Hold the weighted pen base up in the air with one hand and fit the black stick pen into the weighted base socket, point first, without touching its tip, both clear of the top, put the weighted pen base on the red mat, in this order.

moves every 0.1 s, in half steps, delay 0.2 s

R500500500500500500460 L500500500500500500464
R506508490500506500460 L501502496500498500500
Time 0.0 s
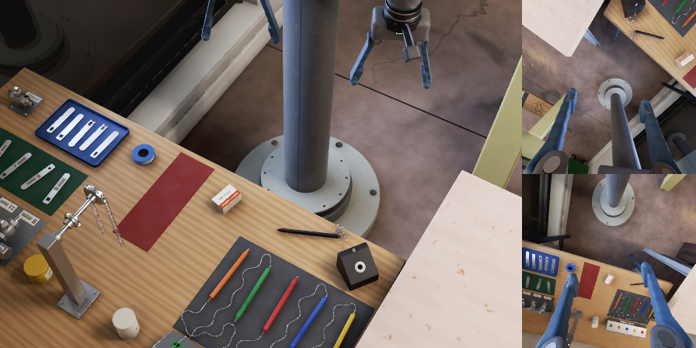C555 R484744506500600500599500490124e408694536 L557754483500600500401500510124e633692518

R515520476500516500460 L503508489498494500500
R526536454500530500500 L507514480496490499500
R536550437500540500460 L512520472494486500500
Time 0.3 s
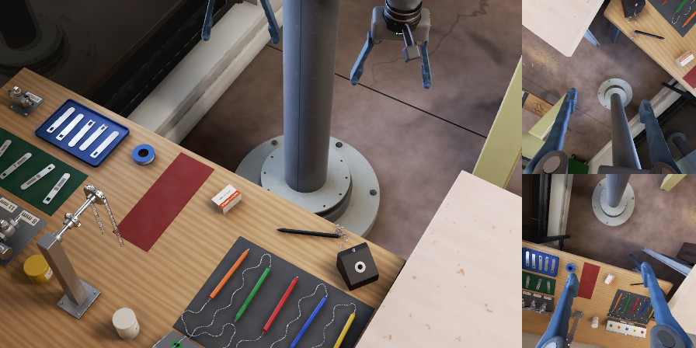C555 R485744506500600500599500489124e408694536 L557754483500600500400500510124e633692518

R543560425500548500460 L513522468492484500500
R546564420500552500460 L514522466492484500500
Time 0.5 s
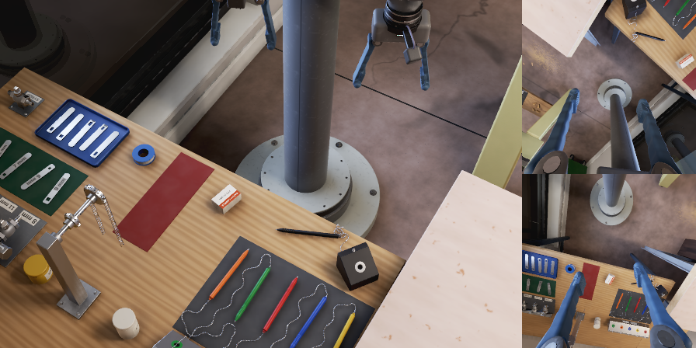C555 R486746504500600500599500483085e409695534 L558755482500600499400500508103e633692518

R548564418498554500465 L514522464491482498500
R548562418498554500500 L514522464491482498500
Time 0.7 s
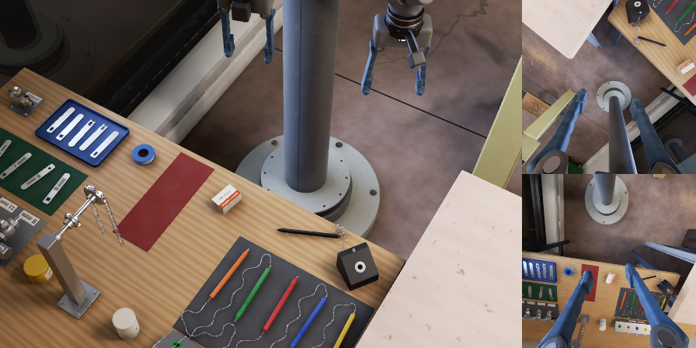C555 R489750499500600501596500472055e413697530 L559756480500600498400500504088e634693518

R548562418498554500500 L514524464491482498500
R548560418498554499500 L514524464492482500500
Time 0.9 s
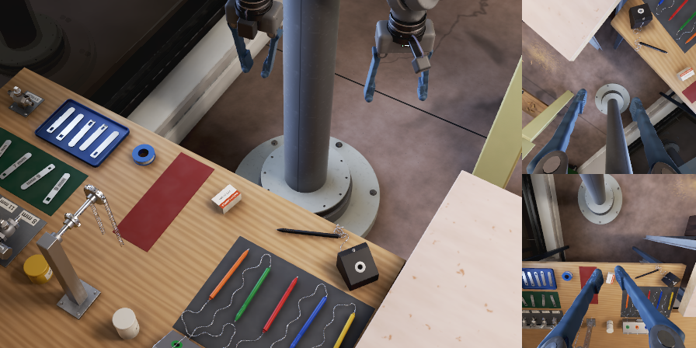C555 R493755492500600501591501459020e417700526 L560758477501600496400501499088e634694517

R548560418498554499500 L514524466492482500500
R548560418498554499500 L514524464492482500500
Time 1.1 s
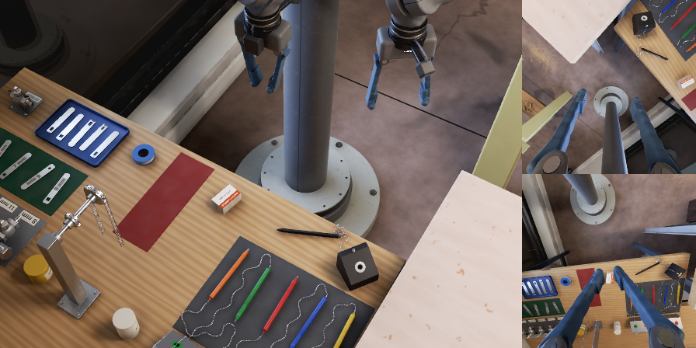C555 R497759486499600501584501446020e422702522 L561760474502600493400501495088e634695517

R548562418498554500500 L514524464492482500500
R547566416498554500500 L516524463492482500500
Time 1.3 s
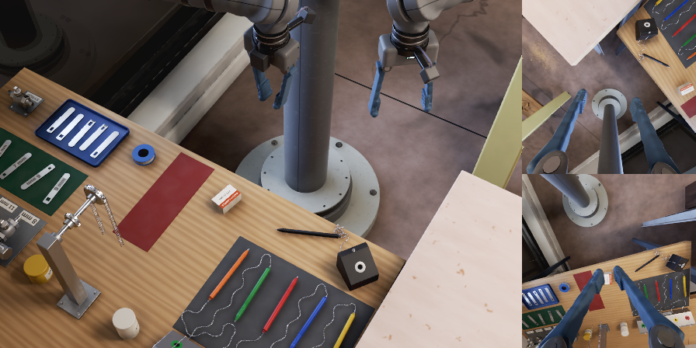C555 R500764480500600501576501435020e427705518 L562762472502600492401501490088e634696516

R548568418498556500500 L514524466492482500500
R548570418498554499500 L514522464491482498500
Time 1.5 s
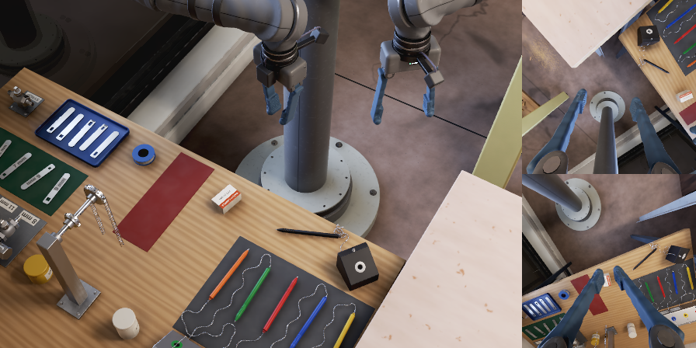C555 R504769474500600501566501425020e432709515 L563763469503599490401501485088e634697516

R550572418498554499500 L514522464491482498500
R547576416498554499500e584562473 L514524464491482498500
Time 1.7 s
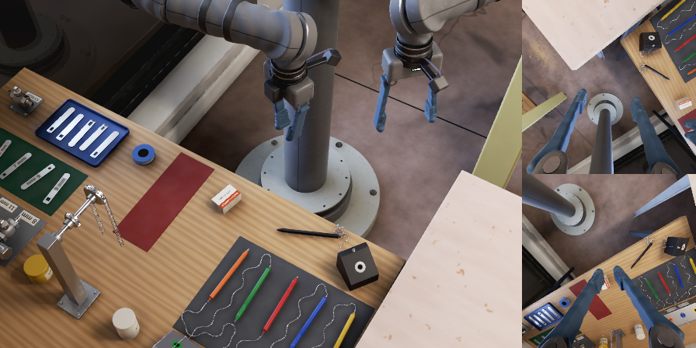C555 R508774468500600501554501416020e438712512 L564765466503599488402501480088e634698516

R547580416496554501500e591566475 L514524466492484500500
R547588416496554501500 L514524466492484500500
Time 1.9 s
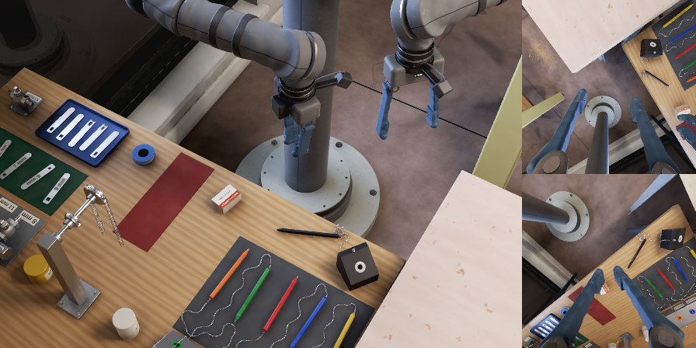C555 R511778463500600501545501411020e444716510 L565766464504599486403501477088e634699515

R548596418496554501500 L514520466492484500500
R550600418498554500500 L513518470494486500500
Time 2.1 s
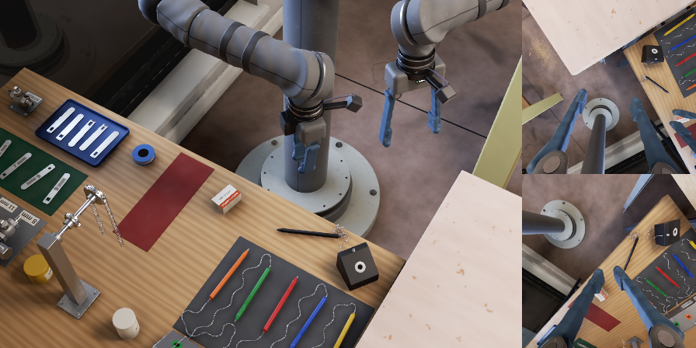C555 R515785455500600501528501404020e451721508 L566769461506599484404501471088e634700514

R545596423498550500500 L509514477494488500500
R541584432498544500500
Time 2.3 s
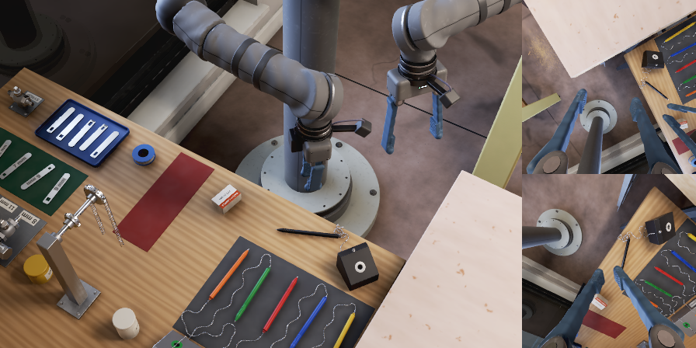C555 R518790451500600501518501402020e459726506 L567770459506598483405500468088e634701514

R529562450496534501500
R517538469
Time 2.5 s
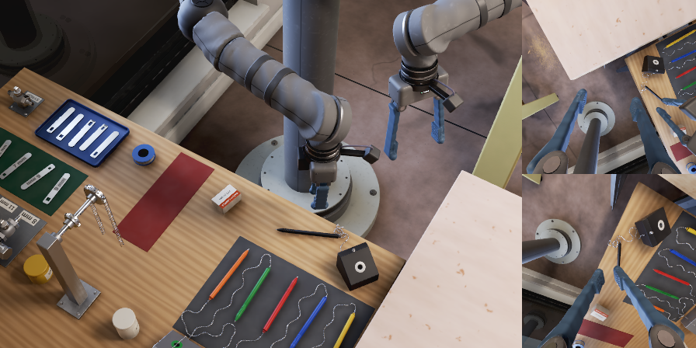C555 R523799443500600502500502400020e470731506 L568772456507598481407500464088e633702513

L500500500500500500500
hold
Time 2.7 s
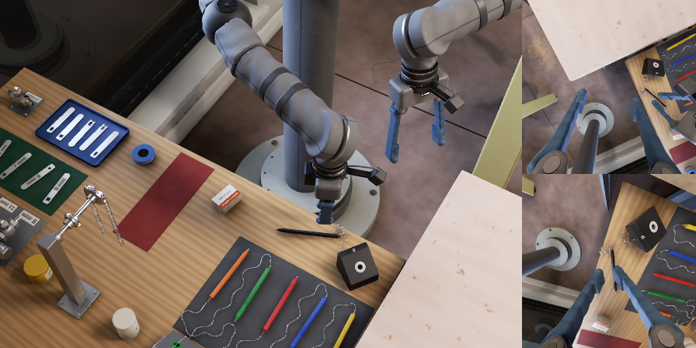C555 R525805439500600502490502401020e481735508 L568772455508598480407500462088e633702513

R501502496
hold
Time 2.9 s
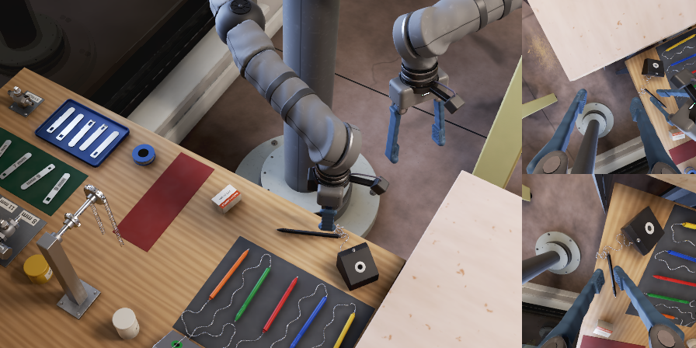C555 R526807437500600501486501401020e485736509 L568772455508598480407500462088e633702513

hold
hold
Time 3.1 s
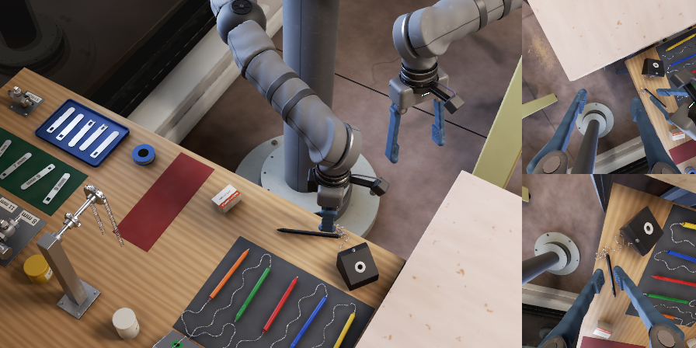C555 R526808437500600500485500401020e485736509 L568772455508598480407500462088e633702513

R500504500
R502524500500502500500
R502546500
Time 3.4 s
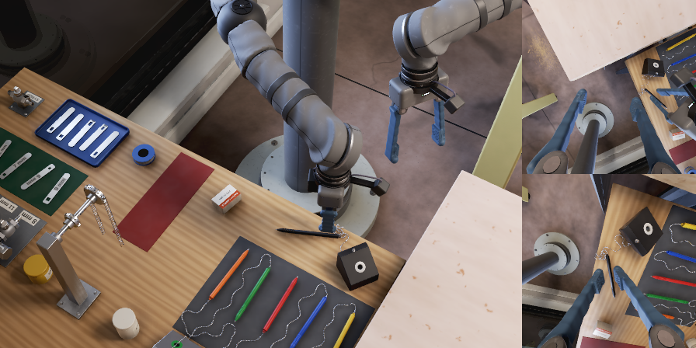C555 R526808436499600500485500401020e485736509 L568772455508598481407500462088e633702513

R502568500
R502576500
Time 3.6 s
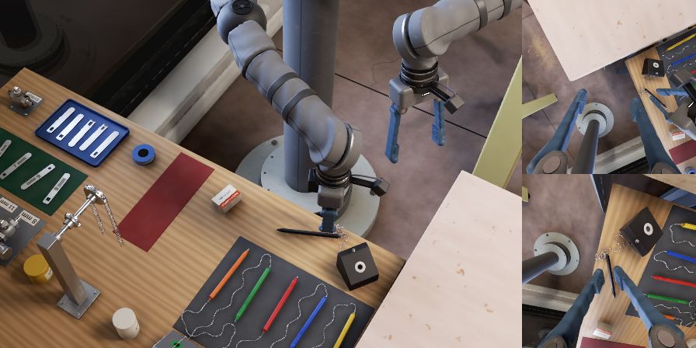C555 R526808436500600500485500401020e485736509 L568772455508598481407500462088e633702513

R502568500
R502550500e557528521
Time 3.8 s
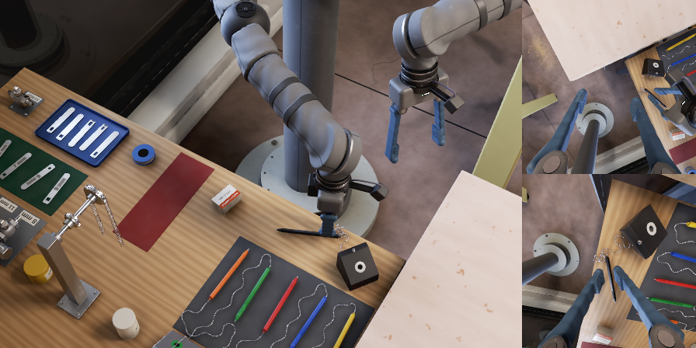C555 R527813436500600500484500401020e487739509 L568772455508598481407500462088e633702513

R502530500e550516518
R500516500e539508515
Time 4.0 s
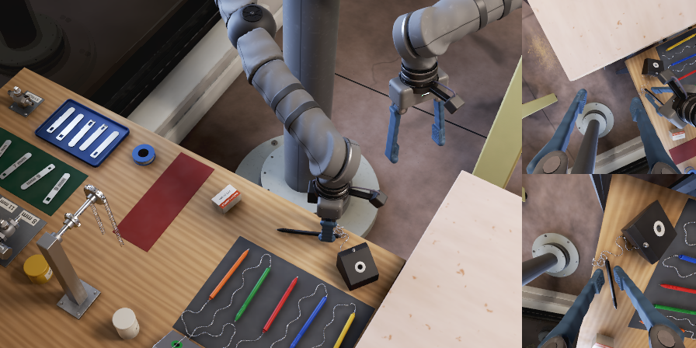C555 R527819437500600500484500401020e491742511 L568772455508598481407500462088e633702513

R500512500e525506510
R500512500500500500490
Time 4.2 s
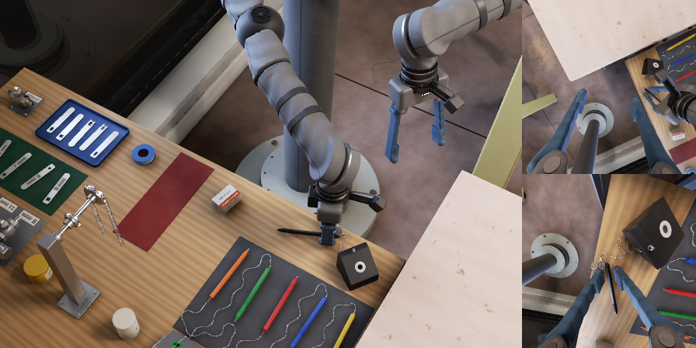C555 R527821436500600500484500401019e495744512 L568772455508598481407500462088e633702513

R500512500500500500490
R500512500500500500490
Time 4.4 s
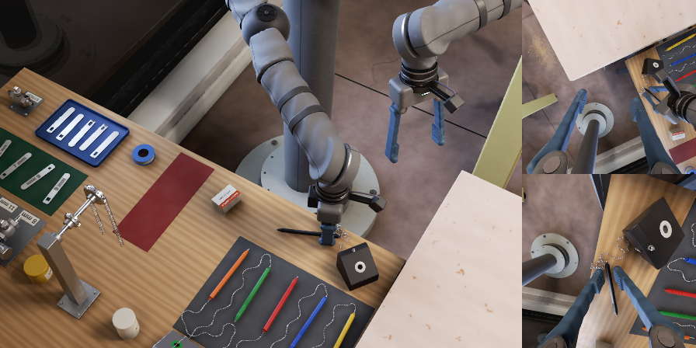C555 R527821436500600500484500401019e497744513 L568772455508598480407500462088e633702513

hold
R500510500500500502490
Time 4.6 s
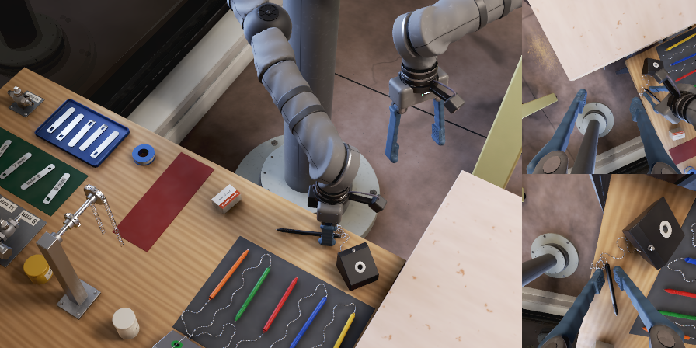C555 R527821436500600500484500401019e498744513 L568772455508598480407500462088e633702513

hold
hold
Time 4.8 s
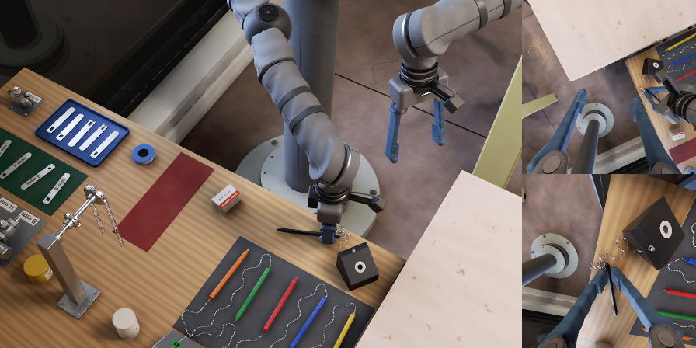C555 R527821436500600500485500401009e498744513 L568772455508598480407500462088e633702513

hold
hold
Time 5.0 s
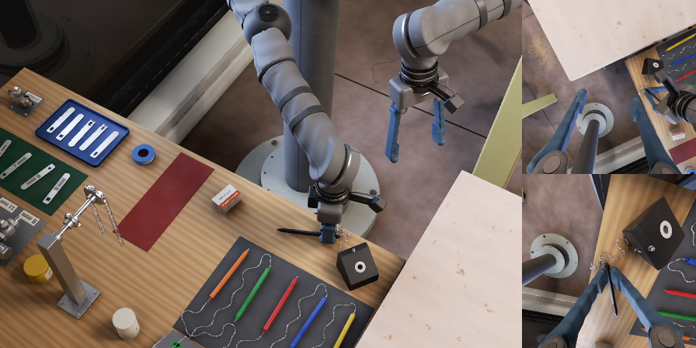C555 R527822436500600500484500401007e498744513 L568772455508598480407500462088e633702513

hold
R498492500500500500500e462496487 L485512483
R496472499500502498500 L470524464
R489438497500504494500 L450538440
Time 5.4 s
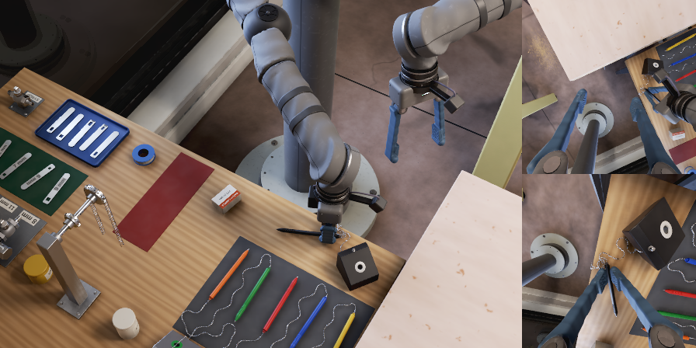C555 R527822436500600500485500401007e498744513 L568772455508598480407500462088e633702513

R478404493500506485500 L436548425
R463382491501508479500 L428552417
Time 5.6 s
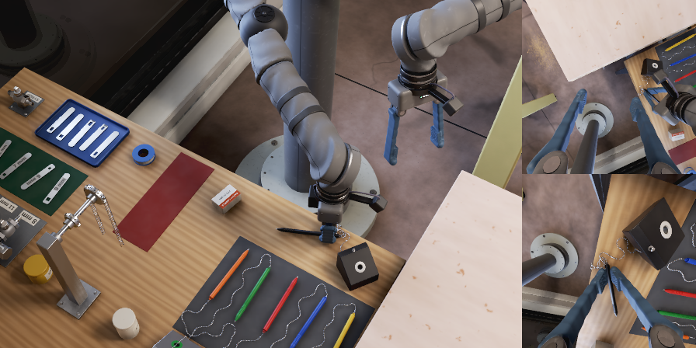C555 R527821436499600500484500401007e494744512 L567773453508598480407500462088e632703512

R443376485500508473500 L422556412
R425380482500510467500 L422558410
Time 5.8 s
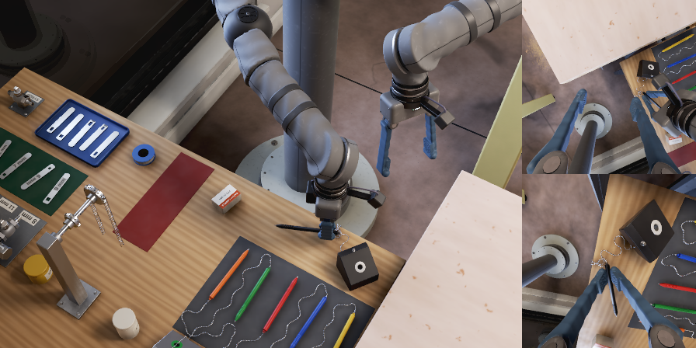C555 R526815436501600500483500401007e486740509 L563776448508598481408500462088e626704508

R409392475499512463500 L421562408
R396414470500514459500 L422572410
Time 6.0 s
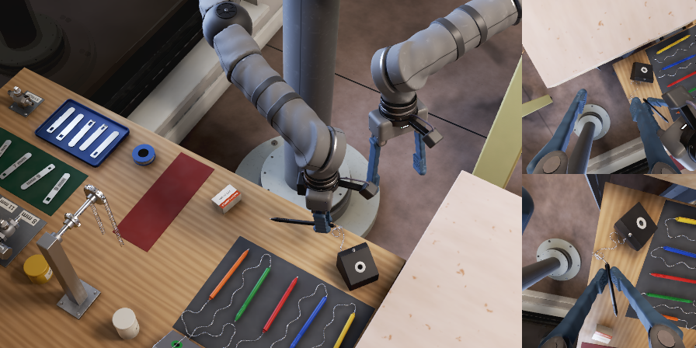C555 R523806435507600499481501402007e475736507 L557781442508598481408500462088e618707504

R389436468500516457500 L425580414
R398460470498514459500 L434578426
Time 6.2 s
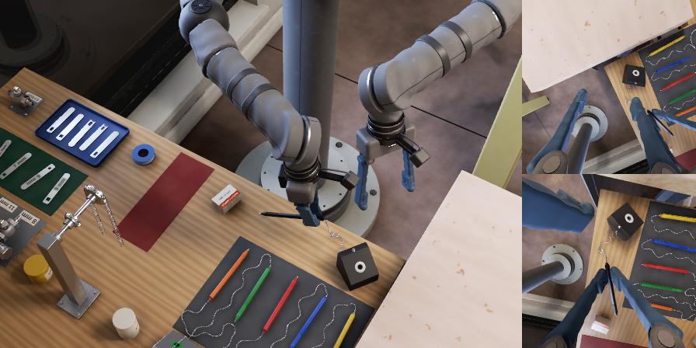C555 R516797433516599499478502402007e464733506 L552785435508598482408500462088e610710500

R416478476498512467500 L445568437
R445490485499508478500 L465548457
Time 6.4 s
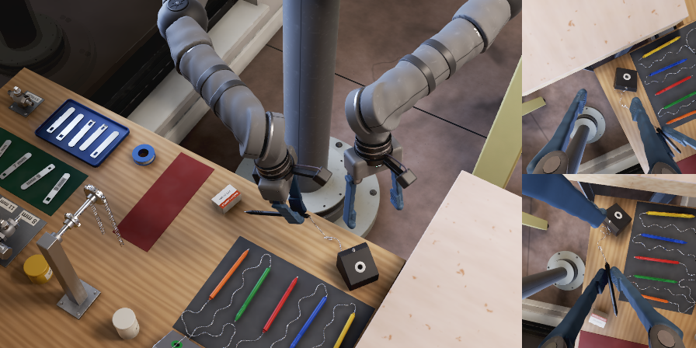C555 R510792431524597498476504403007e454732507 L547789429508598482408500462088e601715497

R469496491 L479528474
hold
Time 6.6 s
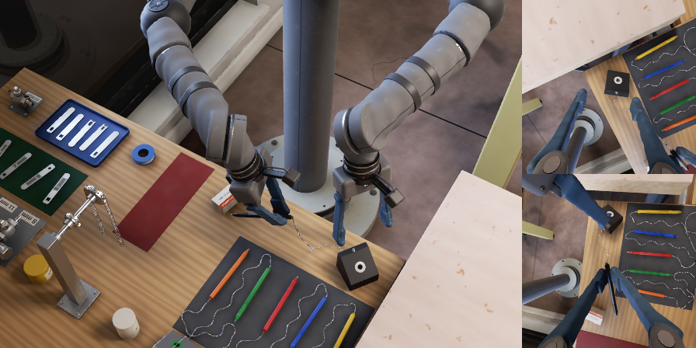C555 R502789429534594497473507404007e446733508 L542795424508598482408500462088e592720495

hold
R500500498
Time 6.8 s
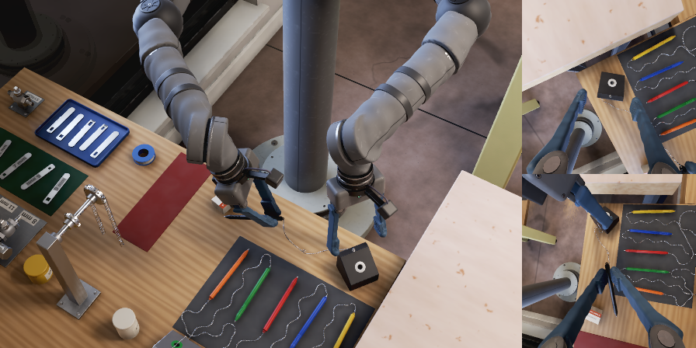C555 R498788427541591496471508405007e443734509 L539800420508598481407500462088e588723494

hold
hold
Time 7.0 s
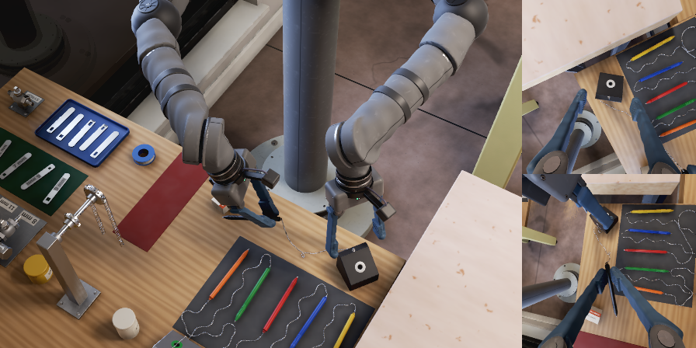C555 R497788427541591496471509405007e443734509 L539800419508598481407500462088e587723494

R500500500
hold
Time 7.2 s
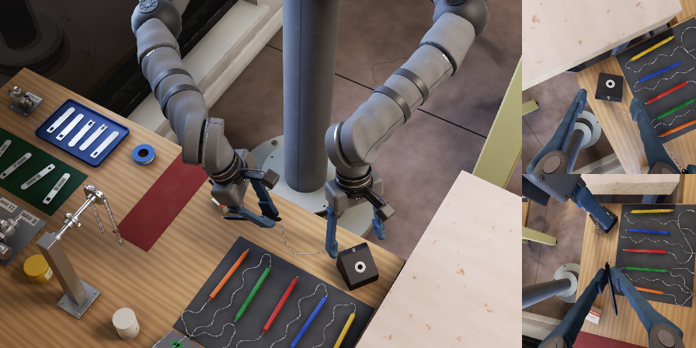C555 R497788427541591496471509405007e443734509 L538800419508598481407500462088e587723494

hold
hold
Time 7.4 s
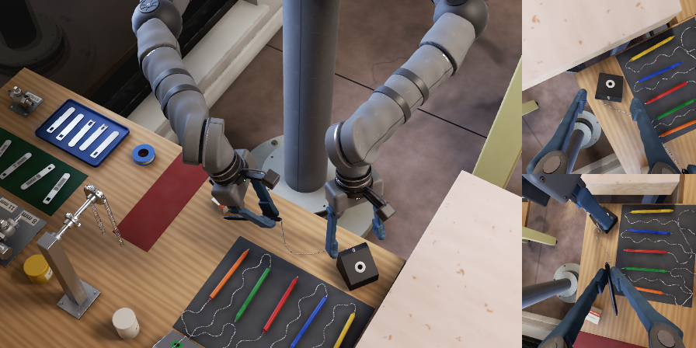C555 R497788427541591496471509405007e443734509 L539800419508598481407500462088e588723494

hold
hold
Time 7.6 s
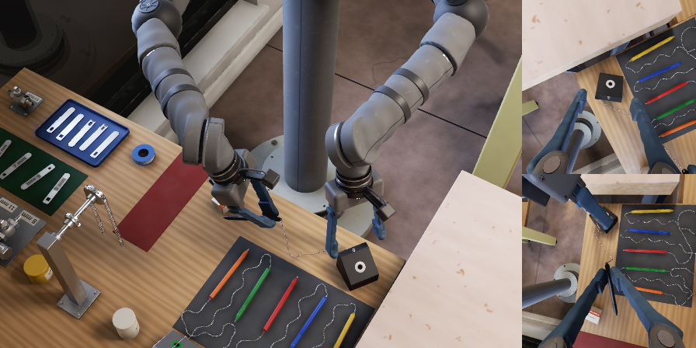C555 R497788427541591496471509405007e443734509 L539800419508598480407500462088e588723494

hold
hold
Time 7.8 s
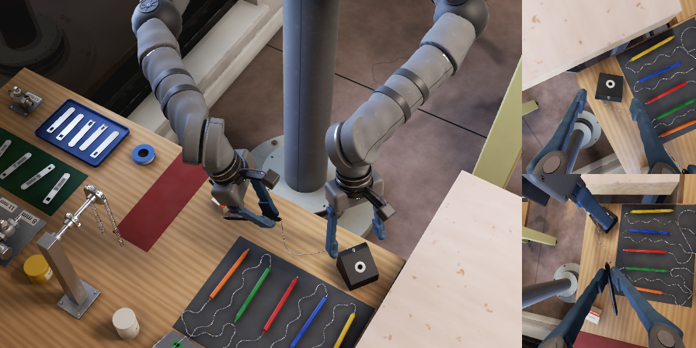C555 R497788427541591496471509405007e443734509 L539800419508598480407500462088e588723494

hold
hold
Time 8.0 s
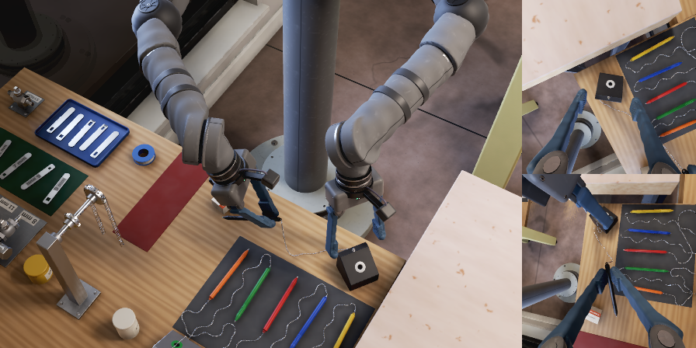C555 R497788427541591496471509405007e443734509 L539800419508598480407500462088e588723494

hold
L501526498
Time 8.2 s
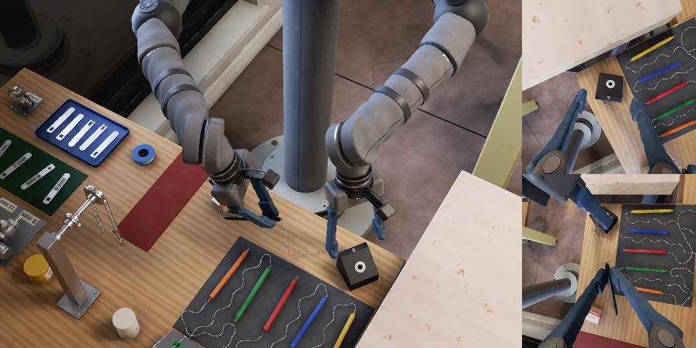C555 R497788427541591496471509405007e443734509 L539800419508598480407500462088e588723494

L502554493
L504586491
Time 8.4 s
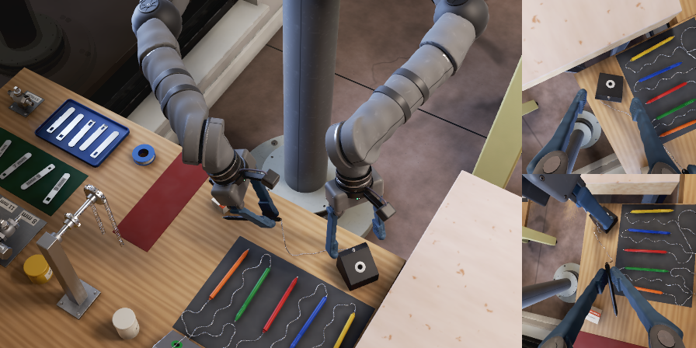C555 R497788427541591496471509405007e443734509 L539800419508598480407500462088e588723494

L503600489
L504590491
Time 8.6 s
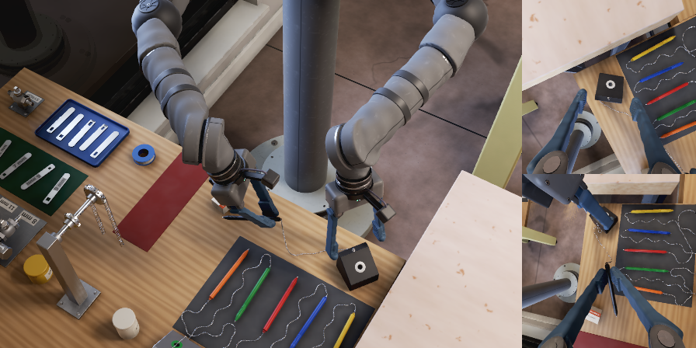C555 R497788427541591496471509405007e443734509 L539803419508598481407500462088e587725494

L502570493
L501542496
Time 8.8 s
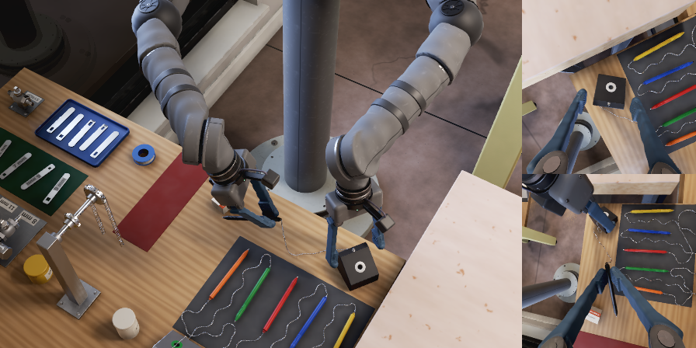C555 R497788427541591496471509405007e443734509 L539808418508598481407500462088e586729494

hold
hold
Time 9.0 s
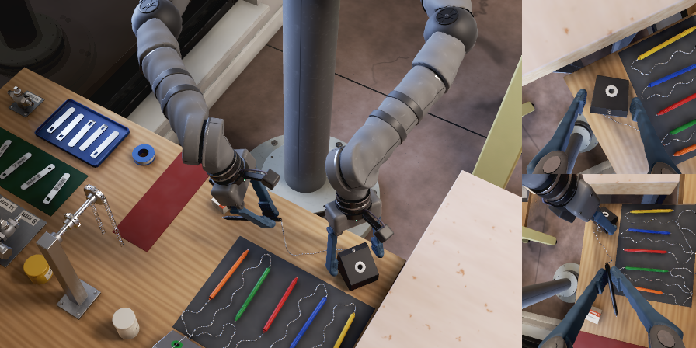C555 R497788427541591496471509405007e443734509 L539817418508598481407500462088e584733494

L500502500500500500460
L500502500500500500460
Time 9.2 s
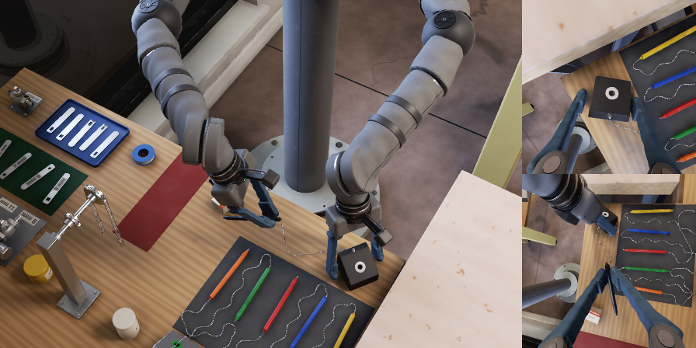C555 R497788427541591496471509405007e443734509 L539819417508598481407500462088e584735494

L500502500500500500460
hold
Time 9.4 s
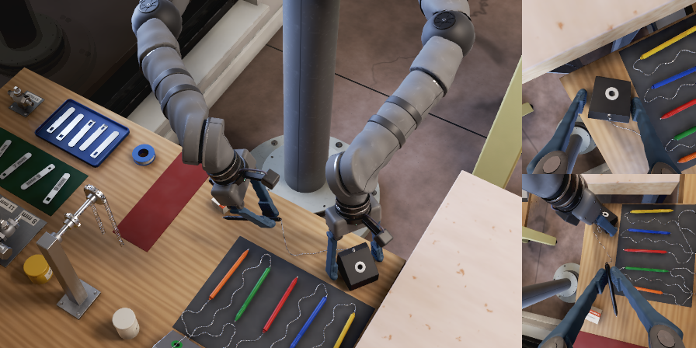C555 R497788427541591496471509405007e443734509 L539819417508598481407500462088e584735494

hold
L500500500500500500476
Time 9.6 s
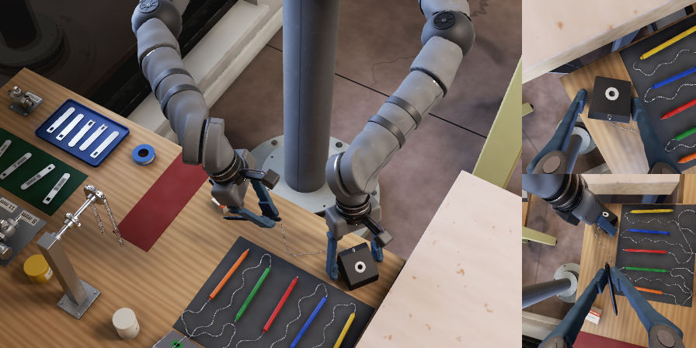C555 R497788427541591496471509405007e443734509 L539819417508598481407500462081e584735494

hold
hold
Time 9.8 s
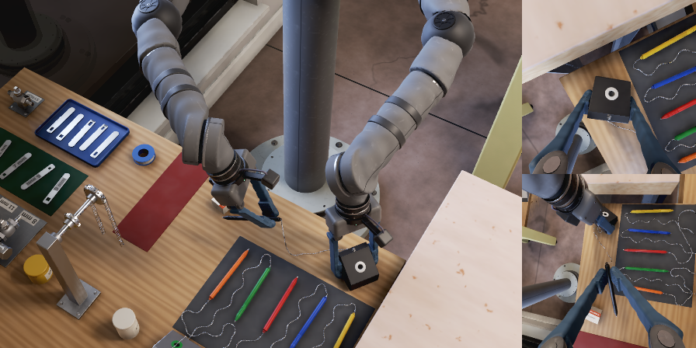C555 R497788427541591496471509405007e443734509 L539819417508598480407500462063e584735494

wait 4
R500484498500504492500 L500484500
R501468496500506482500 L496466501500502500500
R501442489499510471500 L485434506497510505500
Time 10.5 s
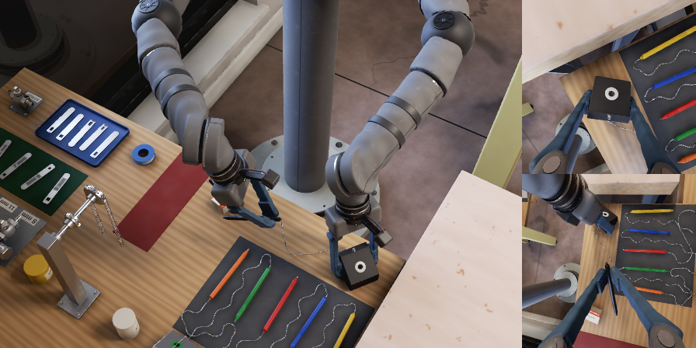C555 R497788427541591496471509405007e443734509 L539819417508598481407500462063e584735494

R504418484497514462500 L468408514496518509500
R506396476498516457500 L447392526493524514500
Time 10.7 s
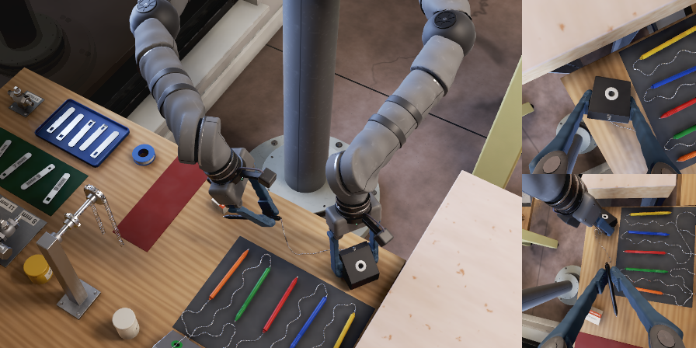C555 R497786426545589495469510405007e442734509 L539817417508598481407500462063e584734494

R511380468497516455500 L427392539494530516500
R511370462498516457500 L411400547494532518500
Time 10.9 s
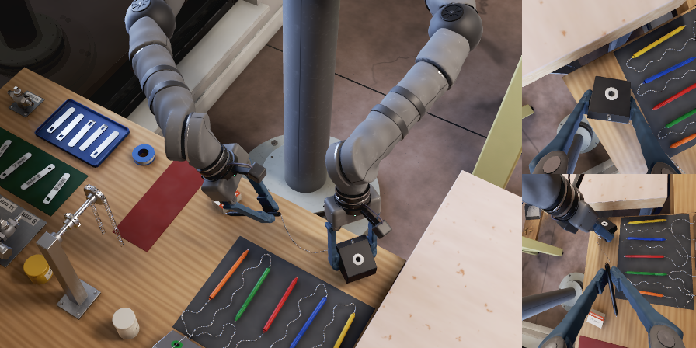C555 R497780425553584493467513406007e440734510 L537811418504598479406497467063e586731494

R514364457498516457500 L400412552492534518500
R516362457498516459500 L392424556493536520500
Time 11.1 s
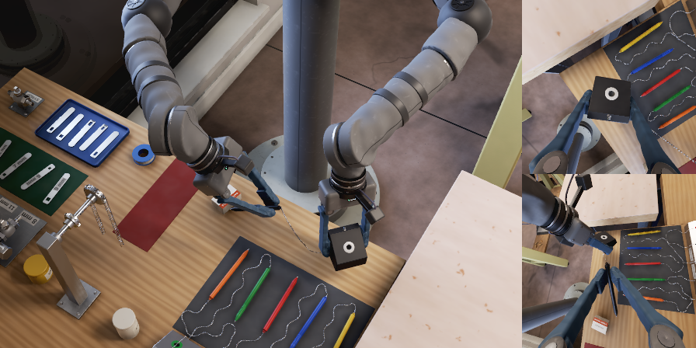C555 R498771423562577490465516408007e438733510 L531802421498597477404492475063e590726494

R514366457498516457500 L385436562491540523500e511492501
R511384468498516457500 L382448562491542523500
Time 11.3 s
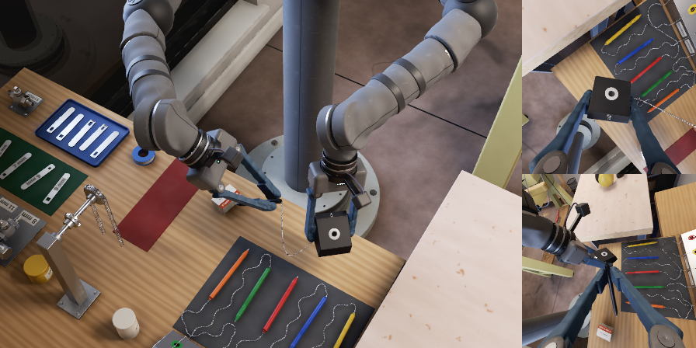C555 R499760420570570487463520409007e440730510 L524796425492597476402487483063e592722495

R501410481497516455500 L378460565492542525500
R489460507498516457500e416584527 L378472563492542525500
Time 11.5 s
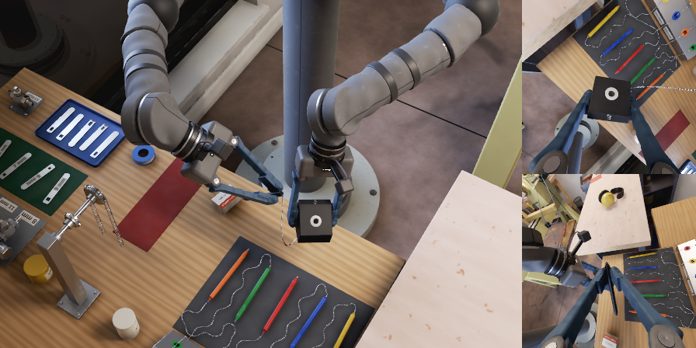C555 R500750416577562484462524411007e443726509 L515791429484595475402482494063e592720495

R479506530498516459500 L380480563491540523500
R474540544498514466500 L396488555493534520500
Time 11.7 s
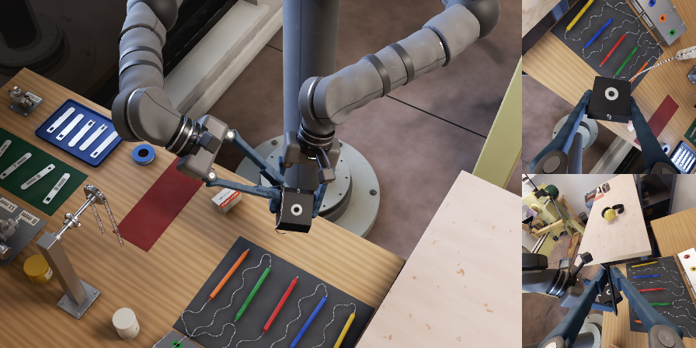C555 R501743415582553480461528412007e442726509 L506788434475593475403476505063e592721495

R473550548497510472500 L417494546494528516500
R479540538500506482500 L446494530497518511500
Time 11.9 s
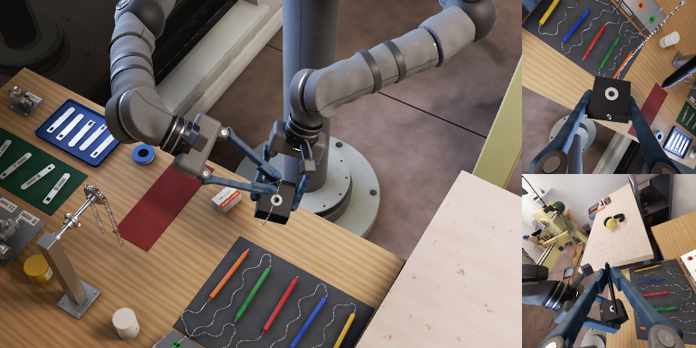C555 R500744417586545477460532414007e435733511 L496787438467591476406470516063e591723495

R488526526 L471496517498510507500
L487496507
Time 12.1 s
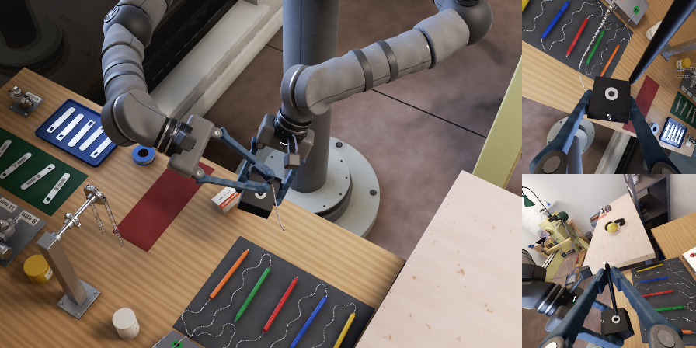C555 R498747420588540474460534415007e426744516 L491787441463590476408467522063e590724494

hold
hold
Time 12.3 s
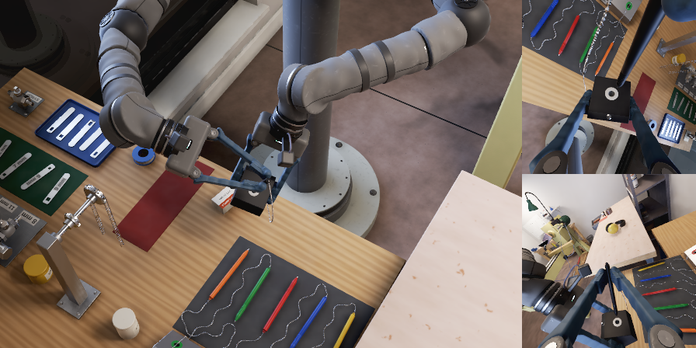C555 R496750422589536473460535415007e423750519 L488787443460589477410466526063e589725494

R500502500
hold
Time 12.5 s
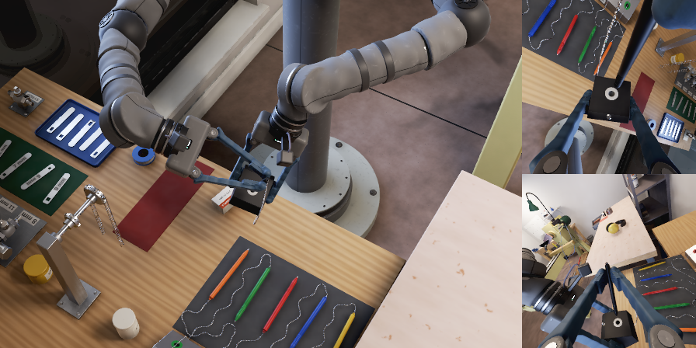C555 R496750423589536473460536415007e422750519 L487787443459588477410465526063e589725494

hold
hold
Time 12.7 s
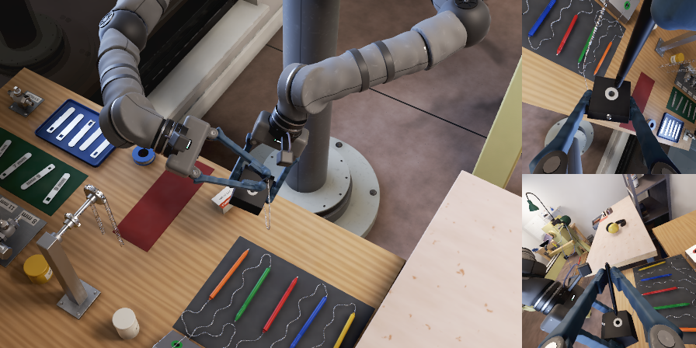C555 R496750423589536473460536415007e422750519 L487787443459588477410465526063e589726494

hold
hold
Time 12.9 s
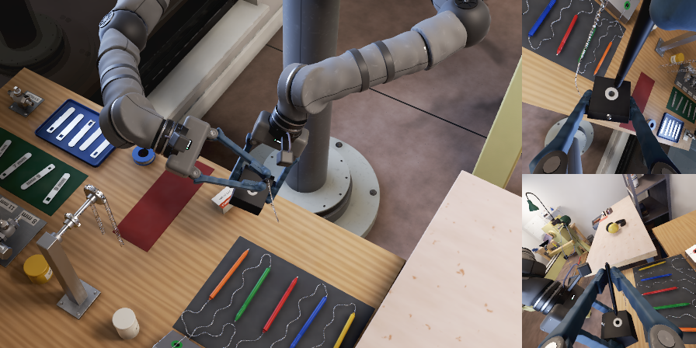C555 R496750423589536473460536415007e422750519 L487787443459588477410465526063e589726494

hold
hold
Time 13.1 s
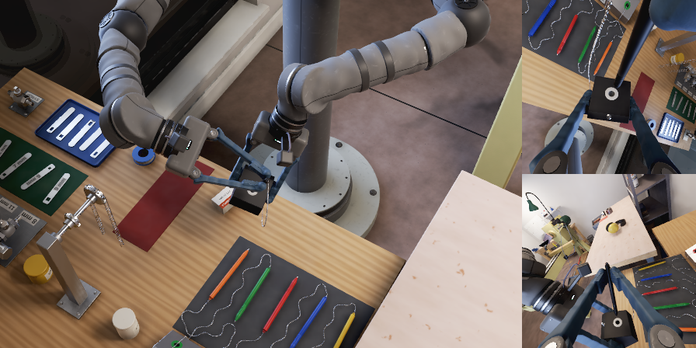C555 R496750423589536473460536415007e422750519 L487787443459588477410465526063e589726494

hold
hold
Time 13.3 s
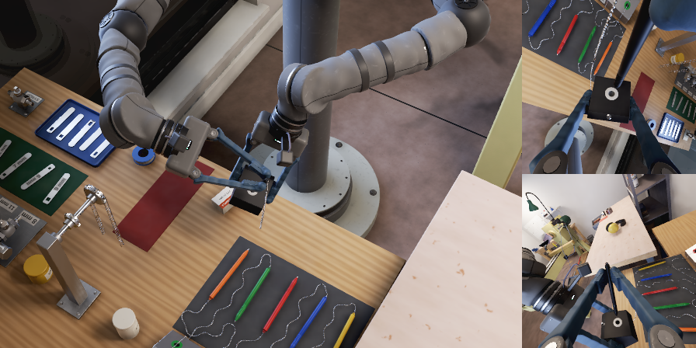C555 R496750423589536473460536415007e422750519 L487787443459588477410465526063e589726494

hold
hold
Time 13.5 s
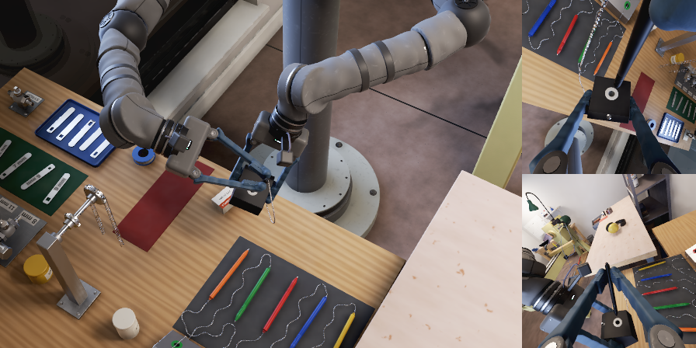C555 R496750423589536473460536415007e422750519 L487787443459588477410465526063e589726494

hold
hold
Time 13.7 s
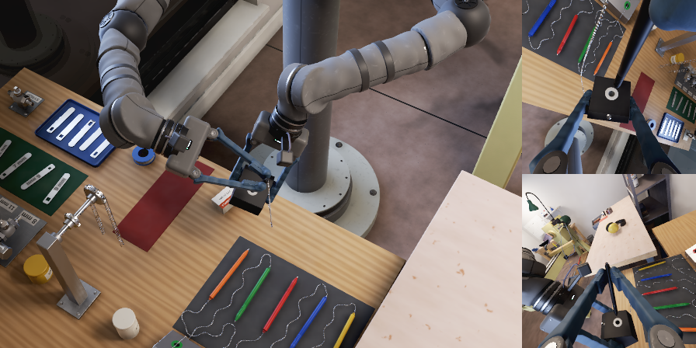C555 R496750423589536473460536415007e422750519 L487787443459588477410465526063e589725494

hold
hold
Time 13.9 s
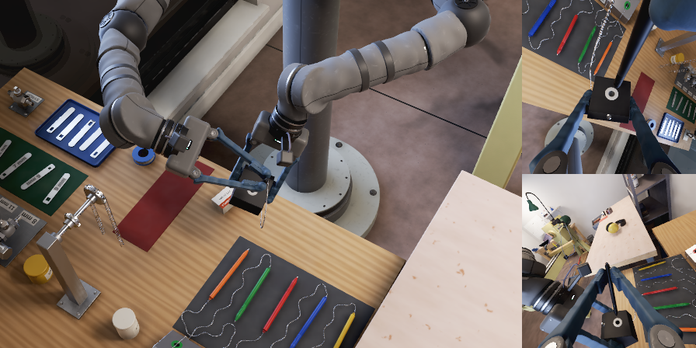C555 R496750423589536473460536415007e422750519 L487787443459588477410465526063e589725494

hold
hold
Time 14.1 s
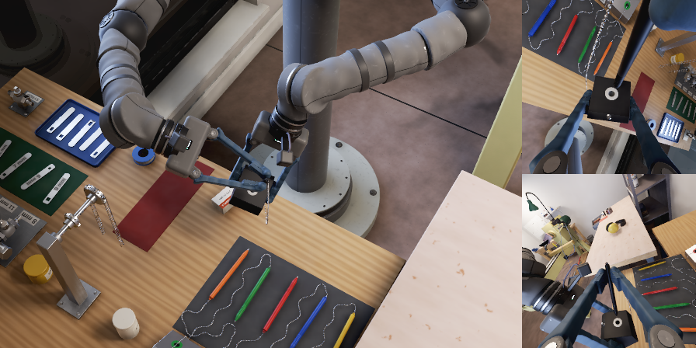C555 R496750423589536473460536415007e422750519 L487787443459588477410465526063e589725494

hold
hold
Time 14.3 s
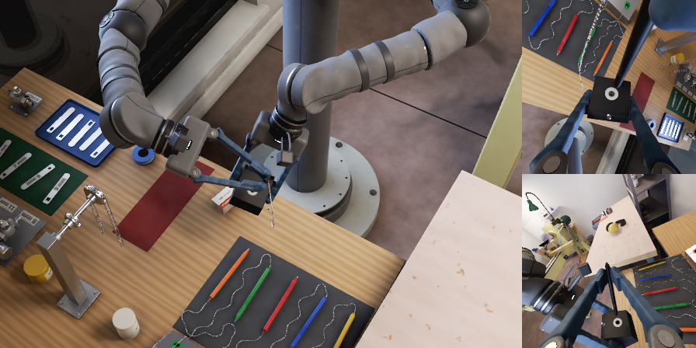C555 R496750423589536473460536415007e422750519 L487787443459588477410465526063e589725494

hold
hold
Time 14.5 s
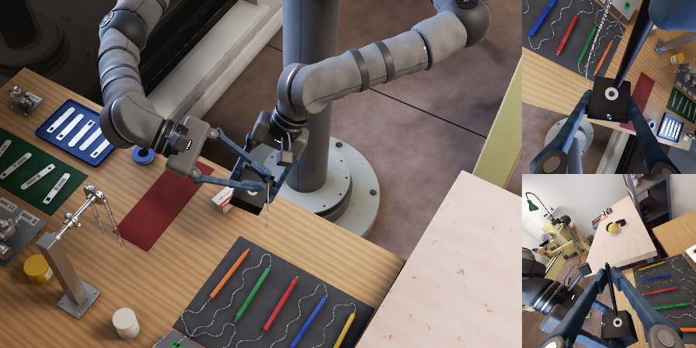C555 R496750423589536473460536415007e422750519 L487787443459588477410465526063e589725494

hold
hold
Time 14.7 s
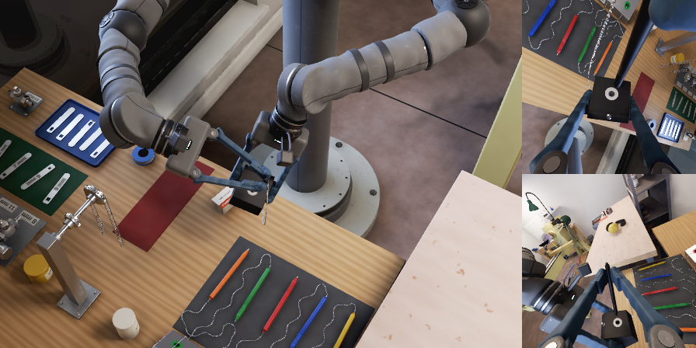C555 R496750423589536473460536415007e422750519 L487787443459588477410465526063e589725494

hold
hold
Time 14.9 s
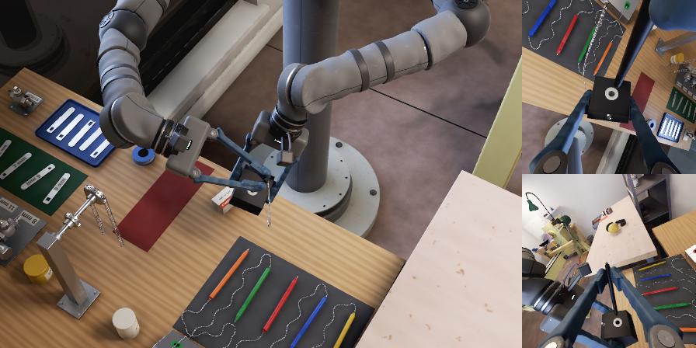C555 R496750423589536473460536415007e422750519 L487787443459588477410465526063e589725494

hold
hold
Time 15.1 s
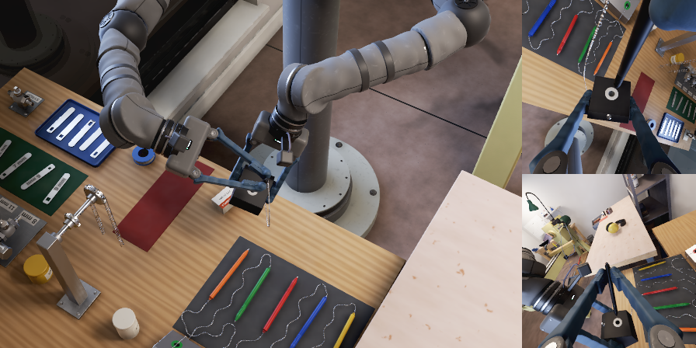C555 R496750423589536473460536415007e422750519 L487787443459588477410465526063e589726494

hold
R499508504498500499500
R496516509
R495526514
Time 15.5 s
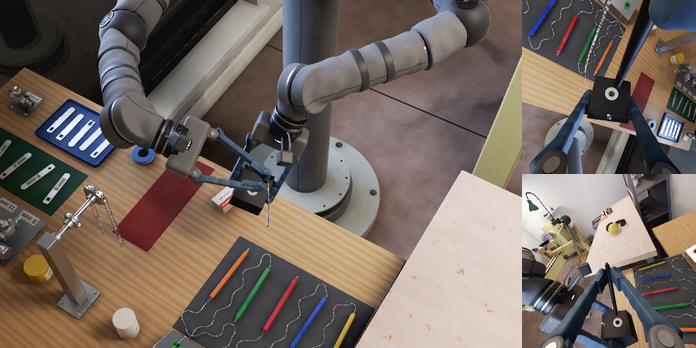C555 R496750423589536473460536415007e422750519 L487787443459588477410465526063e589725494

R492532518500500498500
R493534520500500498500
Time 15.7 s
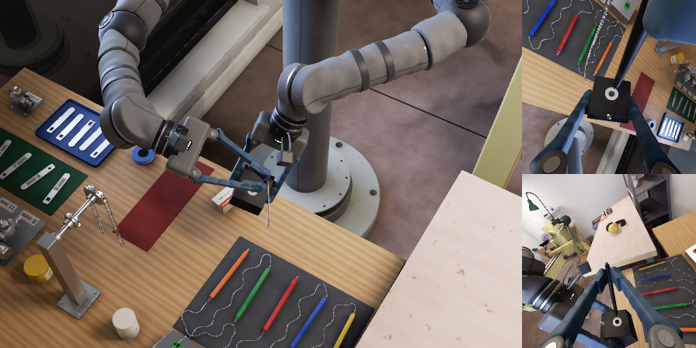C555 R496752423590535473460535415007e422751520 L487787443459588477410465526063e589726494

R491538521
R491540521
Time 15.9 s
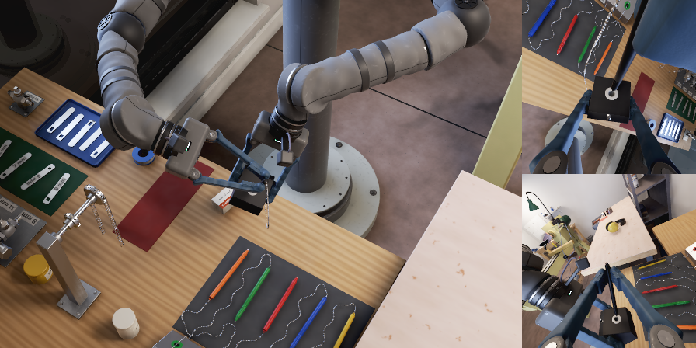C555 R495754425590535473460535415007e420753521 L487787443459588477410465526063e589726494

R491542523
R491536521
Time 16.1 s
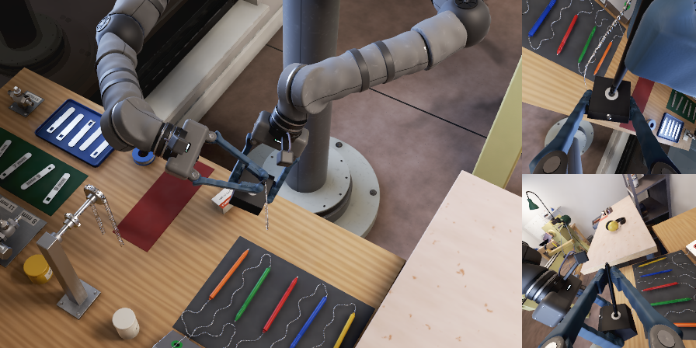C555 R495757426590535473460535415007e419756522 L487787443459588477410465526063e589726494

R494530516
hold
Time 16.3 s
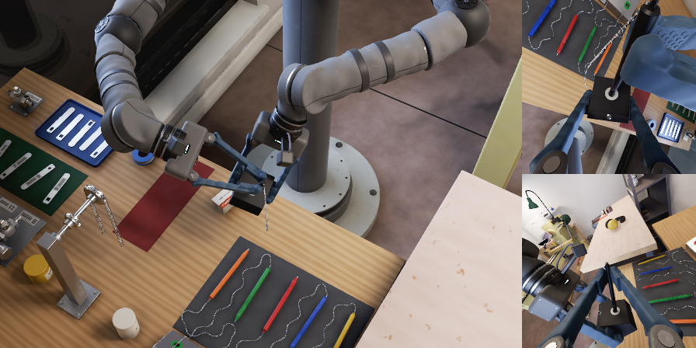C555 R494760428590535472460535415007e418758524 L487787443459588477410465526063e589726494

R497510505500500500523
hold
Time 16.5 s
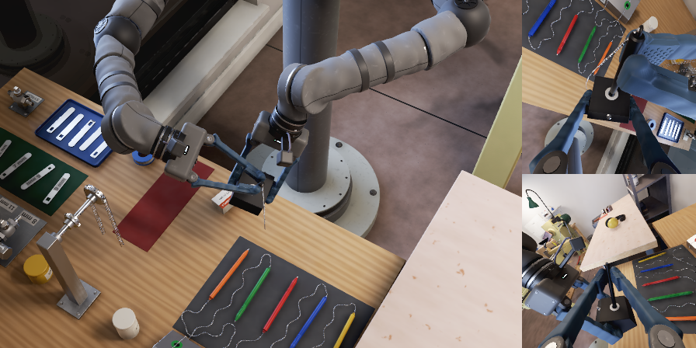C555 R493762429590534473461535415007e416760526 L487787443459588477410465526063e589726494

R500500500
hold
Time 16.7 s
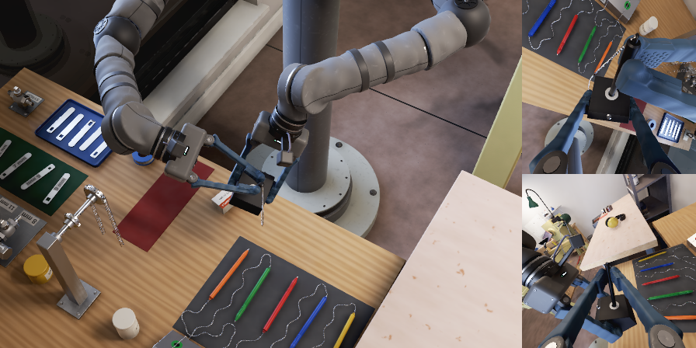C555 R493763429590534473461535415006e416761526 L487787443459588477410465526063e589726494

hold
hold
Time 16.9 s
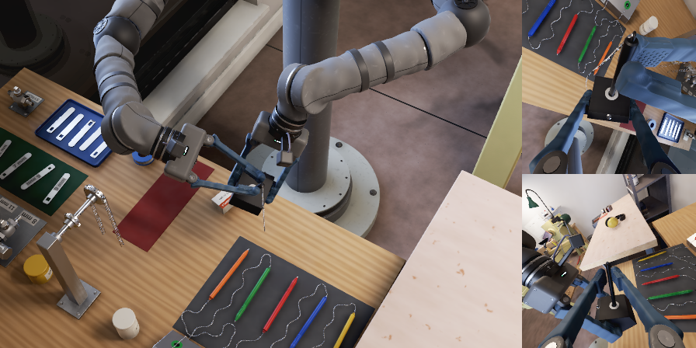C555 R493763429590534472460535415020e416761526 L487787443459588477410465526063e589726494

hold
hold
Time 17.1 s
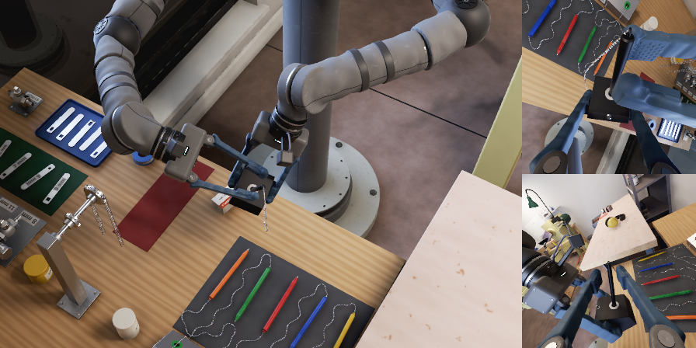C555 R493763429590534473461535415030e416761526 L487787443459588477410465526063e589725494

hold
hold
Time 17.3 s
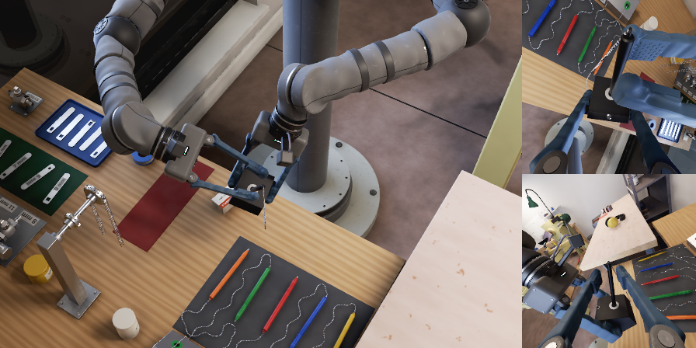C555 R493763429590534473461535415030e416761526 L487787443459588477410465526063e589725494

hold
hold
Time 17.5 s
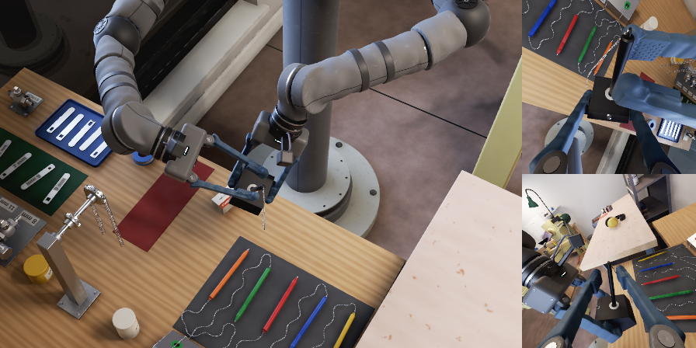C555 R493763429590534473461535415030e416761526 L487787443459588477410465526063e589725494

hold
hold
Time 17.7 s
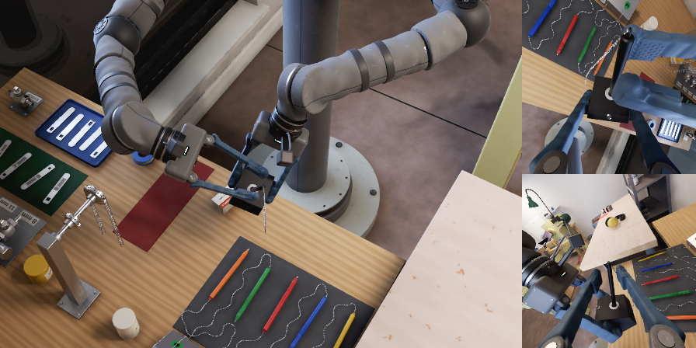C555 R493763429590534473461535415030e416761526 L487787443459588477410465526063e589725494

hold
hold
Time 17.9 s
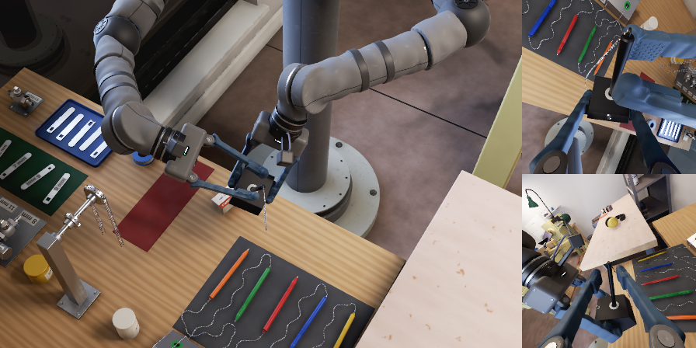C555 R493763429590534473461535415030e416761526 L487787443459588477410465526063e589726494

hold
hold
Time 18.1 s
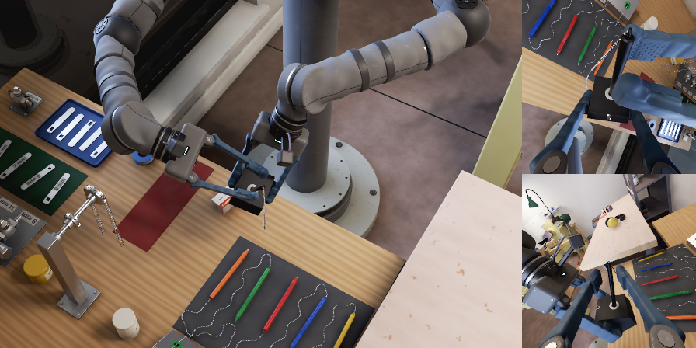C555 R493763429590534473461535415030e416761526 L487787443459588477410465526063e589726494

hold
hold
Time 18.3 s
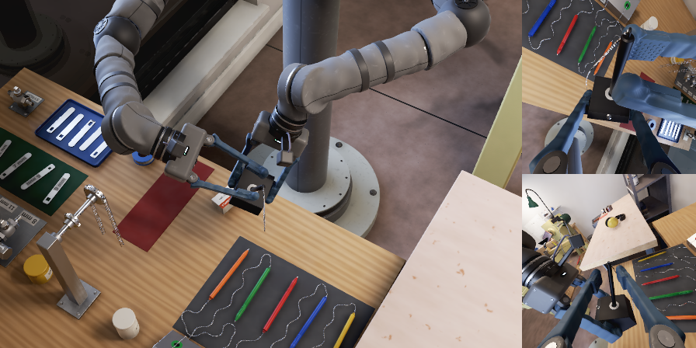C555 R493763429590534473461535415030e416761526 L487787443459588477410465526063e589726494

hold
hold
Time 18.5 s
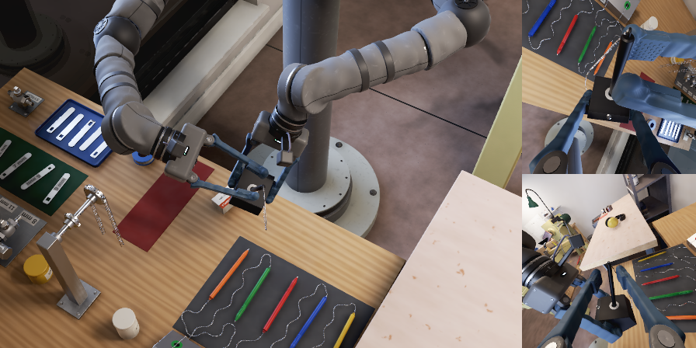C555 R493763429590534473461535415030e416761526 L487787443459588477410465526063e589726494

hold
hold
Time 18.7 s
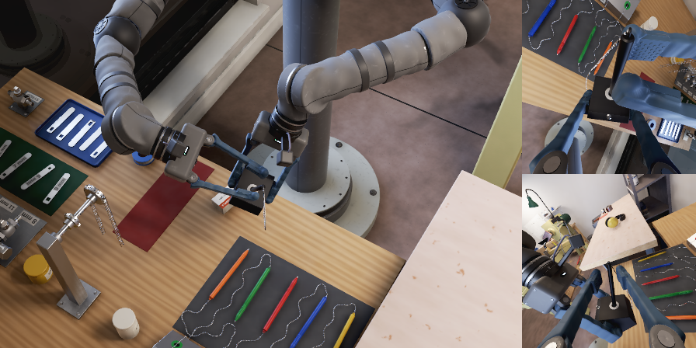C555 R493763429590534473461535415030e416761526 L487787443459588477410465526063e589726494

R485494506 L500498500
R467486510500500500540 L497500505500502498500
R440468517 L489510523498508492500
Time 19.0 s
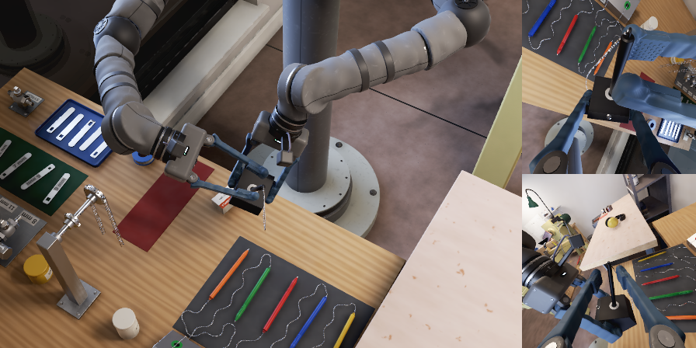C555 R493763429590534473461535415030e416761526 L487787443459588477410465526063e589726494

R420450520 L476522545498514484500
R406432519 L463538573496520476500
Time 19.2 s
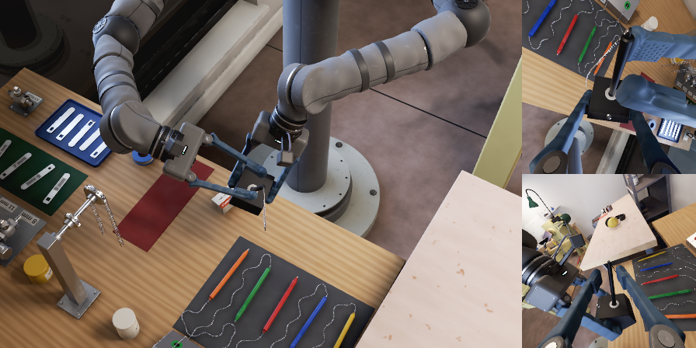C555 R492762430590534473461535415030e415761527 L487787443459588477410465526063e589726494

R407422517 L451550595496526468500
R425430513 L446560606495530462500
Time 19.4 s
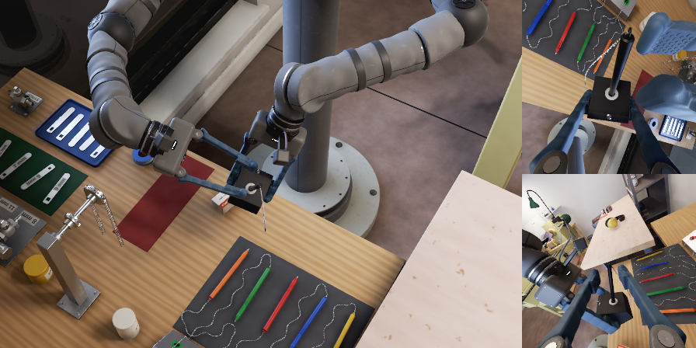C555 R486759431590534472460535415048e412759528 L486788446461589478410468529063e587725494

R448448507 L445566611496530460500
R472470505 L444572607497530462500
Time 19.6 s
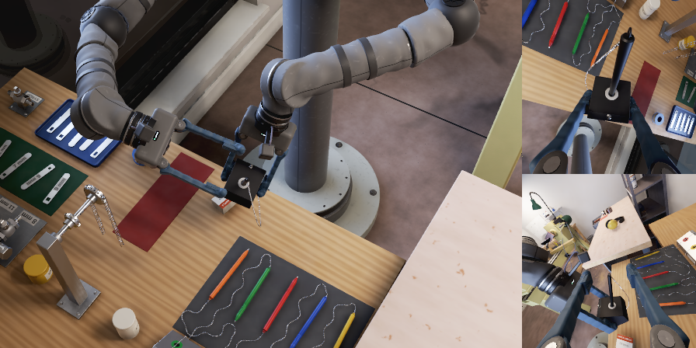C555 R479754432590534472460535415070e409755530 L482792452466592480410474535063e582724494

L444580598498526466500
L434576582498520476500
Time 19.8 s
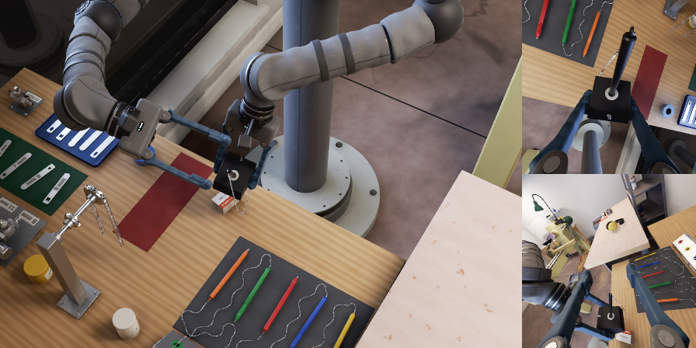C555 R474749433590534472460535415070e407752530 L478797460474595481411484542063e574722495

L420570569498514484500
L407558556
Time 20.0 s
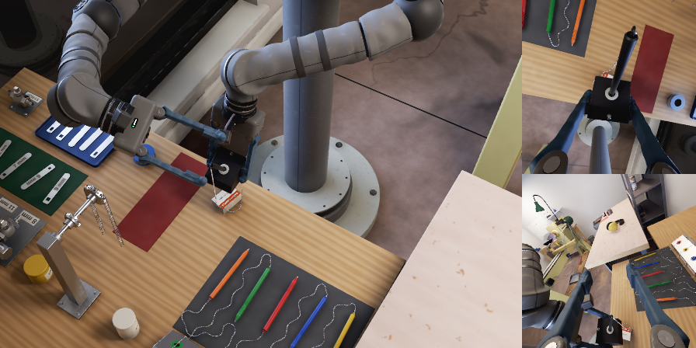C555 R473747433590534473461535415070e406751530 L474803468483597482413493549063e565722496

R500500500 L401550547
L407542540
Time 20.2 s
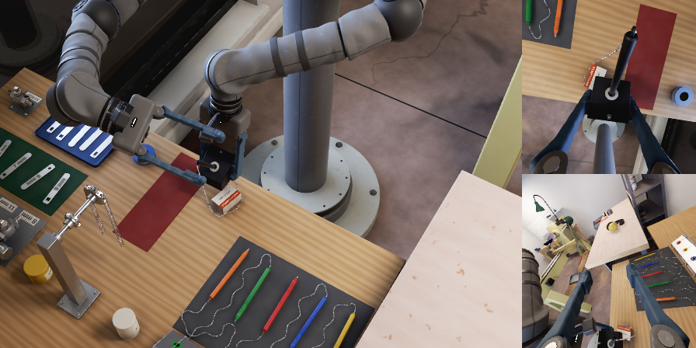C555 R472747433590534473461535415070e406751530 L468809474487598483415498553063e556725499

L423536530
L449528519
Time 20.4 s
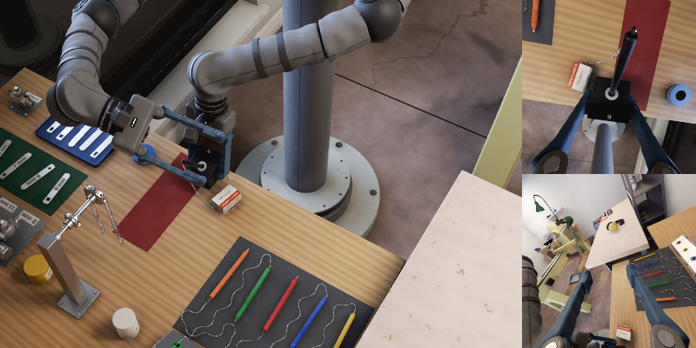C555 R472747433590534473461535415070e406751530 L461813477489598483416500554063e547728502

L471518509
L487510505
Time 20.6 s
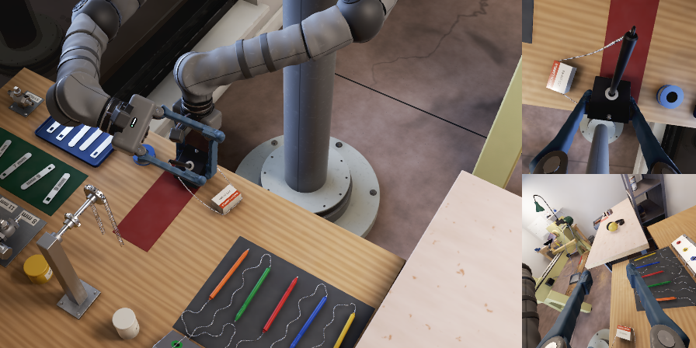C555 R472747433590534473461535415070e406751530 L455816480489598483416500554063e540731505

L496506501500500500530
L498504500500500500500
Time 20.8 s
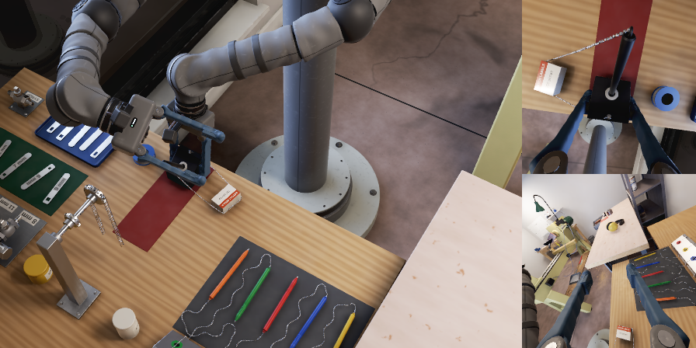C555 R472747433590534473461535415070e406751530 L451818481489598483416500554063e537733507

hold
hold
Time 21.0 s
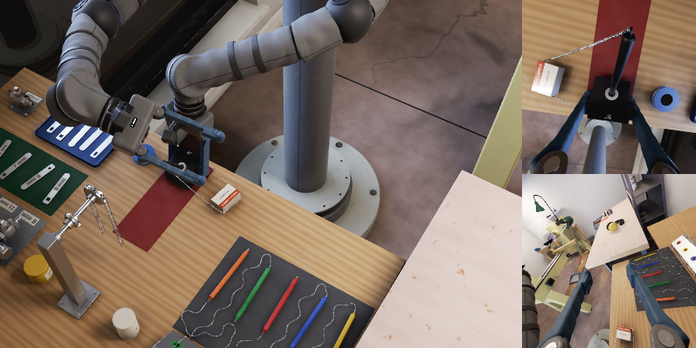C555 R472747433590534473461535415070e406751530 L450819481489598483416500554063e537733507

hold
hold
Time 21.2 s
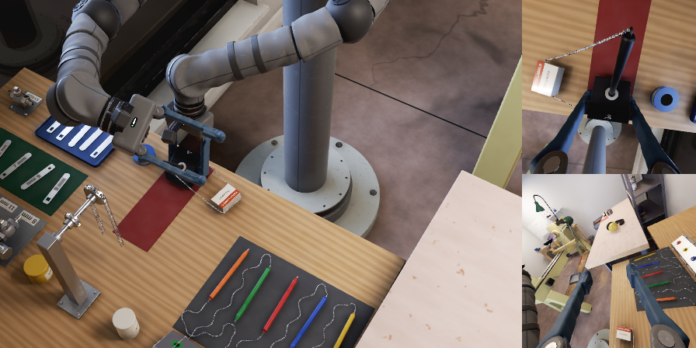C555 R472747433590534473461535415070e406751530 L450819481489598483416500554063e537733507

hold
hold
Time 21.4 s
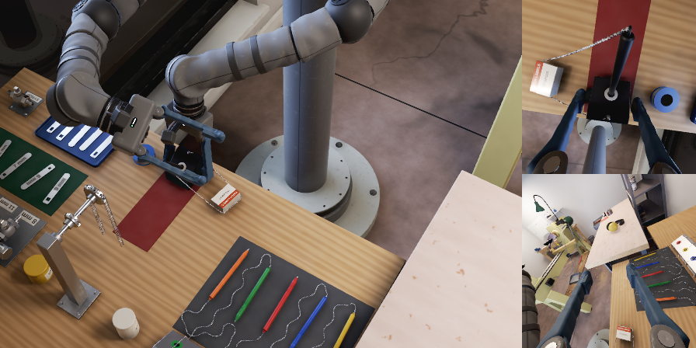C555 R472747433590534473461535415070e406751530 L450819481489598483416500554093e537733508

L503474503
L506448507e514470490
L509412510
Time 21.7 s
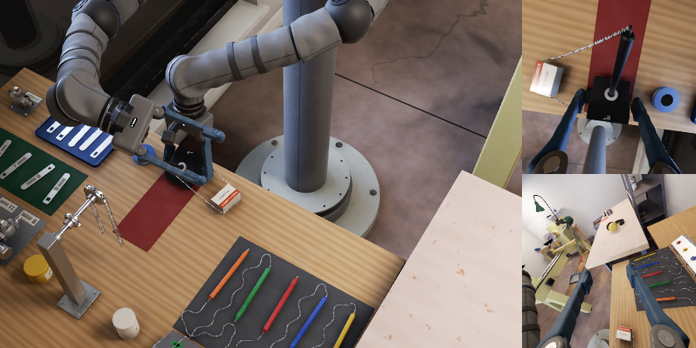C555 R472747433590534473461535415070e406751530 L450819481489598483416500554093e537733508

L510392514
L510376516
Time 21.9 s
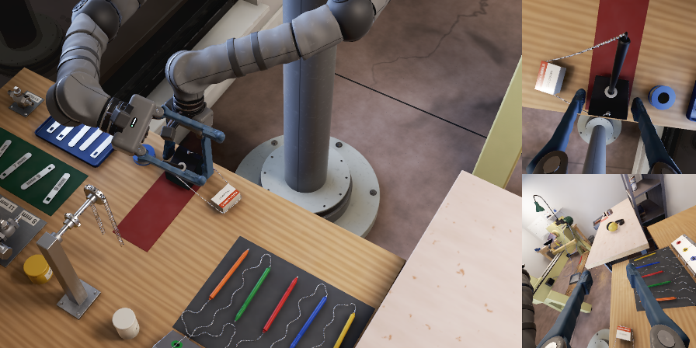C555 R472747433590534473461535415070e406751530 L451815482489598483416500554093e537732507

L511372518
L512380516
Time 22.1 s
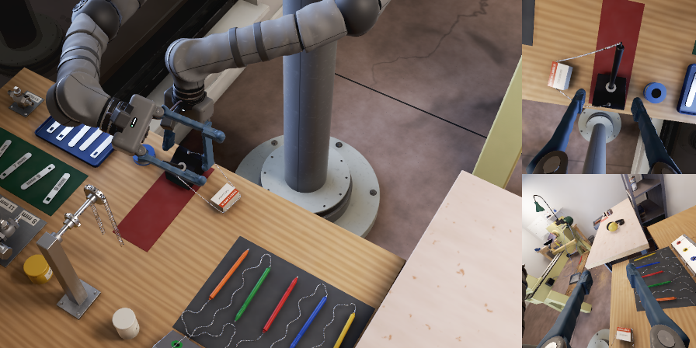C555 R472747433590534473461535415070e406751530 L451807483488598482416500554093e539727506

L510400514
L507432511
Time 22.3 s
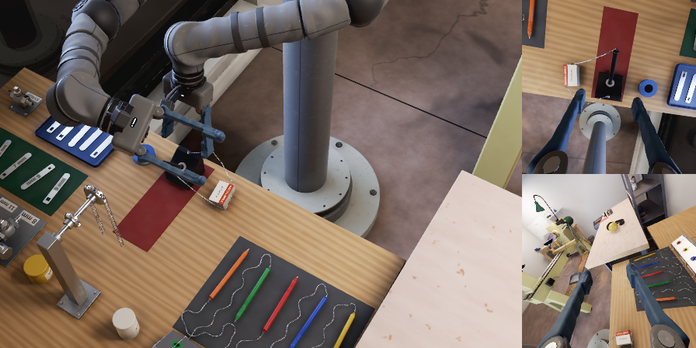C555 R472747433590534473461535415070e406751530 L452797484488598482416500554093e541720506

hold
hold
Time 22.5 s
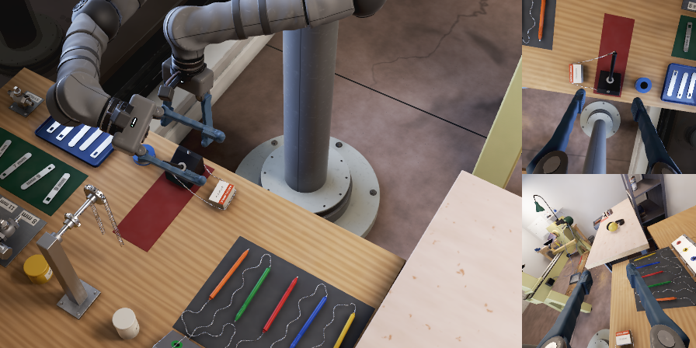C555 R472747433590534473461535415070e406751530 L453789485488598482416500554093e542715506

hold
hold
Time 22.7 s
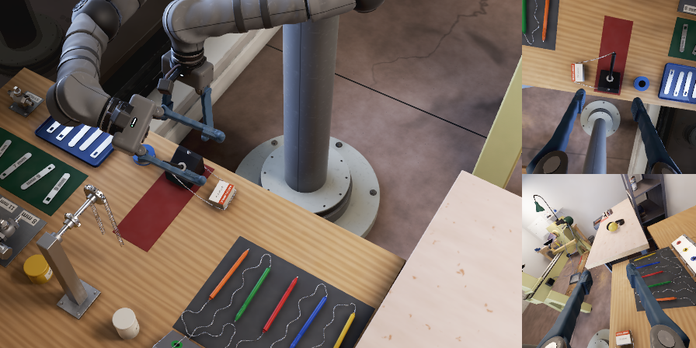C555 R472747433590534473461535415070e406751530 L453786486489598483416500554093e543712506

hold
hold
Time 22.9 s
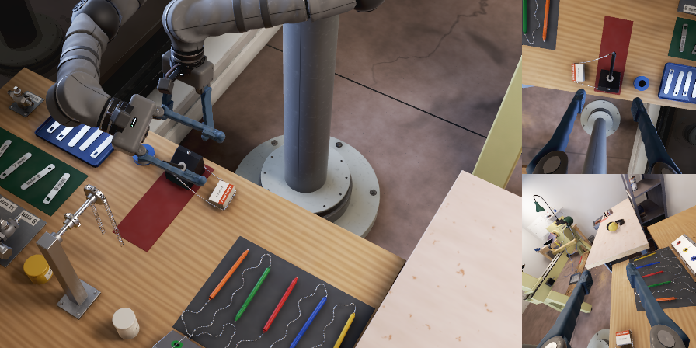C555 R472747433590534473461535415070e406751530 L453786486489598483416500554093e543712506

hold
hold
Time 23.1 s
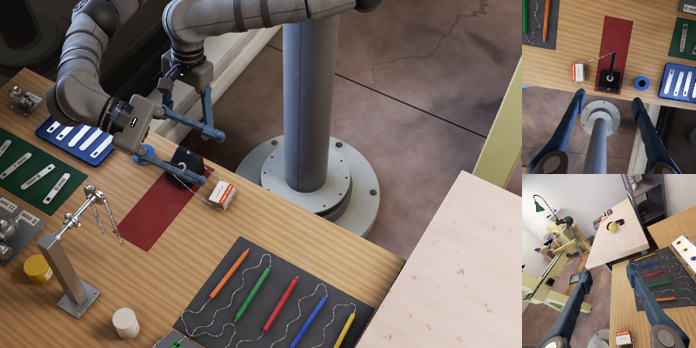C555 R472747433590534473461535415070e406751530 L453786486489598483416500554093e543712506

hold
hold
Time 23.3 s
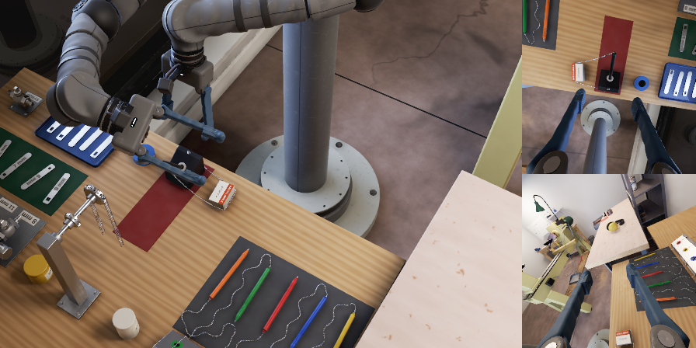C555 R472747433590534473461535415070e406751530 L453786486489598483416500554093e543712506

hold
hold
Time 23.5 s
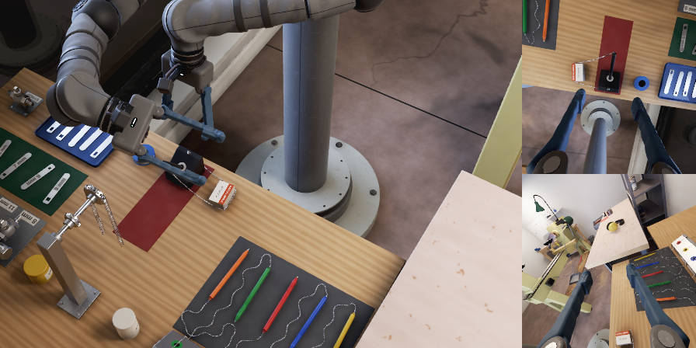C555 R472747433590534473461535415070e406751530 L453786486489598483416500554093e543712506

hold
hold
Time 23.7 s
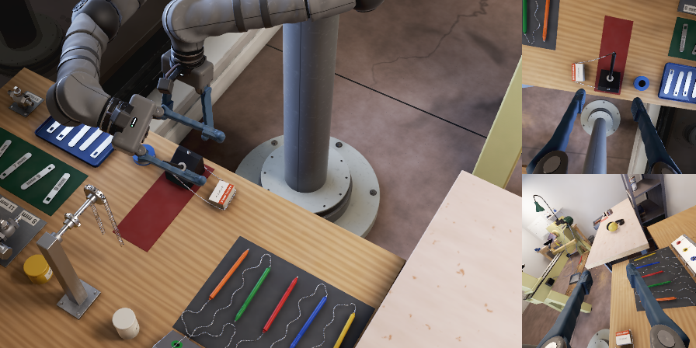C555 R472747433590534473461535415070e406751530 L453786486489598483416500554093e543712506

hold
hold
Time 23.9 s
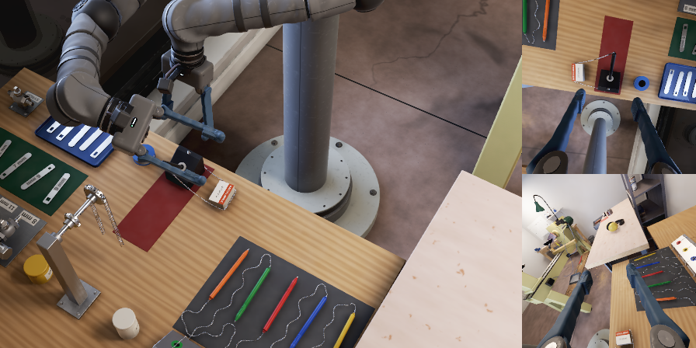C555 R472747433590534473461535415070e406751530 L453786486489598483416500554093e543712506

done
